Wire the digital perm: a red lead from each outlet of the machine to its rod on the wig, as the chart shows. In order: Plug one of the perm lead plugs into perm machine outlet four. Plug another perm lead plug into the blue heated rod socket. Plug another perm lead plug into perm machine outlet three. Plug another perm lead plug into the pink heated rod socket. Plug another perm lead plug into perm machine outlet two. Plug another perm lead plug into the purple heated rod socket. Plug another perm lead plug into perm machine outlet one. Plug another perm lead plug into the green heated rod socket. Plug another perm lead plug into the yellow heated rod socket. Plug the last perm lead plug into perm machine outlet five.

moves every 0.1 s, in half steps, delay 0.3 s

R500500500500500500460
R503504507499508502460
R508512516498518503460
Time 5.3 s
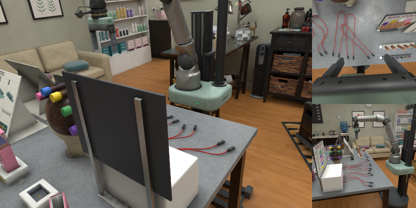C525 R441543492500600500422500562110e513491547

R515518528497532505460
R519526536495544507473
R524532542494558508500
R525538547493570510500
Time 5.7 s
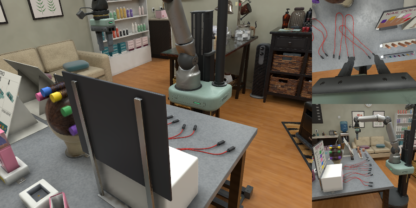C525 R442545494498600499428500569040e515490548

R525542547495576511500
R524542549498580513500
R522544545500582514500
R520544544500582514500
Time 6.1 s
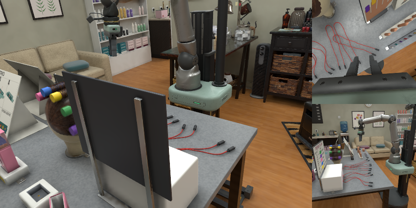C525 R448552504490599497468500595028e525487557

R519546543502580514500
R522548542506580512500
R521550539509582511500
R519554538509582511500
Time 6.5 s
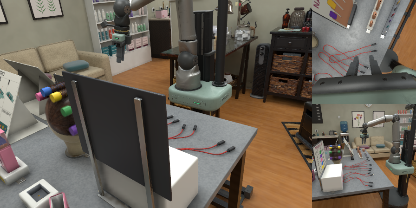C525 R452562514480598506529500596028e533485565

R519556536510582510500
R518560533511582508500
R519566528513580506500
R519568526512576504500
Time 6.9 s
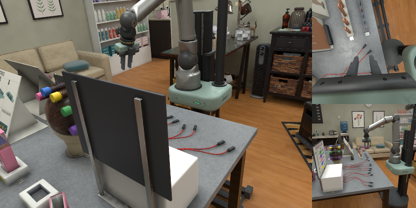C525 R457574523481595524579500561028e533485564

R514568518512566501500
R511564513510552500500
R508556506506532499500
R505544503
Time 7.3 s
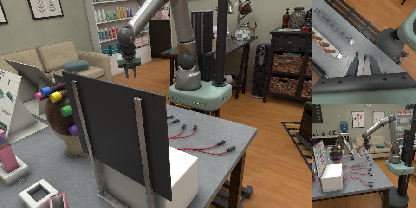C525 R461589529497592540600500507028e524487555

R502528501499502502500
R500512500
hold
hold
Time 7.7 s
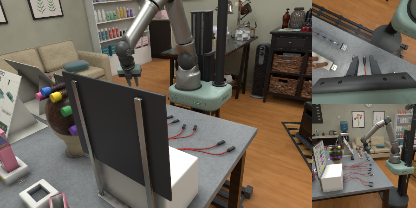C525 R462600530506590543599500487028e516490547

R500502500
R500510497
R497522493
R497536490500502500500
R497548490
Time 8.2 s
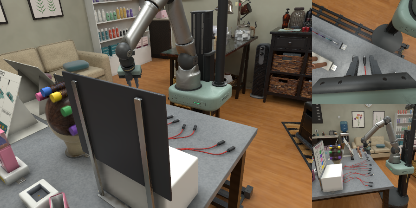C525 R462601530505590543599501487028e515491547

R497556493500502500500
R498556496
R500550497
R501540498
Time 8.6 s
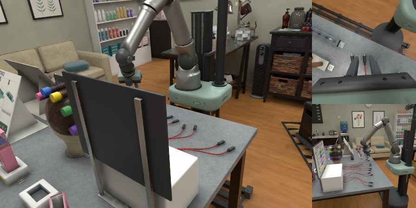C525 R462608528506590543599500486028e511493542

R500532500
R500526500
R500518500
R500510500
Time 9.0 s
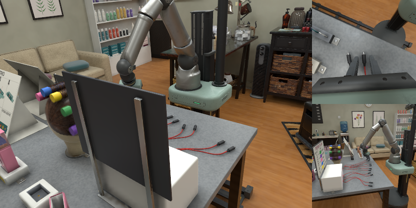C525 R461619528506590543599500485028e506497536

R500506500
R500504500500502500472
hold
R500504500500500500500
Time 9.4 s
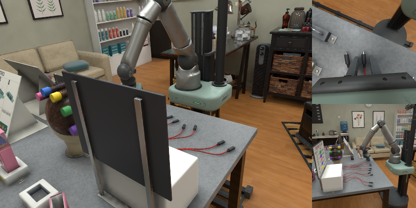C525 R461623528506590543599500485028e504499534

hold
R499502502
R498486499
R501466496500498500500
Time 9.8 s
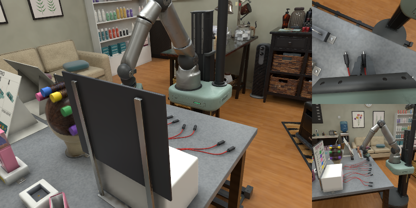C525 R462623527507590543599500485010e504499534

R506448482500484500500
R506438467500468500500
R510438448500452500500
R513444433500438500500
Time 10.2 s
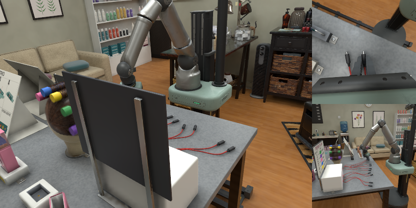C525 R461620527506590543599500485010e505498535

R517454421500428500500
R516464418500426500500
R516472416502424501500
R517478417500424500500
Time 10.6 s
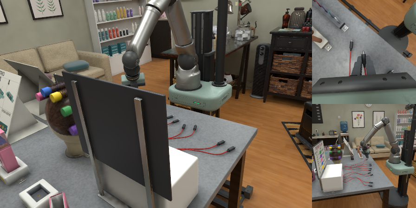C525 R464607516491590542598500520010e515493540

R517484417500424500500
R517488414500422500500
R518490412500422500500
R518492412498424499500e500500503
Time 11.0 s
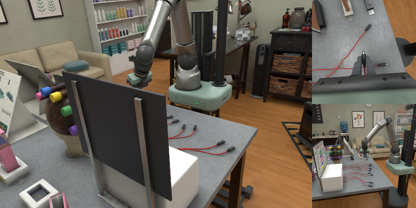C525 R468600498469590531571500571010e521491541

R521496412498424499500e493502500
R521500412500424500500
R523504409500424500500
R523506406498424499500
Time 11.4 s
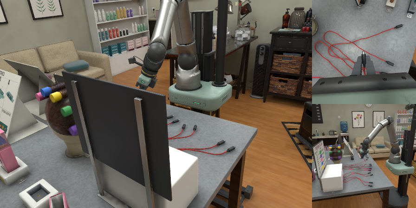C525 R472598479457590508519500598010e523491541

R522510403498426499500
R522514400500428500500
R520520399500438500500
R516526401498450499500
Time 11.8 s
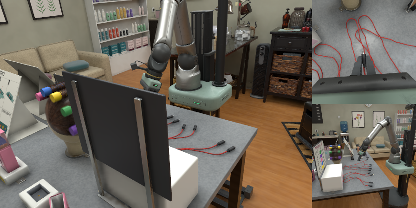C525 R477598459460590484461499592010e521492538

R509534411498472499500
R502538428
R496534450
R491528471
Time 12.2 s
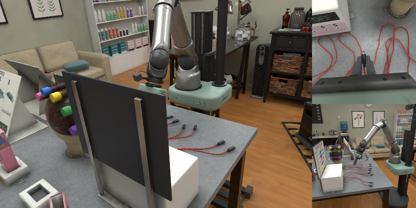C525 R481602436472590467423499564010e512498529

R494516488
hold
hold
hold
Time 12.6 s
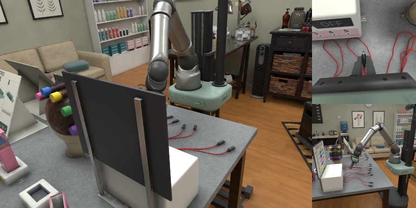C525 R481610425473590466421500561010e507506518

hold
R500500500
R501500498
R508500489
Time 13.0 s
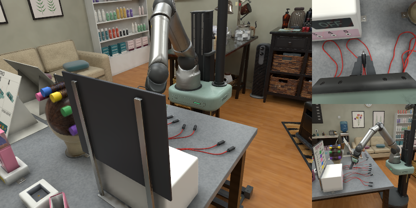C525 R481610424473590466421500562010e507506518

R518502478
R528504468
R533504457
R538506446e507526463
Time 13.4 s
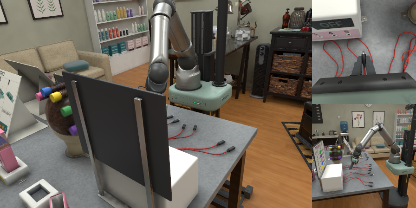C525 R481610423473590466421500562010e508506517

R537506441
R528508446499502502500
R519508452
R505508465
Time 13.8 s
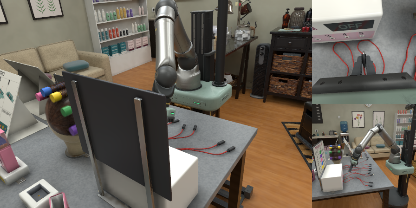C525 R488611414473590466421500561010e510511511

R496508478
R498504489498500499500
hold
hold
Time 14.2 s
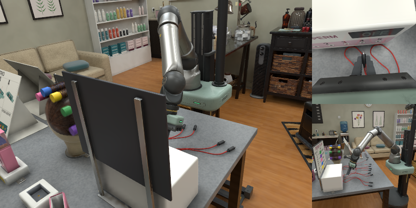C525 R493613404472590466422499562010e511517503

hold
hold
hold
hold
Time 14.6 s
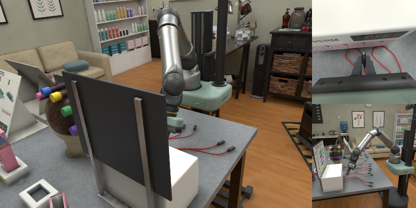C525 R492614402473590466422500562010e511518502

hold
hold
hold
hold
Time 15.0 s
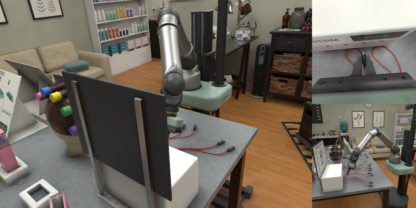C525 R492614402473590466422500562010e511518502

R492502494498500503500
R484504488494500505500
R485502487494500505500
R489500487
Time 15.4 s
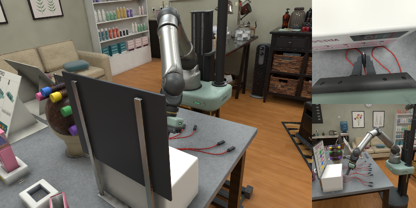C525 R492614402473590466422500562010e511518502

R492500487
R491502489
R488500486
R487500484
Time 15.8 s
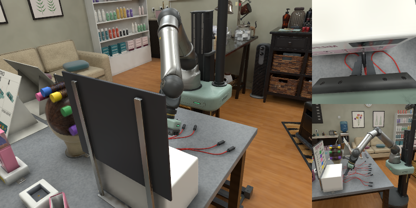C525 R489614400470588462422500562010e512519501

R486502482
R487502484
R488502486
hold
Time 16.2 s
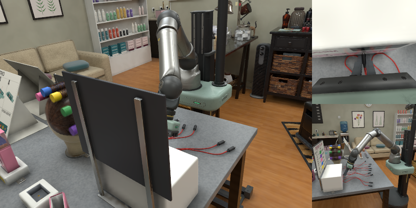C525 R488614398470588464422499562010e510521500

hold
R495502494
R500502500
R500502503
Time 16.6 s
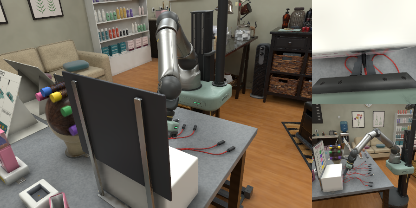C525 R488614398471589464422499562010e510522499

hold
hold
R500502503501500498514
hold
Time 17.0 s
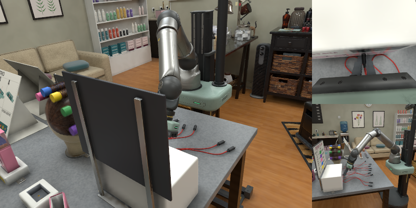C525 R488614398470587462422500562010e511521500

R502500501
hold
R504492505500502500504
R507480517
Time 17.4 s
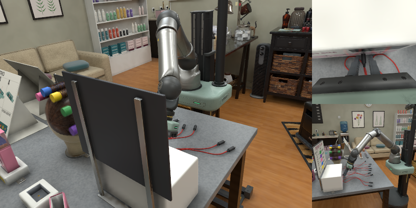C525 R488614398470588462422500562024e510521500

R512464535
R509454556
R502452580500506500500
R491452599502518501500e518436574
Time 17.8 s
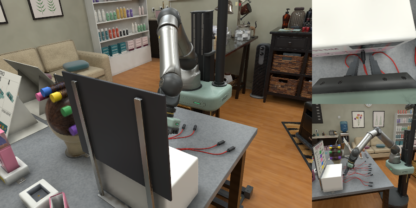C525 R489611401470588463422500563028e511518502

R481456609503536500500
R471464614501552498500
R468472614501562498500
R465478615501568498500
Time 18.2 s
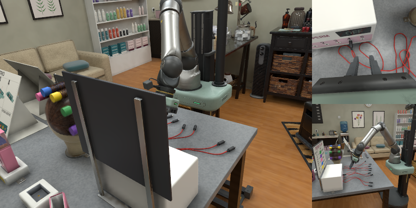C525 R489601419466588465428500570028e515505515

R465482612501570498500
R463486611501572498500
R462490608502574497500
R464494607504574498500
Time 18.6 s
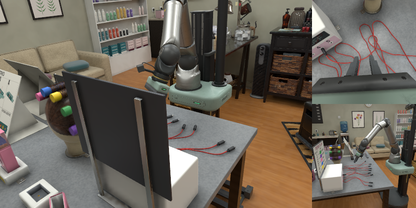C525 R481595444456588484468501595028e522496528

R465496605503574500500
R463498604500574500500
R463502604500574500500
R463506604501574498500
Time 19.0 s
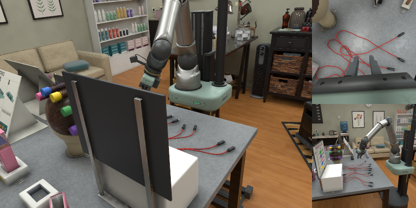C525 R473593468455589510522500598028e524493534

R464508602500572497500
R464512602498572499500
R464518602500570500500
R463526601501568498500
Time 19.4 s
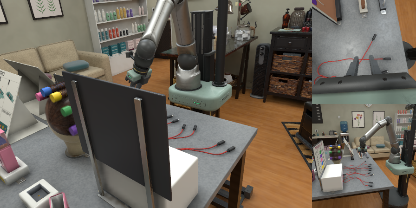C525 R465593491468589532571500570028e523492538

R462534598498564499500
R463544594500558500500e454512502
R468554580500544500500e452516495
R474562558500524500500
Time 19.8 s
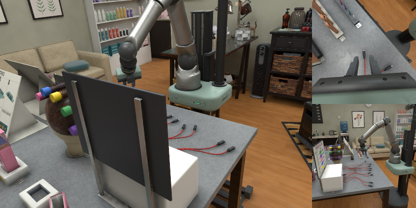C525 R457598513489590543597500525028e517492539

R485558536
R490548517
R497530508
R499512502
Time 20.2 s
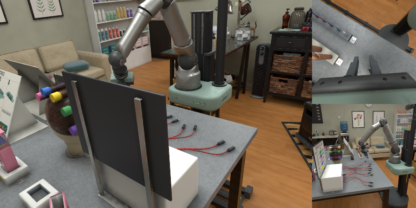C525 R451610529502590544600500497028e508496538

hold
hold
R504492488500494500500
R510486475500488500500
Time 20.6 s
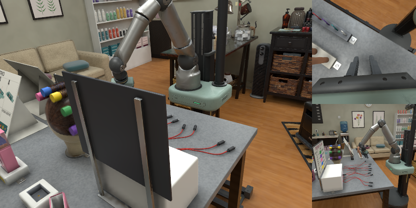C525 R450616530501590544600500497028e504498535

R515486464500480500500
R520490455500472500500
R520498451500470500500
R518508454500472500500
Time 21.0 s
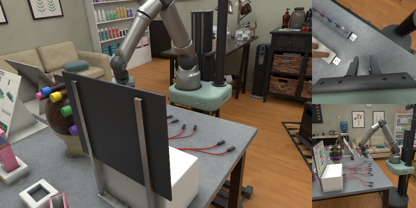C525 R451614527498590544600500504028e506497535

R513514465500478500500
R510514475500486500500
R505510489
R502504497498498499500
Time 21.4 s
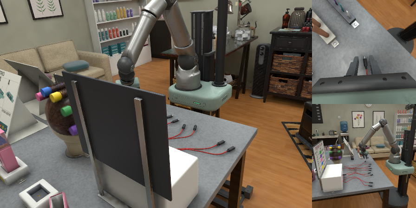C525 R455614517489590542597500525028e510497533

R500500500
hold
R500502500
R500514500
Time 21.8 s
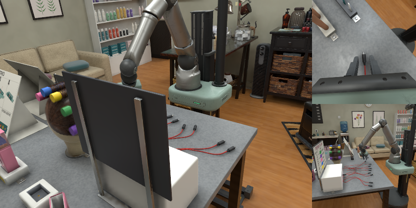C525 R456616514487590541596500530028e510497532

R500526500
R500528500
R500524500
R499518502
R499512502
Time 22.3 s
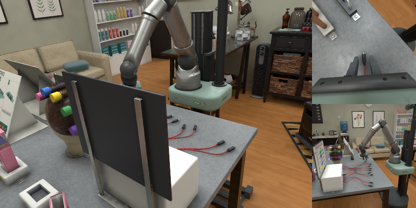C525 R456619514487590541596500530028e509498530

R500506500
R500502500500500500472
hold
R500500500
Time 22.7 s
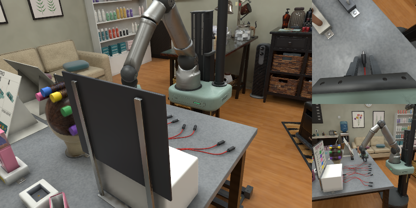C525 R456623515487590541596500530028e507500528

hold
R498496499
R500480497
R500458497500498500500
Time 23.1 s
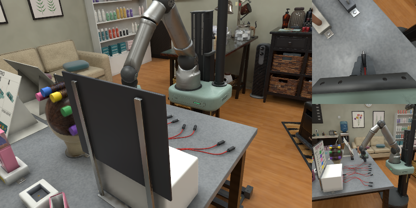C525 R456623515488590541596500530010e507500528

R496436492500482500500
R490420483500464500500
R487408474502446501500
R483402466502432501500
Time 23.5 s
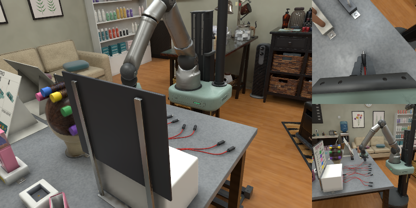C525 R456618514487590541595500530010e509498530

R478402458500424500500
R476408454500422500500
R477412449500422500500
R478416445500420500500
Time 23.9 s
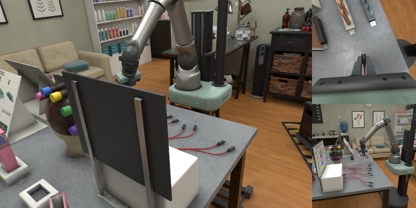C525 R453599509472590533577500564010e519491542

R474418440500420500500
R475422435500420500500
R474426433500420500500
R472428429500420500500
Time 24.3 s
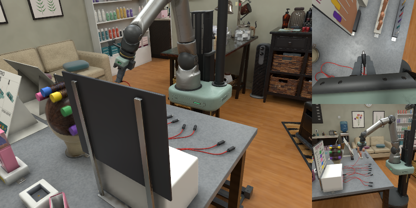C525 R448579498458590511527500596010e526487553

R469434419500422500500
R465442411499424502500
R457460406499432502500
R451478404500444500500
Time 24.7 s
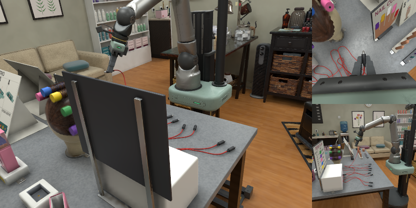C525 R443562483459590486467500594010e526487555

R453508415500468500500
R459528434499488502500
R471532458499498502500e460524469
R481526474
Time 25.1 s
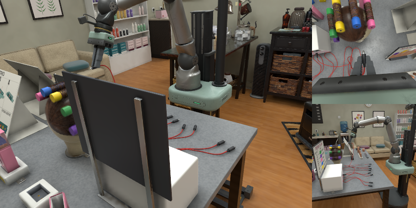C525 R433553462471590468425500566010e514492545

R491514491
hold
R500500500
hold
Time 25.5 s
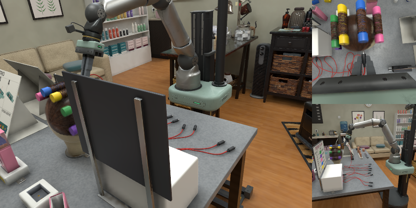C525 R427559452473590466422500563010e504497537

hold
R493500493499500502500
R483500486499498502500
R482502484
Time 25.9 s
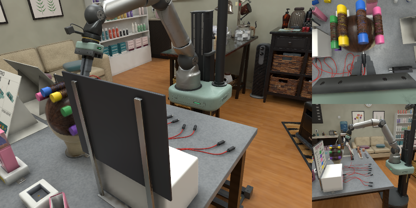C525 R426559451473590466422500563010e504498537

R488500486
R492498487
R491500489
R488500489
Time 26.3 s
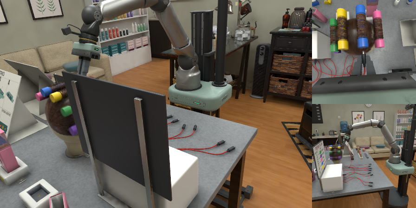C525 R424559449472590466421500562010e501499535

R489500485
R487500484
R487500484496500502500
hold
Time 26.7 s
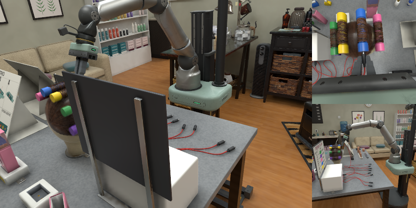C525 R422559447473590466421500562010e499501533

hold
R498500496
R502500501
R503500502
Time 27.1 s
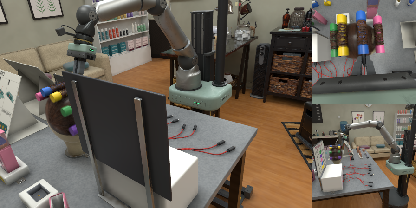C525 R421559446473590466422500562010e498503531

hold
hold
R503500502501500498514
hold
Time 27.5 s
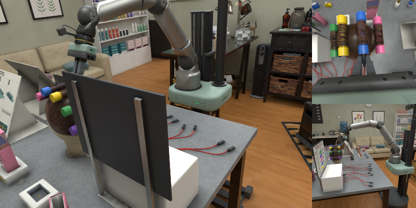C525 R421559446472589465422500562010e499502532

R502498501500500500500
hold
R504494505500500500504
R514482515
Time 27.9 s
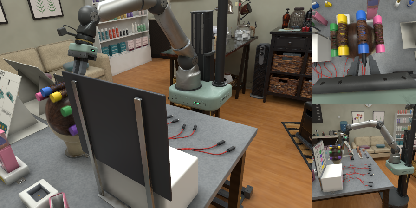C525 R422559446472590465422500562024e499502532

R535470523
R559466527
R581474528500510500500
R597490525500528500500
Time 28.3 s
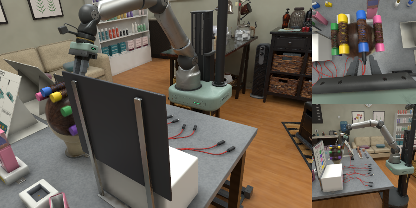C525 R423557447472589465422500562028e501500534

R605504518501546498500
R603516514501562498500
R598526511501572498500
R593530507500574500500
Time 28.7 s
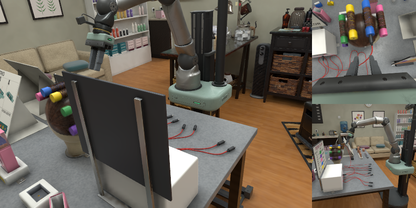C525 R440552453469589467428500569028e515492542

R587534505500576500500
R585538504501578498500
R584540503501578498500
R584542503500578500500
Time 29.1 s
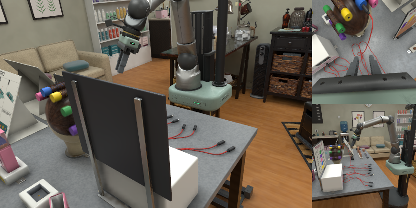C525 R461557456457589487471501596028e526489543

R582544502500578500500
R582546499501580498500
R582550499500580497500
R581552496498578499500
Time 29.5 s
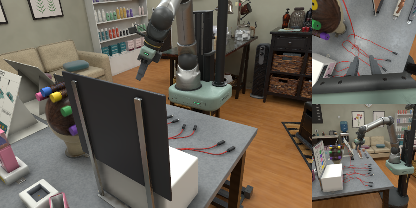C525 R480566457457590513529500596028e530492534

R581554496500576500500
R581558496500576500500
R581564493500576500500
R579568492498576499500
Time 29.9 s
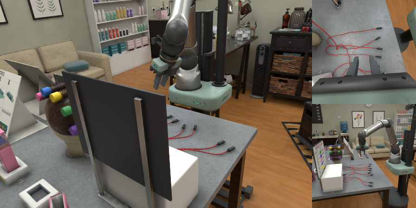C525 R498576457473590534578500562028e532498521

R570568491498568499500e522524466
R556562493500554500500e559526466
R546558494500544500500e590534463
R542558493498534499500e588538466
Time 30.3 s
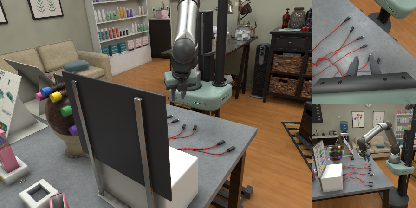C525 R516591455496590544600500509028e534504512

R535564493497522500500e564538469
R523564495499512502500e541534473
R512552496e532532476
R506534499e523524485
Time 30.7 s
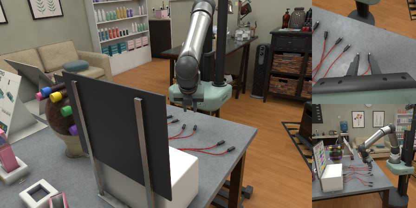C525 R527604454512590542597500474028e550511504

R502516501e510510493
Re502502497
R500500500
hold
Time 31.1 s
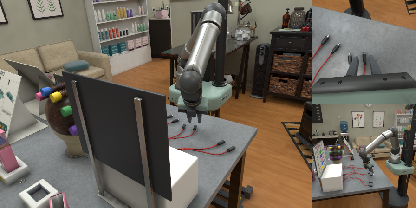C525 R531615453513590541595501469028e558518499

R500506500
R500518497e513518489
R500528497500502500500e520526485
R501528498e514520488
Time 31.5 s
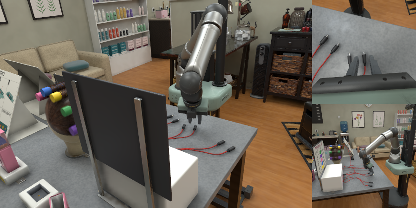C525 R531616453513590541595500469028e558518499

R499522502e504512491
R500516500
R500510500
hold
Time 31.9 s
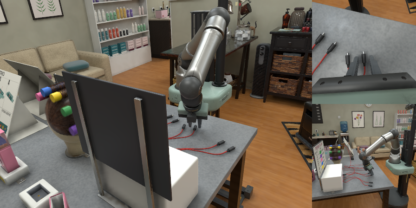C525 R531621453513590541595501468028e561522497

R500502500500500500472
R500500500
hold
hold
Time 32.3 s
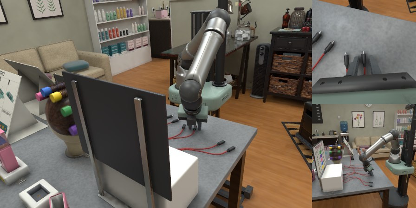C525 R531623453514590541595500468028e561523496

R500490500
R500472497500498500500
R498456496500486500500
R493448493501466498500
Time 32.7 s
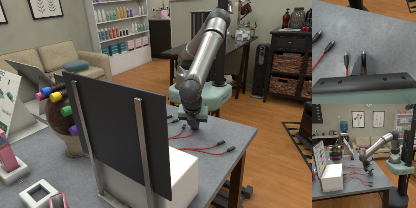C525 R531623453514590541595500468011e561523496

R489444487501446498500
R483440478500428500500
R479440471500420500500
R476446461500418500500
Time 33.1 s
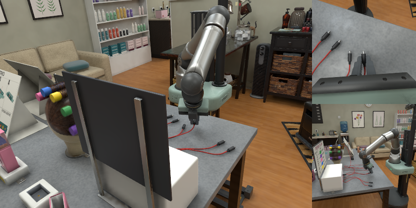C525 R530615452509590543598500480011e561520498

R474456454502416501500
R473464449499416502500
R471474445499416502500
R470482442500416500500
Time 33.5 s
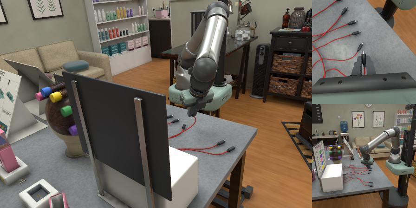C525 R526602446484590540593499537011e561516502

R472490439500416500500
R471496438500416500500
R474504437500416500500
R472510436498416499500
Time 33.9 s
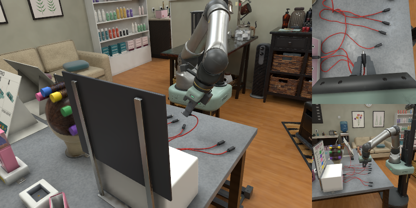C525 R520596433463590523551500586011e560514504

R474516437498416499500
R474522437498416499500
R474530437498418499500
R472536439498422499500
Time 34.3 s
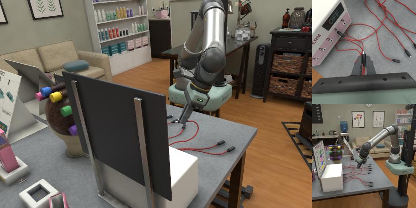C525 R513596419457590496489499599011e555511505

R472544443500436500500
R470550449500464500500
R473550459498488499500
R479540471498498499500
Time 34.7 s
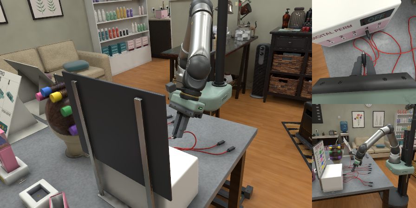C525 R508602405467590471433500575011e543512503

R487524484
R495512494
hold
hold
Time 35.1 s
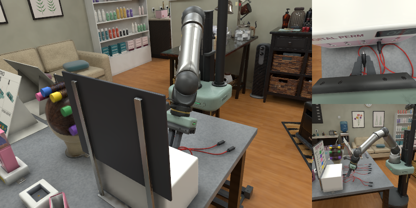C525 R502612396472590466422500563011e535519496

hold
R493502495
R487502491499500502500
R485502490
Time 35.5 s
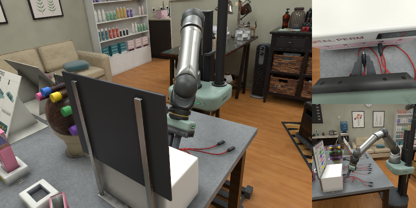C525 R501613395472590466422500563011e535520495

R491500489
R491500489
R490500486
R489500487
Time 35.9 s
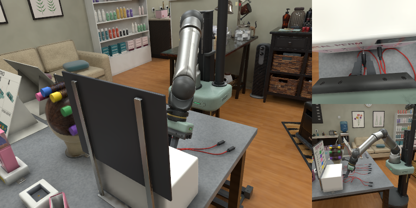C525 R499614394472590466422500563011e534522493

R488500486
R486500485
R486500482
hold
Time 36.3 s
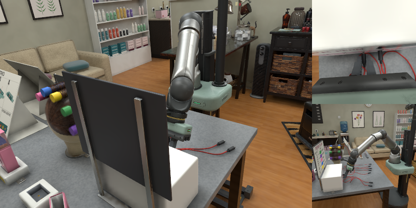C525 R498614392472590467422499563011e533524492

hold
R497500498
R502500504
R504500505
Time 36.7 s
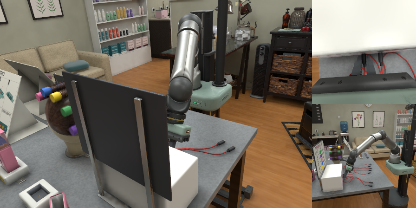C525 R497614391473590467422499563011e532526491

hold
hold
R497500498
R493500493
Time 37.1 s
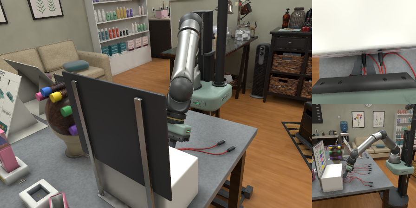C525 R497614391472589465422500563011e532524492

R489500487
R488500486
hold
hold
R495500494
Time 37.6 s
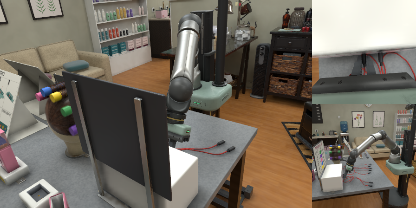C525 R497614391472590467422499563011e532526491

R500500500
R500500503
hold
hold
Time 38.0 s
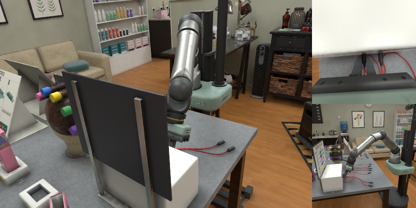C525 R497614391472590466422499563011e532525491

R500500503500500500513
hold
hold
hold
R502498501500500500504
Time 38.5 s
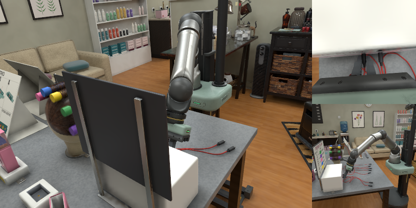C525 R497614391472589465422500562013e532524492

R507486510
R515470523500502500500
R522456538500508500500
R529450550500520500500
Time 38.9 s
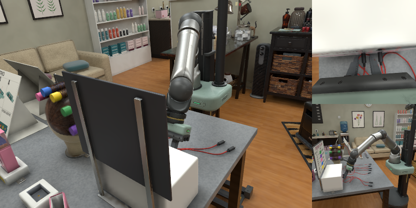C525 R497614391472589465422500562028e532524492

R527450559500546500500
R524456563501568498500
R521464564501580498500
R517468566502584501500
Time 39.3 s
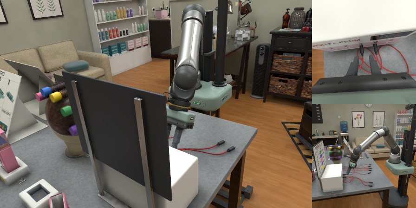C525 R501605399470589467427500568028e538515499

R519474567502586501500
R519480567500586500500
R519484567501586498500
R519488567503586500500
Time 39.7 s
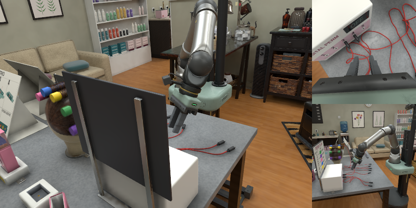C525 R506596413457590488474501597028e551513503

R520496566502586501500
R521502567500586500500
R521508567501584498500
R520514566501584498500
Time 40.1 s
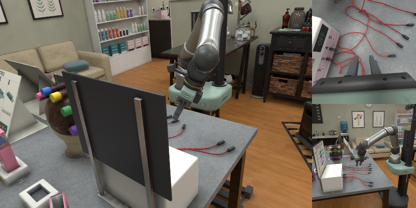C525 R510592428459590516538500593028e556514502

R520524561501584498500
R520532558500584500500
R519546550500582500500
R515554540500576500500
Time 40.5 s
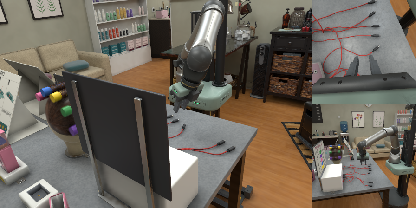C525 R514594442477590537586500551028e557515502

R510560527501562498500
R506560519500544500500
R503552510500524500500
R502540504
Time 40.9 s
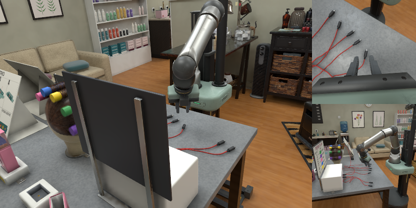C525 R518603454503590543600501492028e556515501

R500524500
hold
hold
R500514503500502500500e506508495
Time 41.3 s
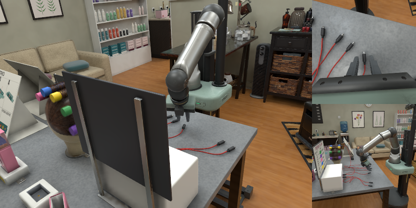C525 R519615456513590542596500471028e556519498

R500526503500504500500
R502530501
R500524500
R500518500
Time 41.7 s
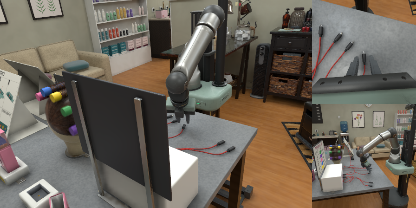C525 R519617456513590542595500470028e556520497

R500512500
R500506500
R500502500500500500472
hold
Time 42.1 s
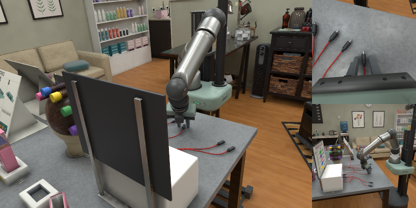C525 R520622457513590542595500469028e556522495

hold
R498500499
R498498499
R497482500
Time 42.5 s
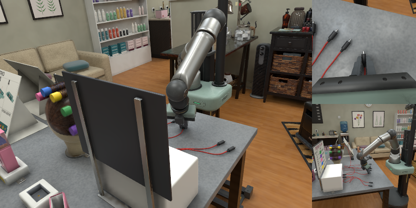C525 R520623457513590542595500469011e556523495

R493460503500498500500
R484442506500488500500
R471430509500474500500
R455420512500454500500
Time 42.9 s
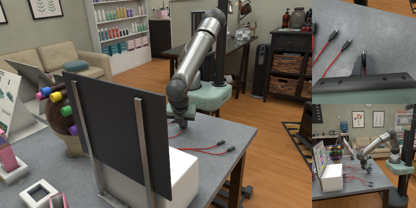C525 R519622456513590542595500469011e556522495

R441416514500438500500
R431420515502430501500
R428428515502428501500
R425434513500426500500
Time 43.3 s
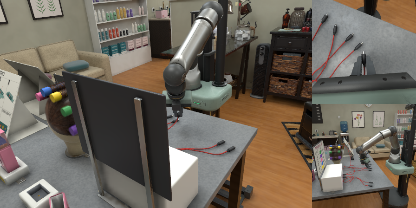C525 R513607458505590543599500489011e554514502

R424436514500424500500
R423440512502424501500
R423446509502424501500
R421450508500422500500
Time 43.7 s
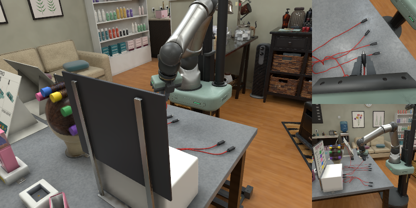C525 R497590461482590539590500543011e551505511

R423450509500422500500
R422452506499424502500
R421454505499424502500
R418458505500422500500
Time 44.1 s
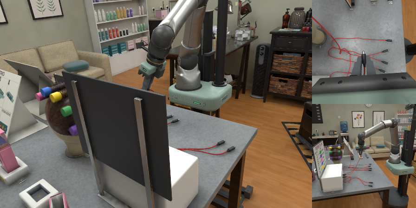C525 R480578464463590522551500586011e544496525

R419460504500424500500
R417464503500426500500
R414466503500428500500
R410472500500430500500
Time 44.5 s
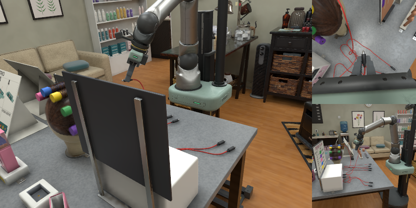C525 R462568465457590498495500600011e536490538

R406476497500432500500
R400488493499446502500
R398502489499462502500
R411520481500478500500
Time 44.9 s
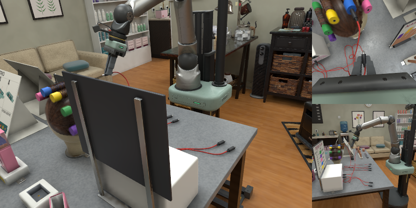C525 R443561465464590476444500583011e527490541

R431530476
R456530476
R474528481
R490516490
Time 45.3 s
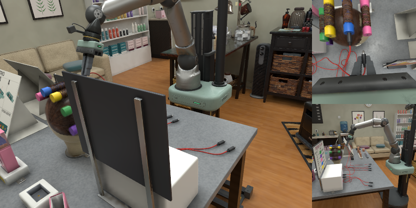C525 R422561463474590466422500562011e512496533

R497506498
R500500500
hold
hold
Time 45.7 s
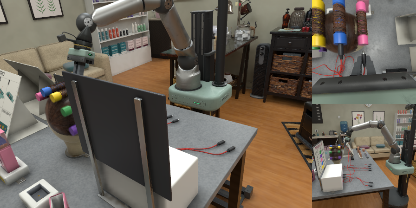C525 R415566458473590466421500562011e506501527

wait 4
R493500495
R490500490499502502500
R488500486
R489498487
R489502487
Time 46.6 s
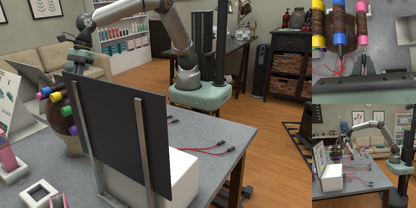C525 R414566458473590466421500562011e505501527

R491500489
R489500487e494512484
R489500485
R487500484
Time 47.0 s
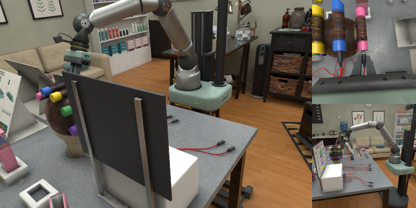C525 R412566455473590465422500562011e503503525

R486500482
hold
hold
R496500495
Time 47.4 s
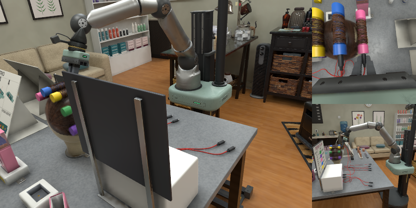C525 R411566454473590466422500562011e502506522

R502500504
hold
R504500505
hold
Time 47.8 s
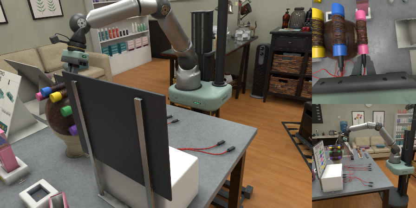C525 R411566454473590466422500562011e502506522

hold
R504500505501500498513
hold
hold
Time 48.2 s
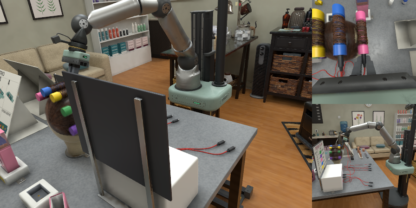C525 R411566454472589465422500562011e503505523

hold
R507492505500500500504
R515478513
R534468524
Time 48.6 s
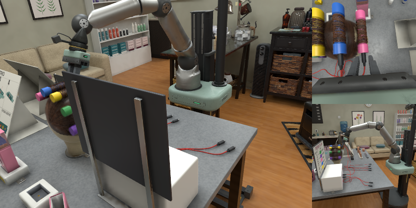C525 R411566454472590465422500562024e503504523

R560464533
R585470533500484500500
R602486529501460498500
R610504522503438500500
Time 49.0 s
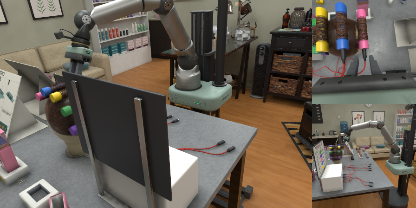C525 R415562457472590465422500563028e507501527

R610514514502426501500
R606522509501422498500
R603528507501420498500
R599534506501416498500
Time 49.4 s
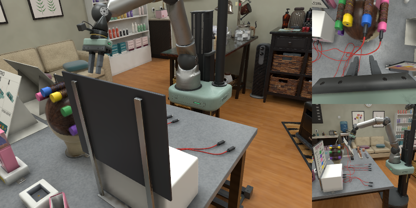C525 R436559464482590459408500539028e518492541

R594538506501416498500
R588540504501418498500
R586542507501416498500
R583546507501416498500
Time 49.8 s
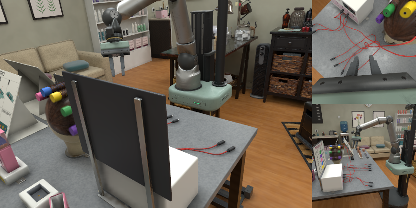C525 R459565466508590457402499480028e521489548

R579548507500418500500
R579550507500418500500
R576554507501418498500e493514461
R571560507501420498500e495516455
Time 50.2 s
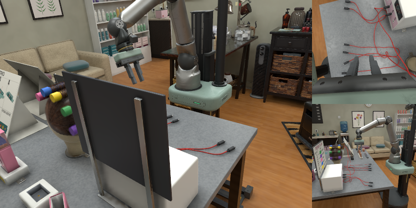C525 R478574467532590471433500426028e519490545

R570566505500420500500
R567572506500422500500
R561580507500426500500
R549582503500440500500
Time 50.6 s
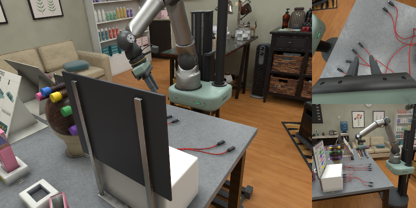C525 R495586469543590495489500401028e517493537

R536580501500462500500
R524570500500480500500
R513554499
R504534501
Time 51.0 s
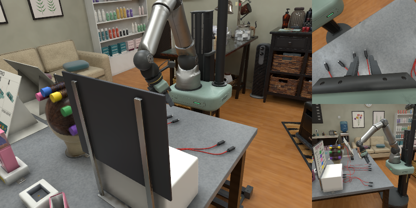C525 R508603470539590519543500410028e516498526

hold
R500502500
hold
hold
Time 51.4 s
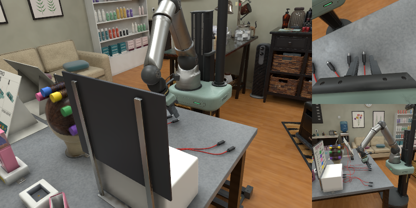C525 R511616470538590522551500414028e514502520

R500512500500502500500
R500526500500504500500
R500530500500504500500
R500524500
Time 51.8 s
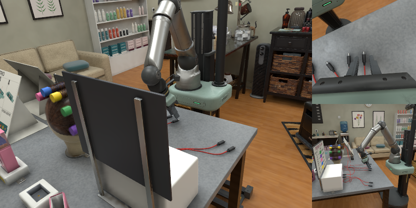C525 R511616470538590522550500414028e513503520

R500518500
R500512500
R500506500
R500502500500500500472
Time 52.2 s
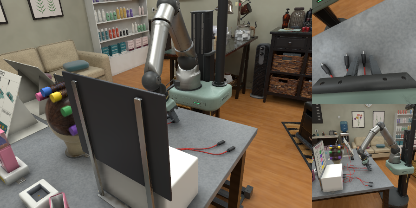C525 R511622470538590521549500413028e512505517

hold
hold
hold
R500498500
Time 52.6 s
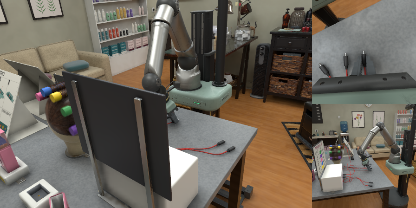C525 R511623470538590521549500413011e511505516

R501482498
R501462496500504500500
R505448486500518500500e521478522
R507442476500536500500
R511438461500554500500
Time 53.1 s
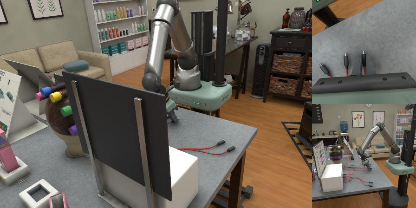C525 R512622470538590521549500413011e512505517

R513440448500568500500
R514448436500574500500
R514456432500576500500
R512464428500578500500
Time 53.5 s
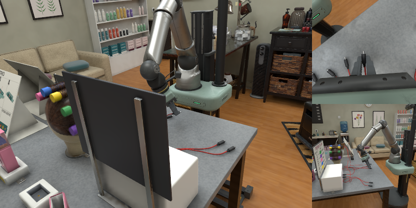C525 R513609464542590511524500403011e516500523

R510472426497580500500
R508480427497580500500
R505484427500578500500
R503488426500578500500
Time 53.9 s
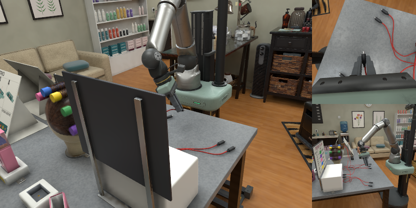C525 R516599450541590486467501406011e521496527

R503494426500580500500e544504480
R502500428499580502500e552510471
R500504427499578502500e559518461
R497508429499578502500
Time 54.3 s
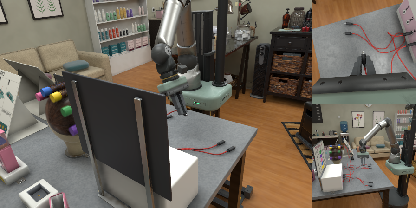C525 R517595433526590465419500441011e527495527

R495514428500578500500
R492522425500578500500
R488528423500576503500
R486536426500568503500
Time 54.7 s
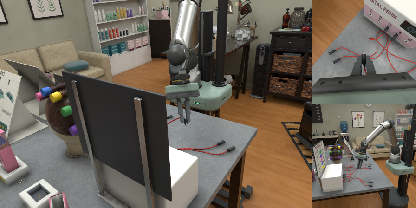C525 R517596417501590457400500497011e540499519

R482546428499554502500
R478550438499532502500
R479548451
R480538466
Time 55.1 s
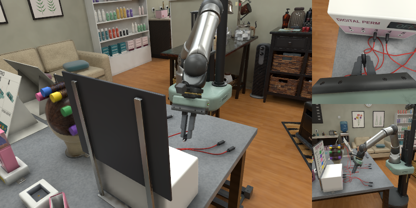C525 R515602401478590463414500551011e557515502

R486528478
R494514491
hold
hold
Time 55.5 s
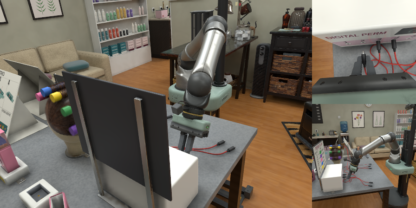C525 R511612390472590467422499563011e557530490

R500500500
R498500499
R493502495
R487504491497502500500
R486502488e499514492
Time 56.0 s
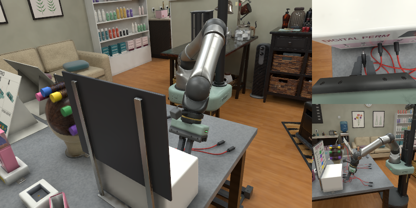C525 R510613388473590466422500562011e556531489

R489500487
R492500487
R489500487
R488500486
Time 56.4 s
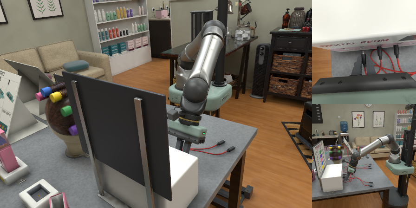C525 R508614387472590465423500563011e555533487

R486500485
R486502485
R487502484
R489502487
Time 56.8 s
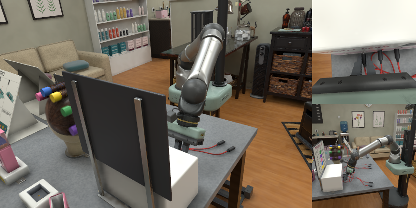C525 R506614385472590466423500563011e553536486

R491502489
R495502497
R500502503
R502502504
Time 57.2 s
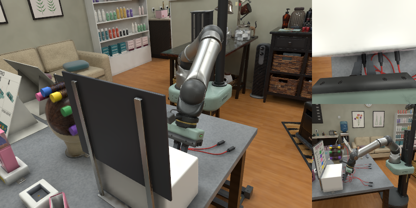C525 R505614384473590467423500563011e552537485

hold
hold
R502500504503500500513
hold
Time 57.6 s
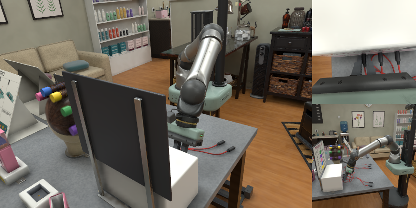C525 R505614384472589465422501563011e553536486

hold
hold
hold
hold
hold
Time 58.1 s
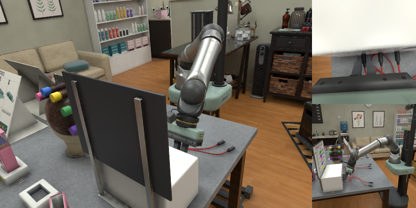C525 R505614384472589465422500563011e553536485

hold
R503492507500500500504
R510480517
R517464534
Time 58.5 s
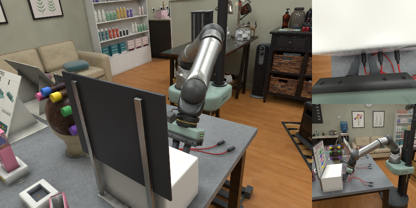C525 R506614384472590466422500563024e553536486

R519452553
R517446569500484500500
R516450578500456500500
R513460582500436500500
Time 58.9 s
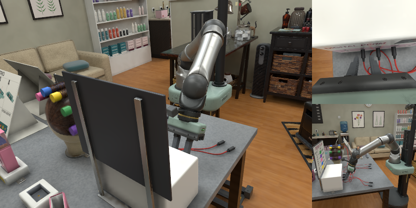C525 R508610388472590465422500563028e555530489

R511466584503426500500
R508472582503420500500
R505478579501418498500e419448573
R503482578501420498500e433464560
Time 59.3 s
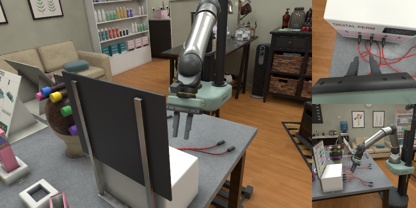C525 R511599404483589458408500538028e550509506

R503488578503420500500
R498492579503418500500
R497496581501418498500
R495498583501418498500
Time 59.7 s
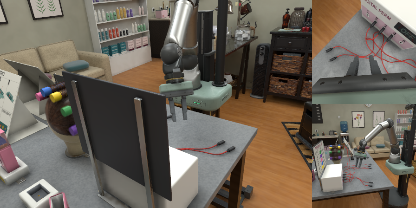C525 R513594422509590457402500479028e533497523

R494502581501418498500
R490508583501418498500
R487512584503420500500
R486518586503420500500
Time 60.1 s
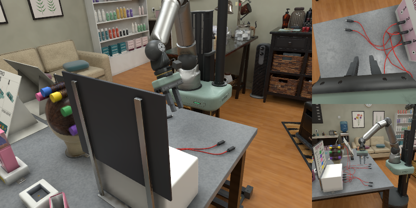C525 R512592440532590470433499426028e524494530

R483526586503420500500e486508492
R480536587503422500500
R481548582503424500500
R481558568503438500500
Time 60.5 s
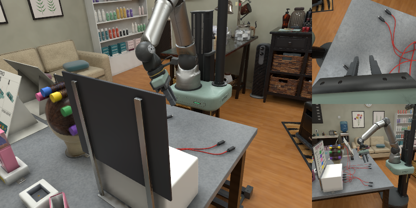C525 R510595459543590494488499401028e519495532

R486564547500458500500
R491562530500478500500
R494550515502492501500
R498532506
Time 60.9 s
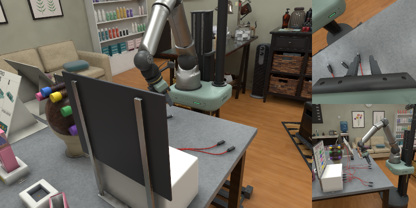C525 R506605476540590518542500409028e516497530

hold
R500502500
hold
hold
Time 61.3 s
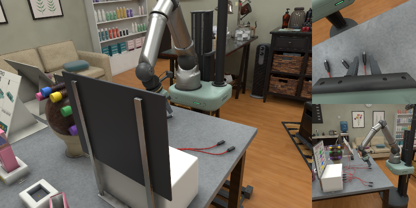C525 R505615481537590522551500414028e512500526

R501514498500502500500
R501526498500504500500
R501530498
R500524500
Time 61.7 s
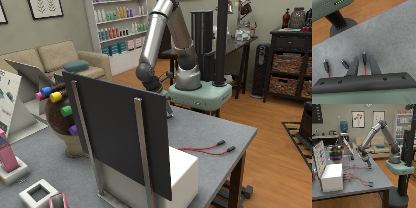C525 R505616480537590522551500414028e512500525

R500518500
R500512500
hold
R500502500500500500472
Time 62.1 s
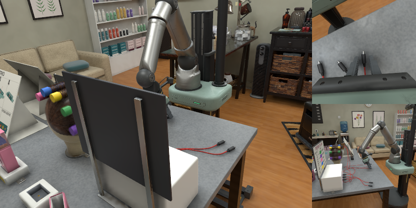C525 R505622480538590522549500413028e510502522

hold
hold
hold
R500498500
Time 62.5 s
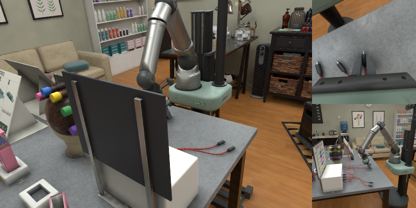C525 R505623480538590522549500413011e510503522

R498482499
R497464498500502500500
R495448494500518500500
R491438489500538500500
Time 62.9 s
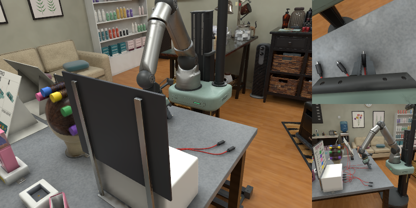C525 R505623480538590522549500413011e510503522

R486432482500556500500e523472541
R480430476498568499500e524474542
R475432470498574499500
R470436469500576500500
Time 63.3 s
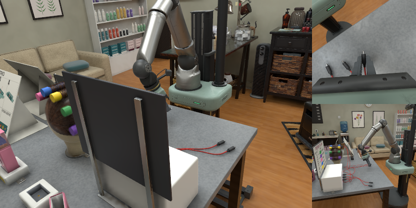C525 R503611478541590514531500405011e512498528

R465442466500576500500
R462446463500578500500
R458450463500578500500
R456454462500578500500
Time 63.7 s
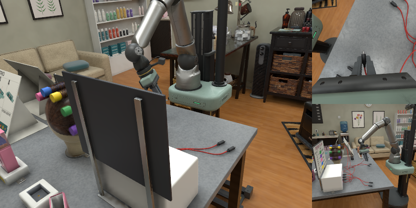C525 R498596472542590489475500403011e518493537

R455458460500578500500
R450462460500580500500
R446466459499580502500
R444470458499578502500
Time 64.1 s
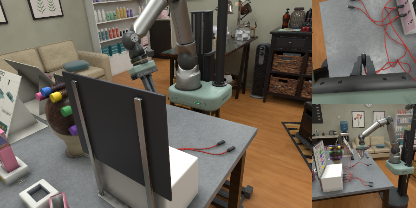C525 R488585463529590468424500435011e522490544

R442474457500578500500
R439480454500578500500
R437490450499578502500
R434498448499576502500
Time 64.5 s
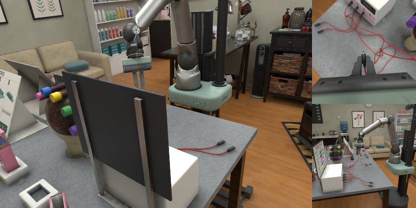C525 R476578454505590457401500489011e525489545

R433512445500568500500e503530419
R438524446500556500500
R447534450499532502500
R457540457499512502500
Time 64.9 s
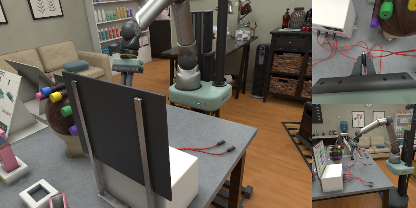C525 R462576443481590461411500545011e525492536

R470536469500502500500
R484526481
R493512493
hold
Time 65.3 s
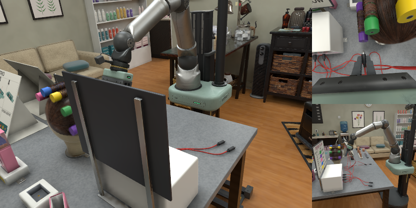C525 R451584433473590466422500563011e523500520

R500500500
hold
R498500499
R493502495
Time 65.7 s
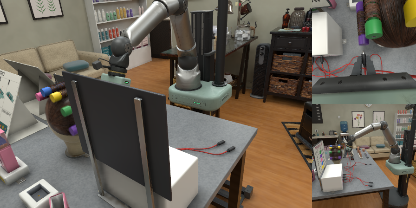C525 R450586431473590466422500562011e521503516

R487502491499502502500
R485502487
R488500486
R489500487
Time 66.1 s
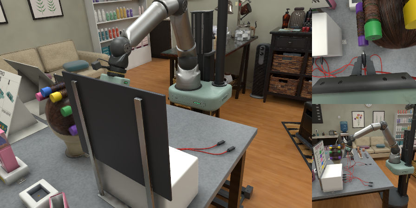C525 R449586430473590466422500562011e520503516

R491500489
R489500487
R486500485
R487500484
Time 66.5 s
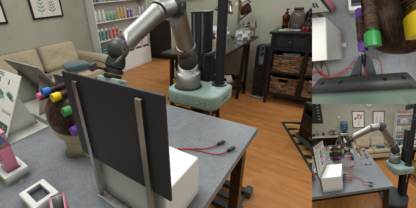C525 R446586428472590466422500563011e519505513

R486502482
hold
hold
R495500497
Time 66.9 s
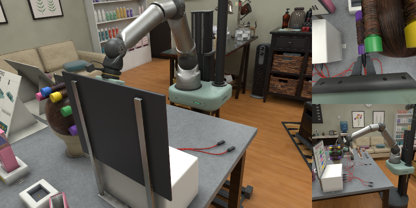C525 R445586426473590467422500563011e517507512

R500502503
R502502504
R502500504
hold
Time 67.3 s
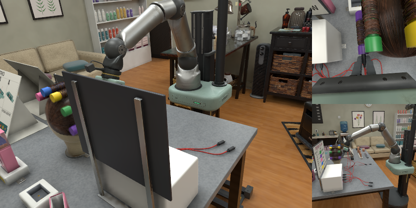C525 R445586426473590466422500563011e517507512

hold
R502500504500500500513
hold
hold
hold
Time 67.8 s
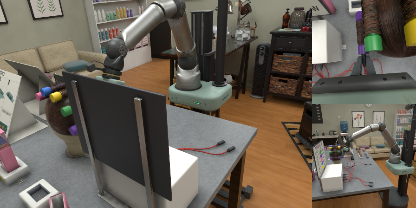C525 R445586426472589465422500563011e518506512

R507494505501500498504
R515480513
R533468519
R552460520
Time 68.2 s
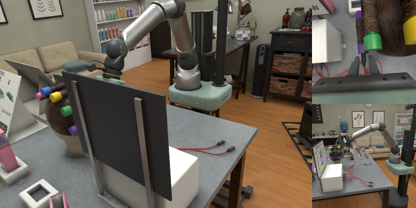C525 R446586427472589465422500563028e518506513

R574460516500490500500
R596468507500472500500
R607478498500452500500
R609488489502438501500
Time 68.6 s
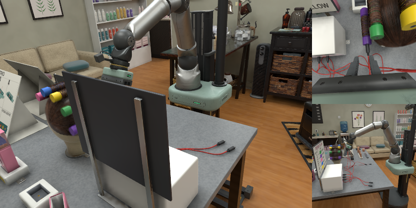C525 R455579431473590465421500562028e523501518

R604498485503430500500
R603506482501426498500
R599508482501424498500
R596512482501424498500e491506489
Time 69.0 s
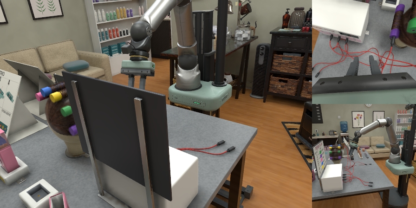C525 R478575430487590458404499527028e527494529

R592516482501422498500
R590518480498422499500
R586520483498424499500
R585524484500424500500
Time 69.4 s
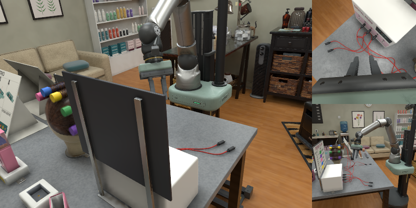C525 R500577426513590458405500470028e525494530

R585528484500422500500
R580530483501424498500
R580532483501424498500
R580538483500424500500
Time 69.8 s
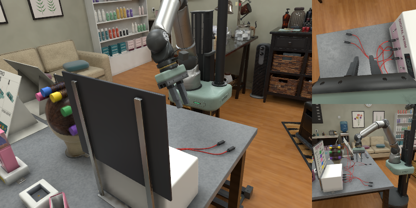C525 R519582422534590472437499422028e522499523

R578544484500426500500
R576550483500426500500
R572558482500430500500e525572427
R566566483500434500500
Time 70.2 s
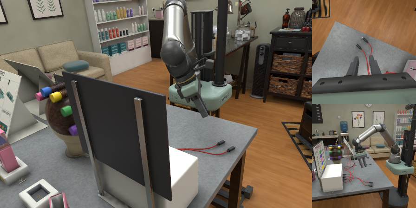C525 R537589419543590496491500400028e519508509

R555568485500448500500
R541570487500470500500
R526562491499488502500
R513548495
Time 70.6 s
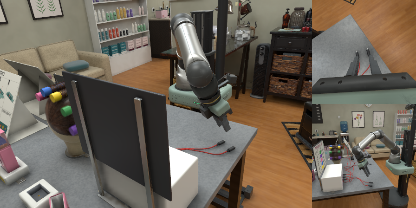C525 R552603415540590519542500409028e524524493

R504530498498500499500
R500514500
hold
hold
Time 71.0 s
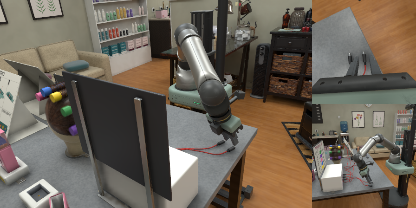C525 R557615414537590522551500414028e527534486

R500512500500498500500
R502526501
R503530500500498500500
R500526500
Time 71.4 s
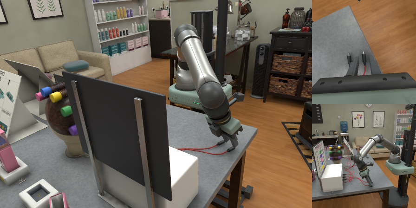C525 R557616413538590522551500414028e527534486

R500520500
R500512500
hold
R500502500500500500472
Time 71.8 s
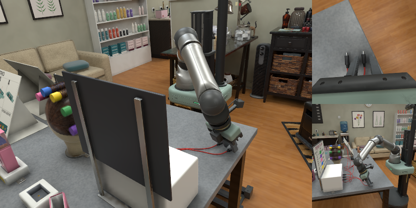C525 R557622413537590522552500415028e527537485

hold
hold
hold
R500496500
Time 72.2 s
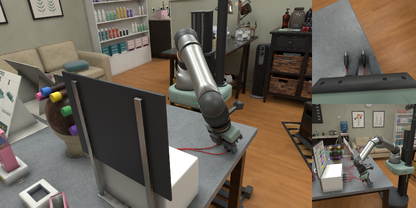C525 R557623414537590522552500415012e527538484

R498482499500502500500
R498464499500508500500
R498454496500526500500
R497452493500548500500
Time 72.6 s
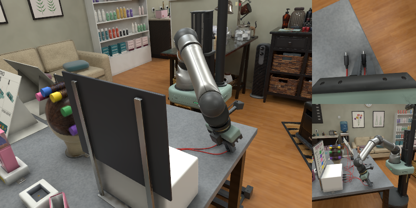C525 R557623414537590522552500414011e526537484

R494448488500564500500
R490444483500574500500e506434546
R484446481500580500500
R479450481500582500500
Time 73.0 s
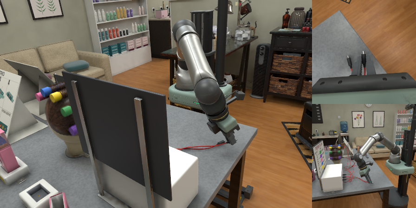C525 R556613412542590512528500404011e525530489

R473456476500584500500
R468462472500582500500
R460470469500582500500
R456480469500582500500
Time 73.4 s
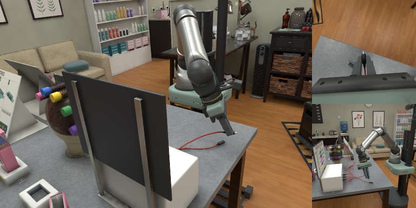C525 R552601408541590486467500406011e527516499

R455490466500584500500
R454500465499584502500
R451510465500582503500e565512487
R451516465500584500500e571526477
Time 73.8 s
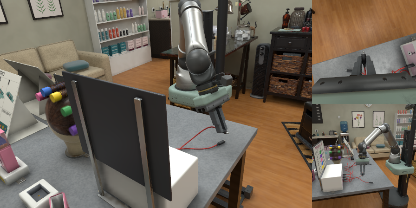C525 R544595401525590464417501444011e533509506

R455522466500584500500
R454530468500582503500
R456536469500580503500
R459540471499572502500
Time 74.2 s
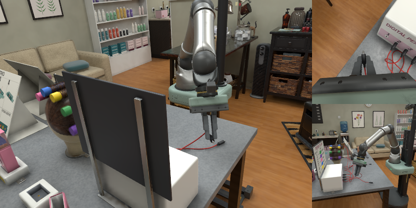C525 R533598393499590457400501504011e546511503

R463546469499550502500
R467548467500526500500
R472540473
R483528483
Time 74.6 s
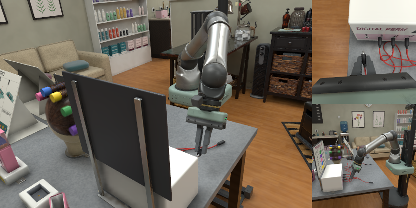C525 R524605387475590464418500557011e559525493

R494514491
R498504496
R500500500
hold
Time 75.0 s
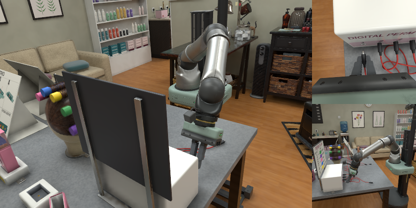C525 R519613382473590466422500562011e557536486

R498500499
R492500494500502500500
R487504491499502502500
R486504488
R489500487
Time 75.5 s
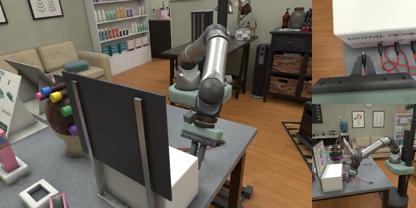C525 R519613381473590466422500562011e556537486

R489500487
R489500487
R488502486
R486502485
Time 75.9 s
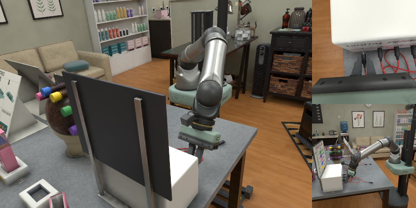C525 R516614379472590466422500563011e554539484

R486502482
R487502484
R489502487
hold
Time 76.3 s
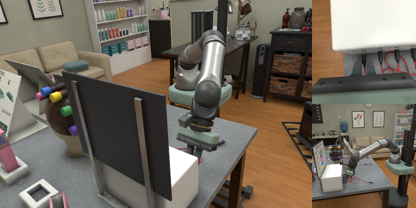C525 R515614377473590467422500563011e552542482

R495502497
R500502503
R502502504
hold
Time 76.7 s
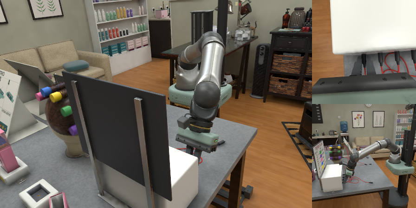C525 R514614377473591467422500563011e551543482

hold
R500502503503500500513
hold
hold
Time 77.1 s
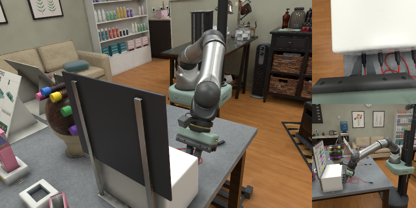C525 R514614377472589465422500563011e552541483

hold
R505490506500500500504
R513476516
R523462526500494500500
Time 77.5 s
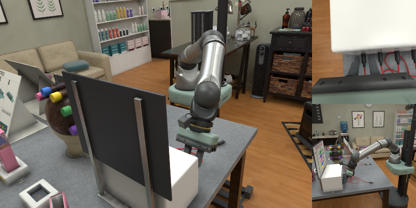C525 R514614377472590466422500563024e552541483

R532456535500484500500
R535452540500464500500e509424550
R538456539500440500500
R538462539501424498500
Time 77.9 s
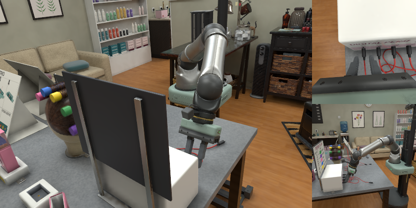C525 R518608381473590465420500560028e555536486

R540466541501418498500
R540470541500416500500
R540474541500416500500
R539478542503416500500
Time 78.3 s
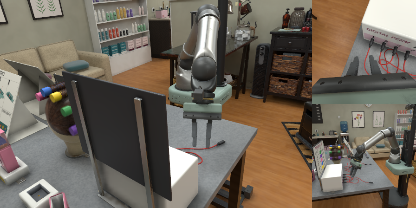C525 R526599390493590456401500516028e550518498

R539484545503414500500
R540490548501414498500e455496508
R537496548501416498500
R537504548501416498500
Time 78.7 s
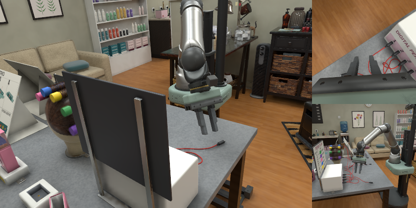C525 R535593399519590461411499454028e536509506

R533512550503416500500
R531524549503416500500
R528534547500414500500
R522544542500416500500
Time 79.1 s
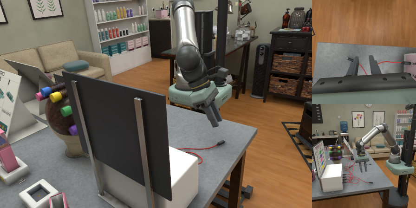C525 R544593410539590480456499410028e527509507

R517552534501420498500
R511558525503430500500
R504558518502444501500e507542463
R504550512500462500500e509530474
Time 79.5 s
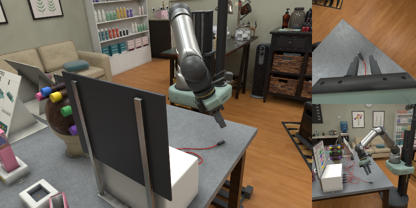C525 R549601420543590508519499402028e523515501

R502544504
R499532502500498500500
R500514500
R500504500
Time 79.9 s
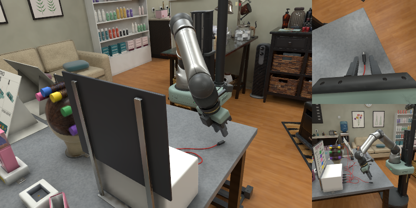C525 R551613424537590523553500415028e523524493

R500500500
hold
R500506500
R500520500500502500500
R500528500
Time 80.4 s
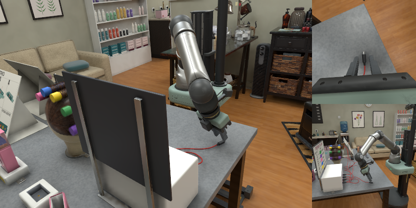C525 R551616424537590523553500415028e523526492

R500528500
R500522500
R500516500
R500510500
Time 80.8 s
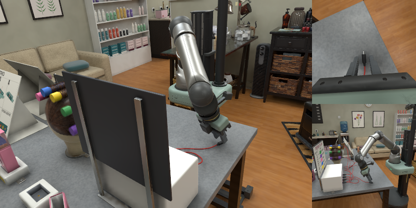C525 R551619424537590523552500415028e523527491

hold
R500500500500500500472
R500500500
hold
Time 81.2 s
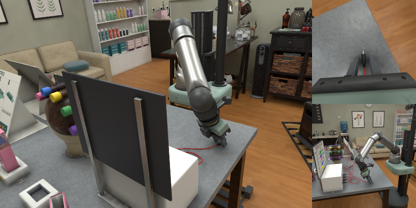C525 R551623424537590523552500415028e522529490

hold
R497490500
R496472502
R490452503500508500500
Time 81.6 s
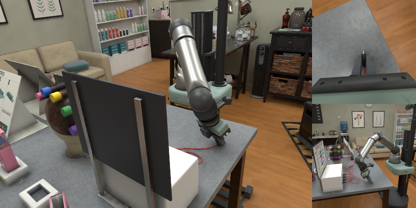C525 R551623424537590523552500415011e522529490

R482436504500520500500
R468424507500536500500
R456420510500552500500
R445420512500566500500
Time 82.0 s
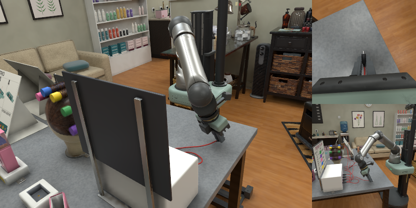C525 R550618424538590522550500414011e522525493

R438426515500572500500
R435432515500574500500
R432438513500574500500e513446571
R430442512500574500500
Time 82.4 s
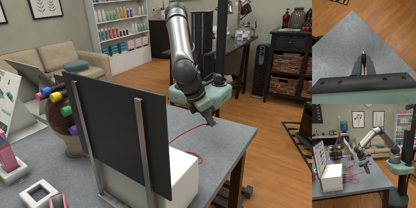C525 R540600426543590506515500401011e519512505

R427446512500576500500
R424450514500576500500
R424452514500576500500
R421456515502576501500
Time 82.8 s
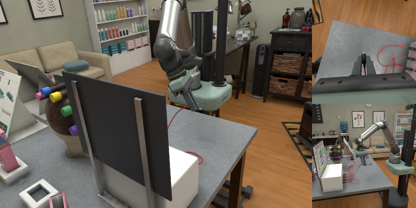C525 R525586429540590482459500409011e521500521

R418458515502576501500
R415460516500576500500
R411462518499576502500
R407466517500576500500
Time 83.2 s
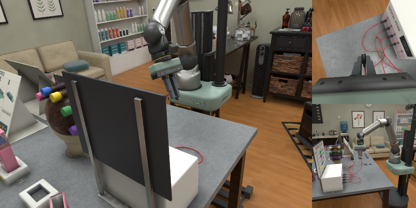C525 R508576432523590463415500447011e525493534

R404468518500576500500
R398472516502574501500
R395476514502572501500
R391488508500560500500
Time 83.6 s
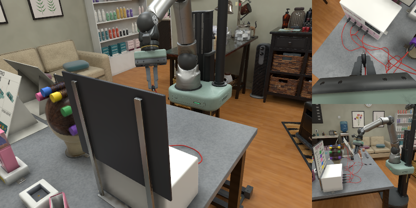C525 R488567436499590456400500503011e528490540

R388502502499544502500
R400518493499526502500
R422530482
R446532479500502500500
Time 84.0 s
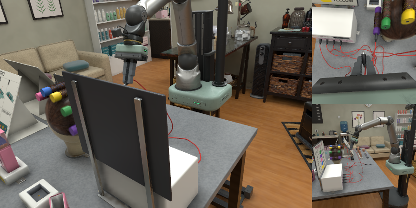C525 R465562439478590463415500552011e527492535

R469530481
R486520488
R496506495499500502500
hold
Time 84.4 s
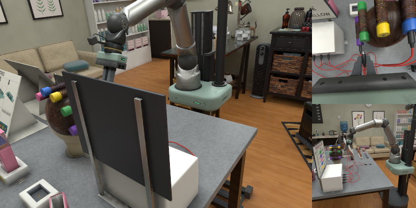C525 R448568436473590466422500562011e519498525

hold
hold
R492502494
R485504490499500502500
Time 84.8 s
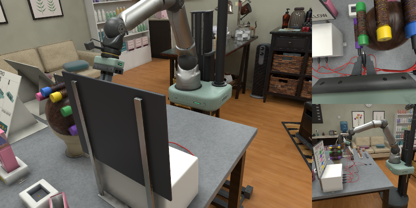C525 R446570434473590466422500562011e518499523

R485504487
R489500487
R490500486
R492500487
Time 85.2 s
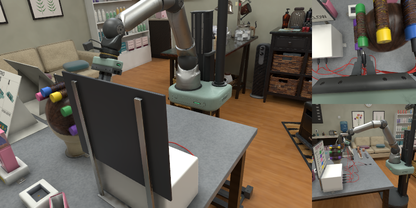C525 R444571433472590466422500562011e517500522

R490500486e498510486
R487500484497500500500e496510485
R486500482
R487500484
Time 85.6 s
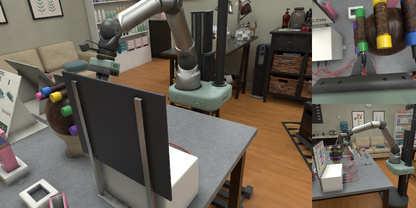C525 R442571431472590466422499562011e515502519

R489500487
hold
R496500495
R502500501
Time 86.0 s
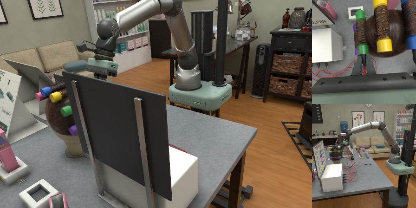C525 R441571429473590466422500562011e514504517

R502500504
hold
hold
R502500504501500498513
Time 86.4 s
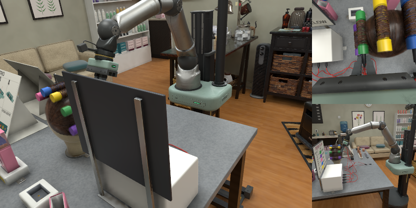C525 R441571429472590465422500562011e515503518

hold
hold
hold
R505494506502500501504
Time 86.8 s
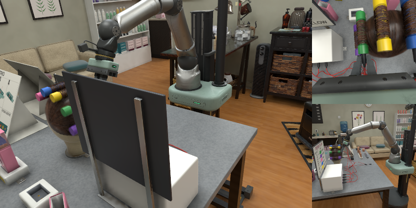C525 R441571430472589465422500562024e515503518

R513480516
R525468535
R537462555
R543466570500518500500
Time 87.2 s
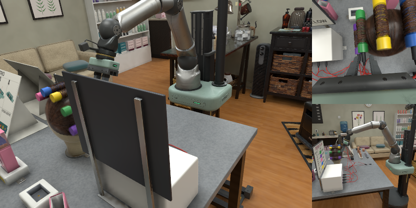C525 R442570431472590465422500562028e516502519

R543480577500550500500
R542496579501572498500
R539506579501580498500
R533514578500584500500
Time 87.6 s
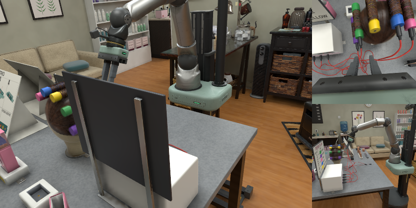C525 R450562444468589468429500570028e523495530

R531520574500586500500
R532524569502586501500
R533528568503586500500
R533530565501586498500
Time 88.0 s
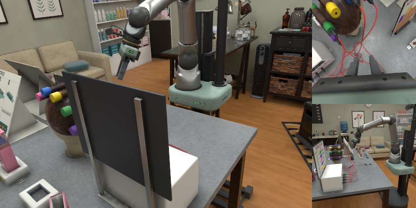C525 R459564461457590491481501598028e533490538

R532532562500586500500
R532536559502586501500
R531538556501584498500e513516465
R532540555501584498500e510516465
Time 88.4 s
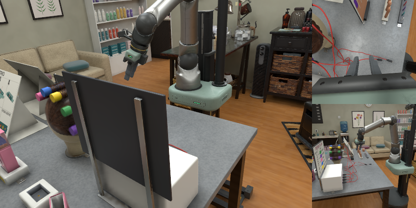C525 R466570476461590519544501590028e537491536

R535544552500584500500
R532548548500584500500
R531550546500584500500
R530552544500582500500
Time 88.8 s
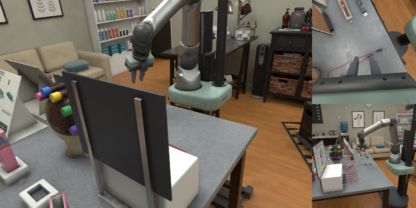C525 R473579488480590539589500545028e540494530

R530558541500582500500
R528564537498582499500
R526570533498578499500
R520572527500564500500
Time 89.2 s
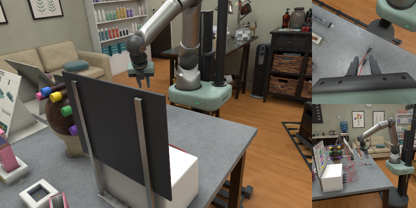C525 R480591498507590543598501483028e539496524

R516572519500544500500
R511564513500526500500
R504550508
R500532503
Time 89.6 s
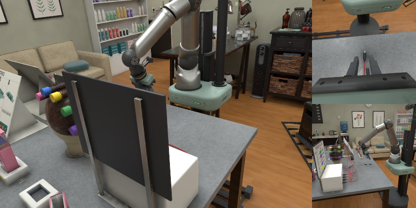C525 R485606505528590533576500435028e536500517

hold
R500502500
hold
hold
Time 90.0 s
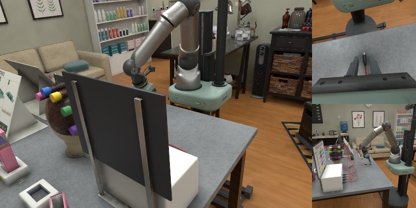C525 R486616506531590531570500429028e533505511

R500514497
R498526496500502500500
R500528497
R500524500
R500520500
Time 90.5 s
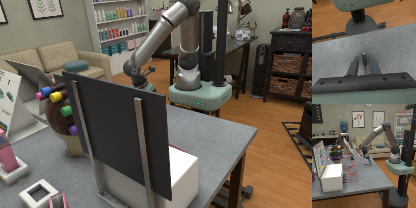C525 R486617506531590531571500429028e533506510

R500512500
R500506500
R500502500499500502472
hold
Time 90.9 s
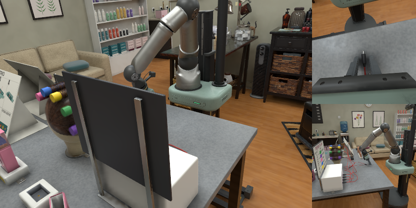C525 R486622505531590531570500429028e531509506

R500500500
hold
R500498500
R498480499
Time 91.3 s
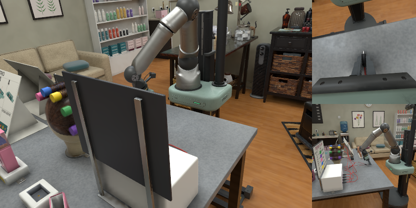C525 R486623505531590530570500429011e531509506

R497460498500496500500
R493442495500480500500
R488430489501460498500
R482424484501440498500
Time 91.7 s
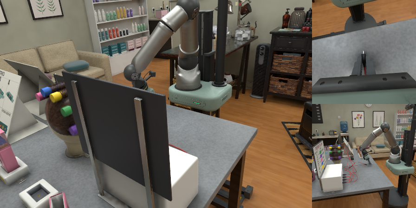C525 R485620505530590530570500429010e532508507

R477422481500426500500
R473424476500420500500
R470428474503418500500
R468432470502418501500
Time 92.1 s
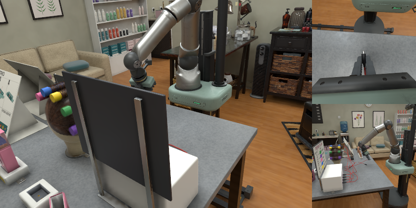C525 R482605503518590539591500458010e536501515

R467436467500416500500
R465438463500416500500
R466442461500418500500
R466444458500416500500
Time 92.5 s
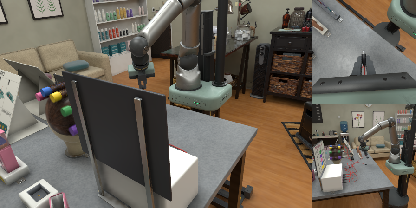C525 R476589496491590542598500519010e539495525

R465446456500416500500
R465448453500416500500
R466450451500416500500
R465452448500418500500
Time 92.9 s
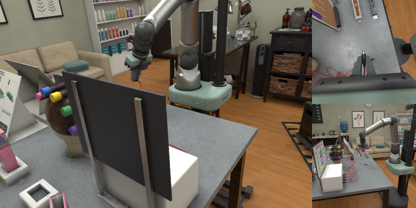C525 R468576488468590529567500575010e538491536

R465452446499416502500
R463454442499416502500
R462458439500416500500
R460464432500418500500
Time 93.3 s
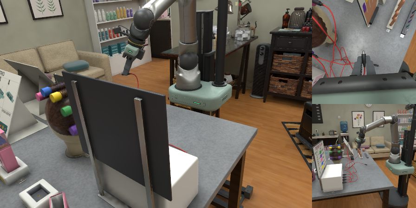C525 R460565476457590504509500600010e536488545

R455468429500420500500
R450480423500428500500
R446494420498442499500
R449516427498466499500
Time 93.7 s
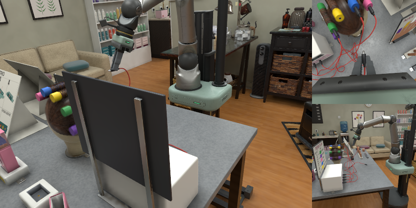C525 R452556462463590478448500586010e532488545

R454532440e464536433
R470534459
R483526476
R491516489
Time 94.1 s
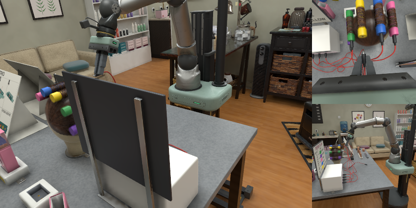C525 R440556446473590466422500562010e522495531

hold
hold
hold
hold
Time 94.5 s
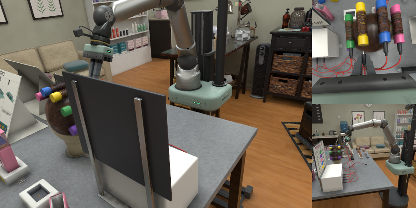C525 R437561441473590466422500563010e518499523

hold
hold
R492500494499500502500
R485500490
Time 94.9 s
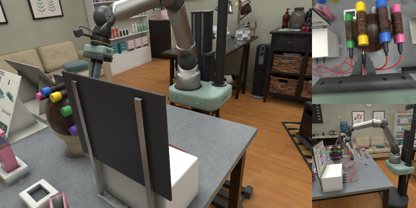C525 R437561441473590466422500563010e518499523

R485502487
R489500487
R492500487
R490500486
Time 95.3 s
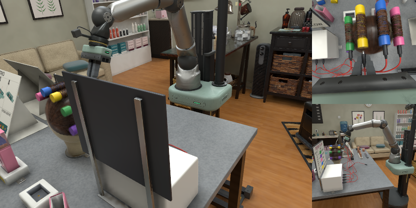C525 R435561440472590466422500563010e517500522

R488500486499500502500
R487500484
R486500482
R487500484
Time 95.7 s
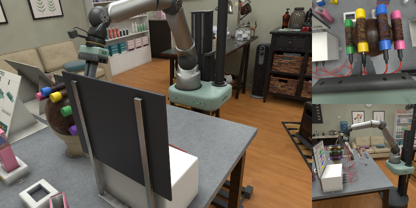C525 R433561437473590466422500563010e515502520

R488500486
R489502487
R495502494
R500502500
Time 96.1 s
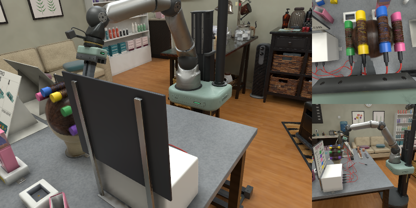C525 R432561436474591467422500562010e513504518

R502502501
hold
hold
R500500503501500498514
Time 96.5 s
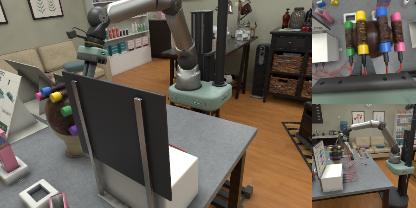C525 R432561437472590465422500563010e514503519

hold
hold
R500500500
R504492505500500500504
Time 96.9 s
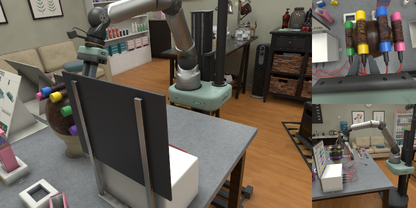C525 R433561437472590466422500563024e514503519

R511480515
R525470530
R540466548
R550472558500482500500
R556488559500452500500
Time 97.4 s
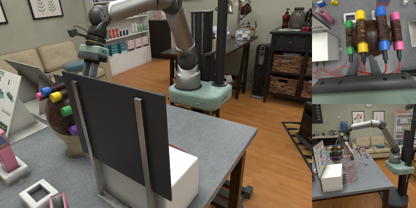C525 R434559438472590466422500563028e516501521

R554508558500432500500
R554520555501424498500
R553528550501420498500
R548534546501420498500
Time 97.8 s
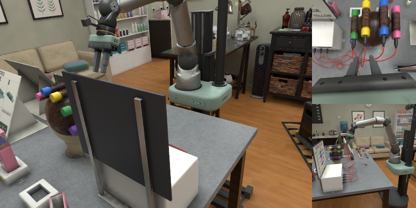C525 R444554450478589461413500549028e522493535

R545538544501420498500
R540542541501418498500
R538544539500418500500
R535546540500420500500
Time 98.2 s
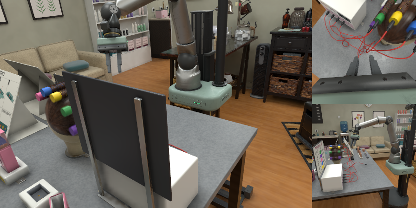C525 R455559461503590456400500492028e521490545

R533546540502420501500e479514475
R529548538503420500500
R529550535501418498500
R525552537500420500500
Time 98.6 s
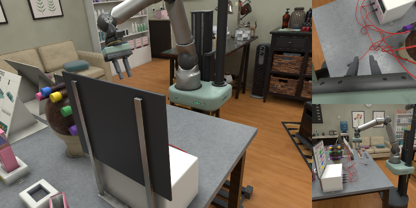C525 R464569470528590466424499435028e516491544

R523554536500420500500
R523556533500420500500
R518560533502420501500
R515562530500420500500
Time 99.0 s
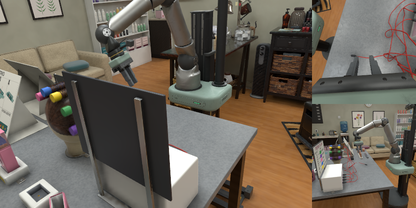C525 R470580479542590489475500403028e511495538

R513562526500428500500
R509558521500440500500
R507552517500446500500e476510495
R505556513499456502500e459514510
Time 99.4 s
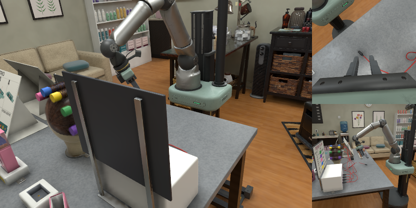C525 R474593486541590515535500406028e507498533

R504562512499468502500e453518511
R503556507500482500500e458520504
R502544504500494500500e464518502
R502526501e478510504
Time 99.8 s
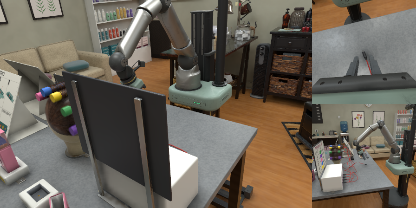C525 R476606490531590531570500429028e502501532

R500510500
hold
hold
R502500501494496505500e504490515
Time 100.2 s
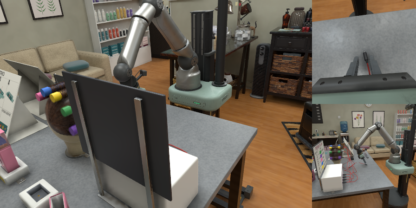C525 R477615491528590533576500435028e494504532

R504502501486494512500e507482532
R504502501477490518500e514474546
R503504500472486522500e521470554
R504502501469486522500e522470555
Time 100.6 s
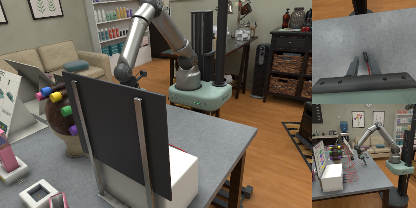C525 R477616491527591532577500436028e494504533

R506504499472488519500e521474549
R503504500477490515500
R503502500483492510500e516488526
R503500500491496506500
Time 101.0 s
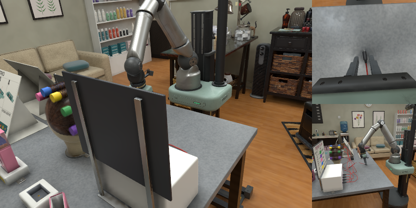C525 R478617491510598515582500443028e498498544

hold
hold
R500500500
R500502500
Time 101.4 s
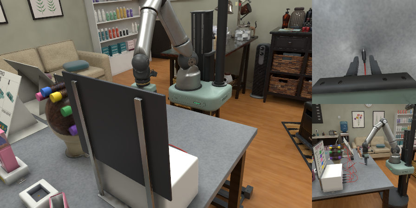C525 R478617492501600502585500448028e501495550

R500512500e482508502
R500522500500498500500e470514501
R500522500
R500516500
R500510500
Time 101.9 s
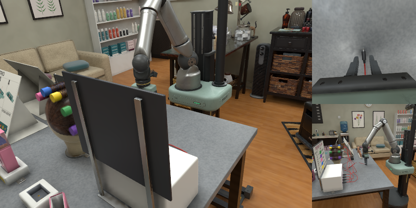C525 R478618491501600502585501448028e500495550

R500504500500500500472
hold
hold
hold
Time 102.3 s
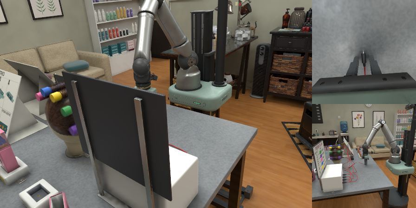C525 R478622491501600502586500449028e496497549

R500498500
R501480498
R502462497501504498500e512490521
R505448489502522497500e512490521
R505442479503542495500e519488508
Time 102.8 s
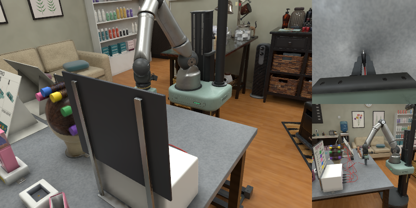C525 R478622491501600502586500449010e496497549

R513442468506560495500e522490493
R516446457507574493500
R517454448506580492500
R521460443504582491500
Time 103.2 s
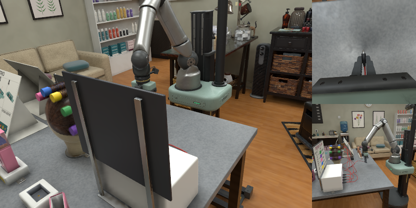C525 R479611489503600503576500435010e500495553

R520468441501582488500
R518476439501582488500
R517482438498582489500
R516486436497582490500
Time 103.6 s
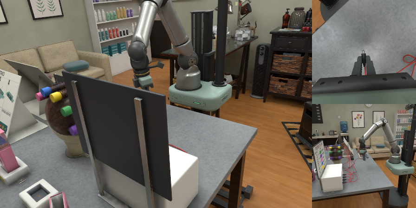C525 R483601478511599503526500404010e503494548

R515488434495582489500
R511492432494584491500
R509496435493584493500
R509500433490582493500
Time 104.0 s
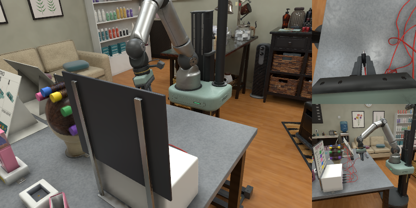C525 R487596464519598493465500406010e503496543

R506502433489582495500
R504506432488584496500
R503510431488582499500
R500514431490582500500
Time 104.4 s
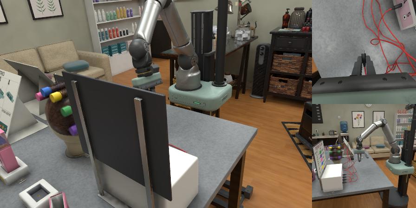C525 R489595450515596477416500446010e506496539

R495520430489582502500
R491524430488582504500
R488532430489574505500
R485540431493564507500
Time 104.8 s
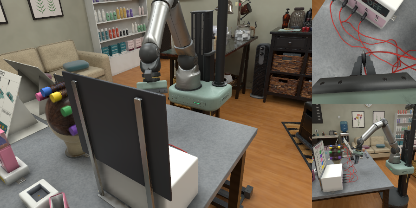C525 R490597434498594465400500506010e514497530

R480548434497538505500
R481550444
R478542462499502502500
R485530477
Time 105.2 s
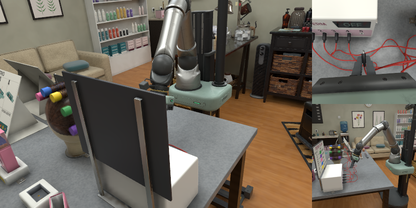C525 R488604419476591465419500558010e526504513

R493514490
hold
R500500500
hold
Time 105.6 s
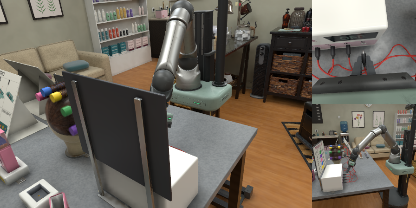C525 R484613410472590466422500563010e525513503

hold
R492502494501500498500
R485504490
R485502487
R491500489
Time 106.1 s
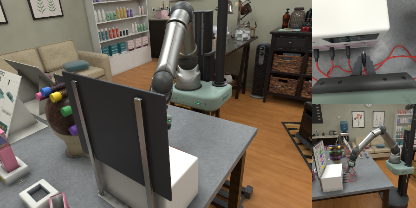C525 R484614409472590466422500563010e525514502

R489500487
R489500487
R486502485
R486502482
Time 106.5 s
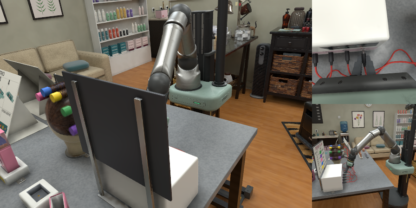C525 R481614407473590467422500563010e523516500

R484502481
R486502485
hold
R488504486
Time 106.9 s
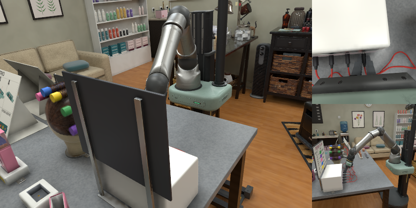C525 R479614405474591467422500563010e521518499

R493504493
R498504499
R499504502
hold
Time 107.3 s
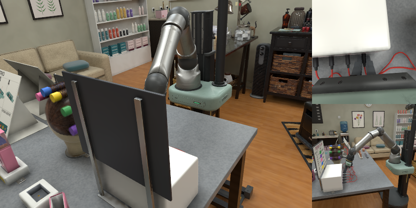C525 R479614405474591468422500563010e521518499

hold
R499502502
R500502503
hold
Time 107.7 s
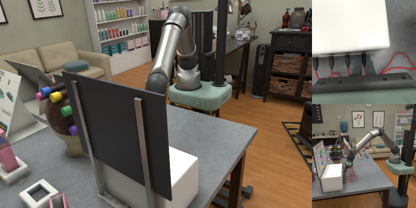C525 R479614405473590466422500562010e521517499

hold
R500502503501500498514
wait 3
R504492505
R511476515
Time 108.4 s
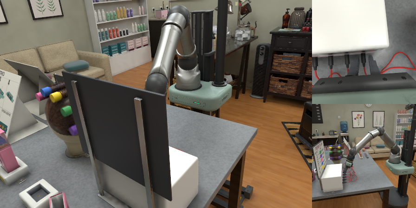C525 R479614405474590466422500562024e521517500

R518452527
R523430536
R524412546
R525394555
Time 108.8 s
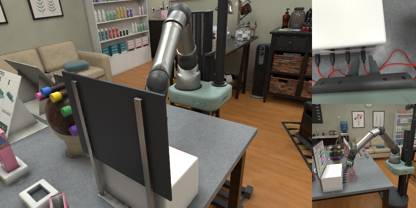C525 R481611408474590466422500562024e522515501

R524382559502500501516
R523378558
R521378557500500500500
R519378556
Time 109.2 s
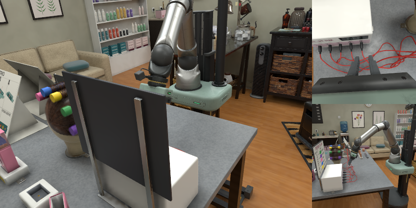C525 R486590418473590466422500562024e527503515

R516388550
R512404543
R508424533
R507446525
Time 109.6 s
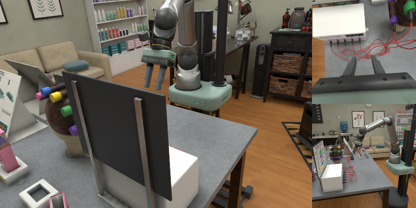C525 R491563431473590466422500562040e531492534

R502468514
R501486506
hold
hold
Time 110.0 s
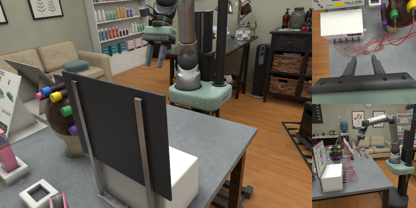C525 R493548438473590466422500562040e533489544

hold
hold
hold
hold
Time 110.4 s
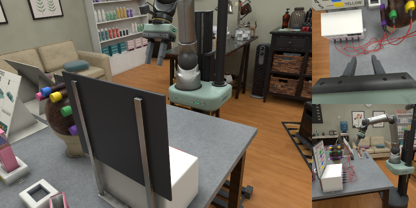C525 R493547438473590466422500562040e533488545

hold
hold
hold
hold
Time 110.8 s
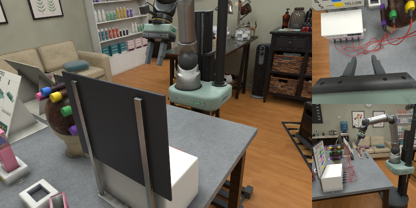C525 R493547438473590466422500562040e533488545

done
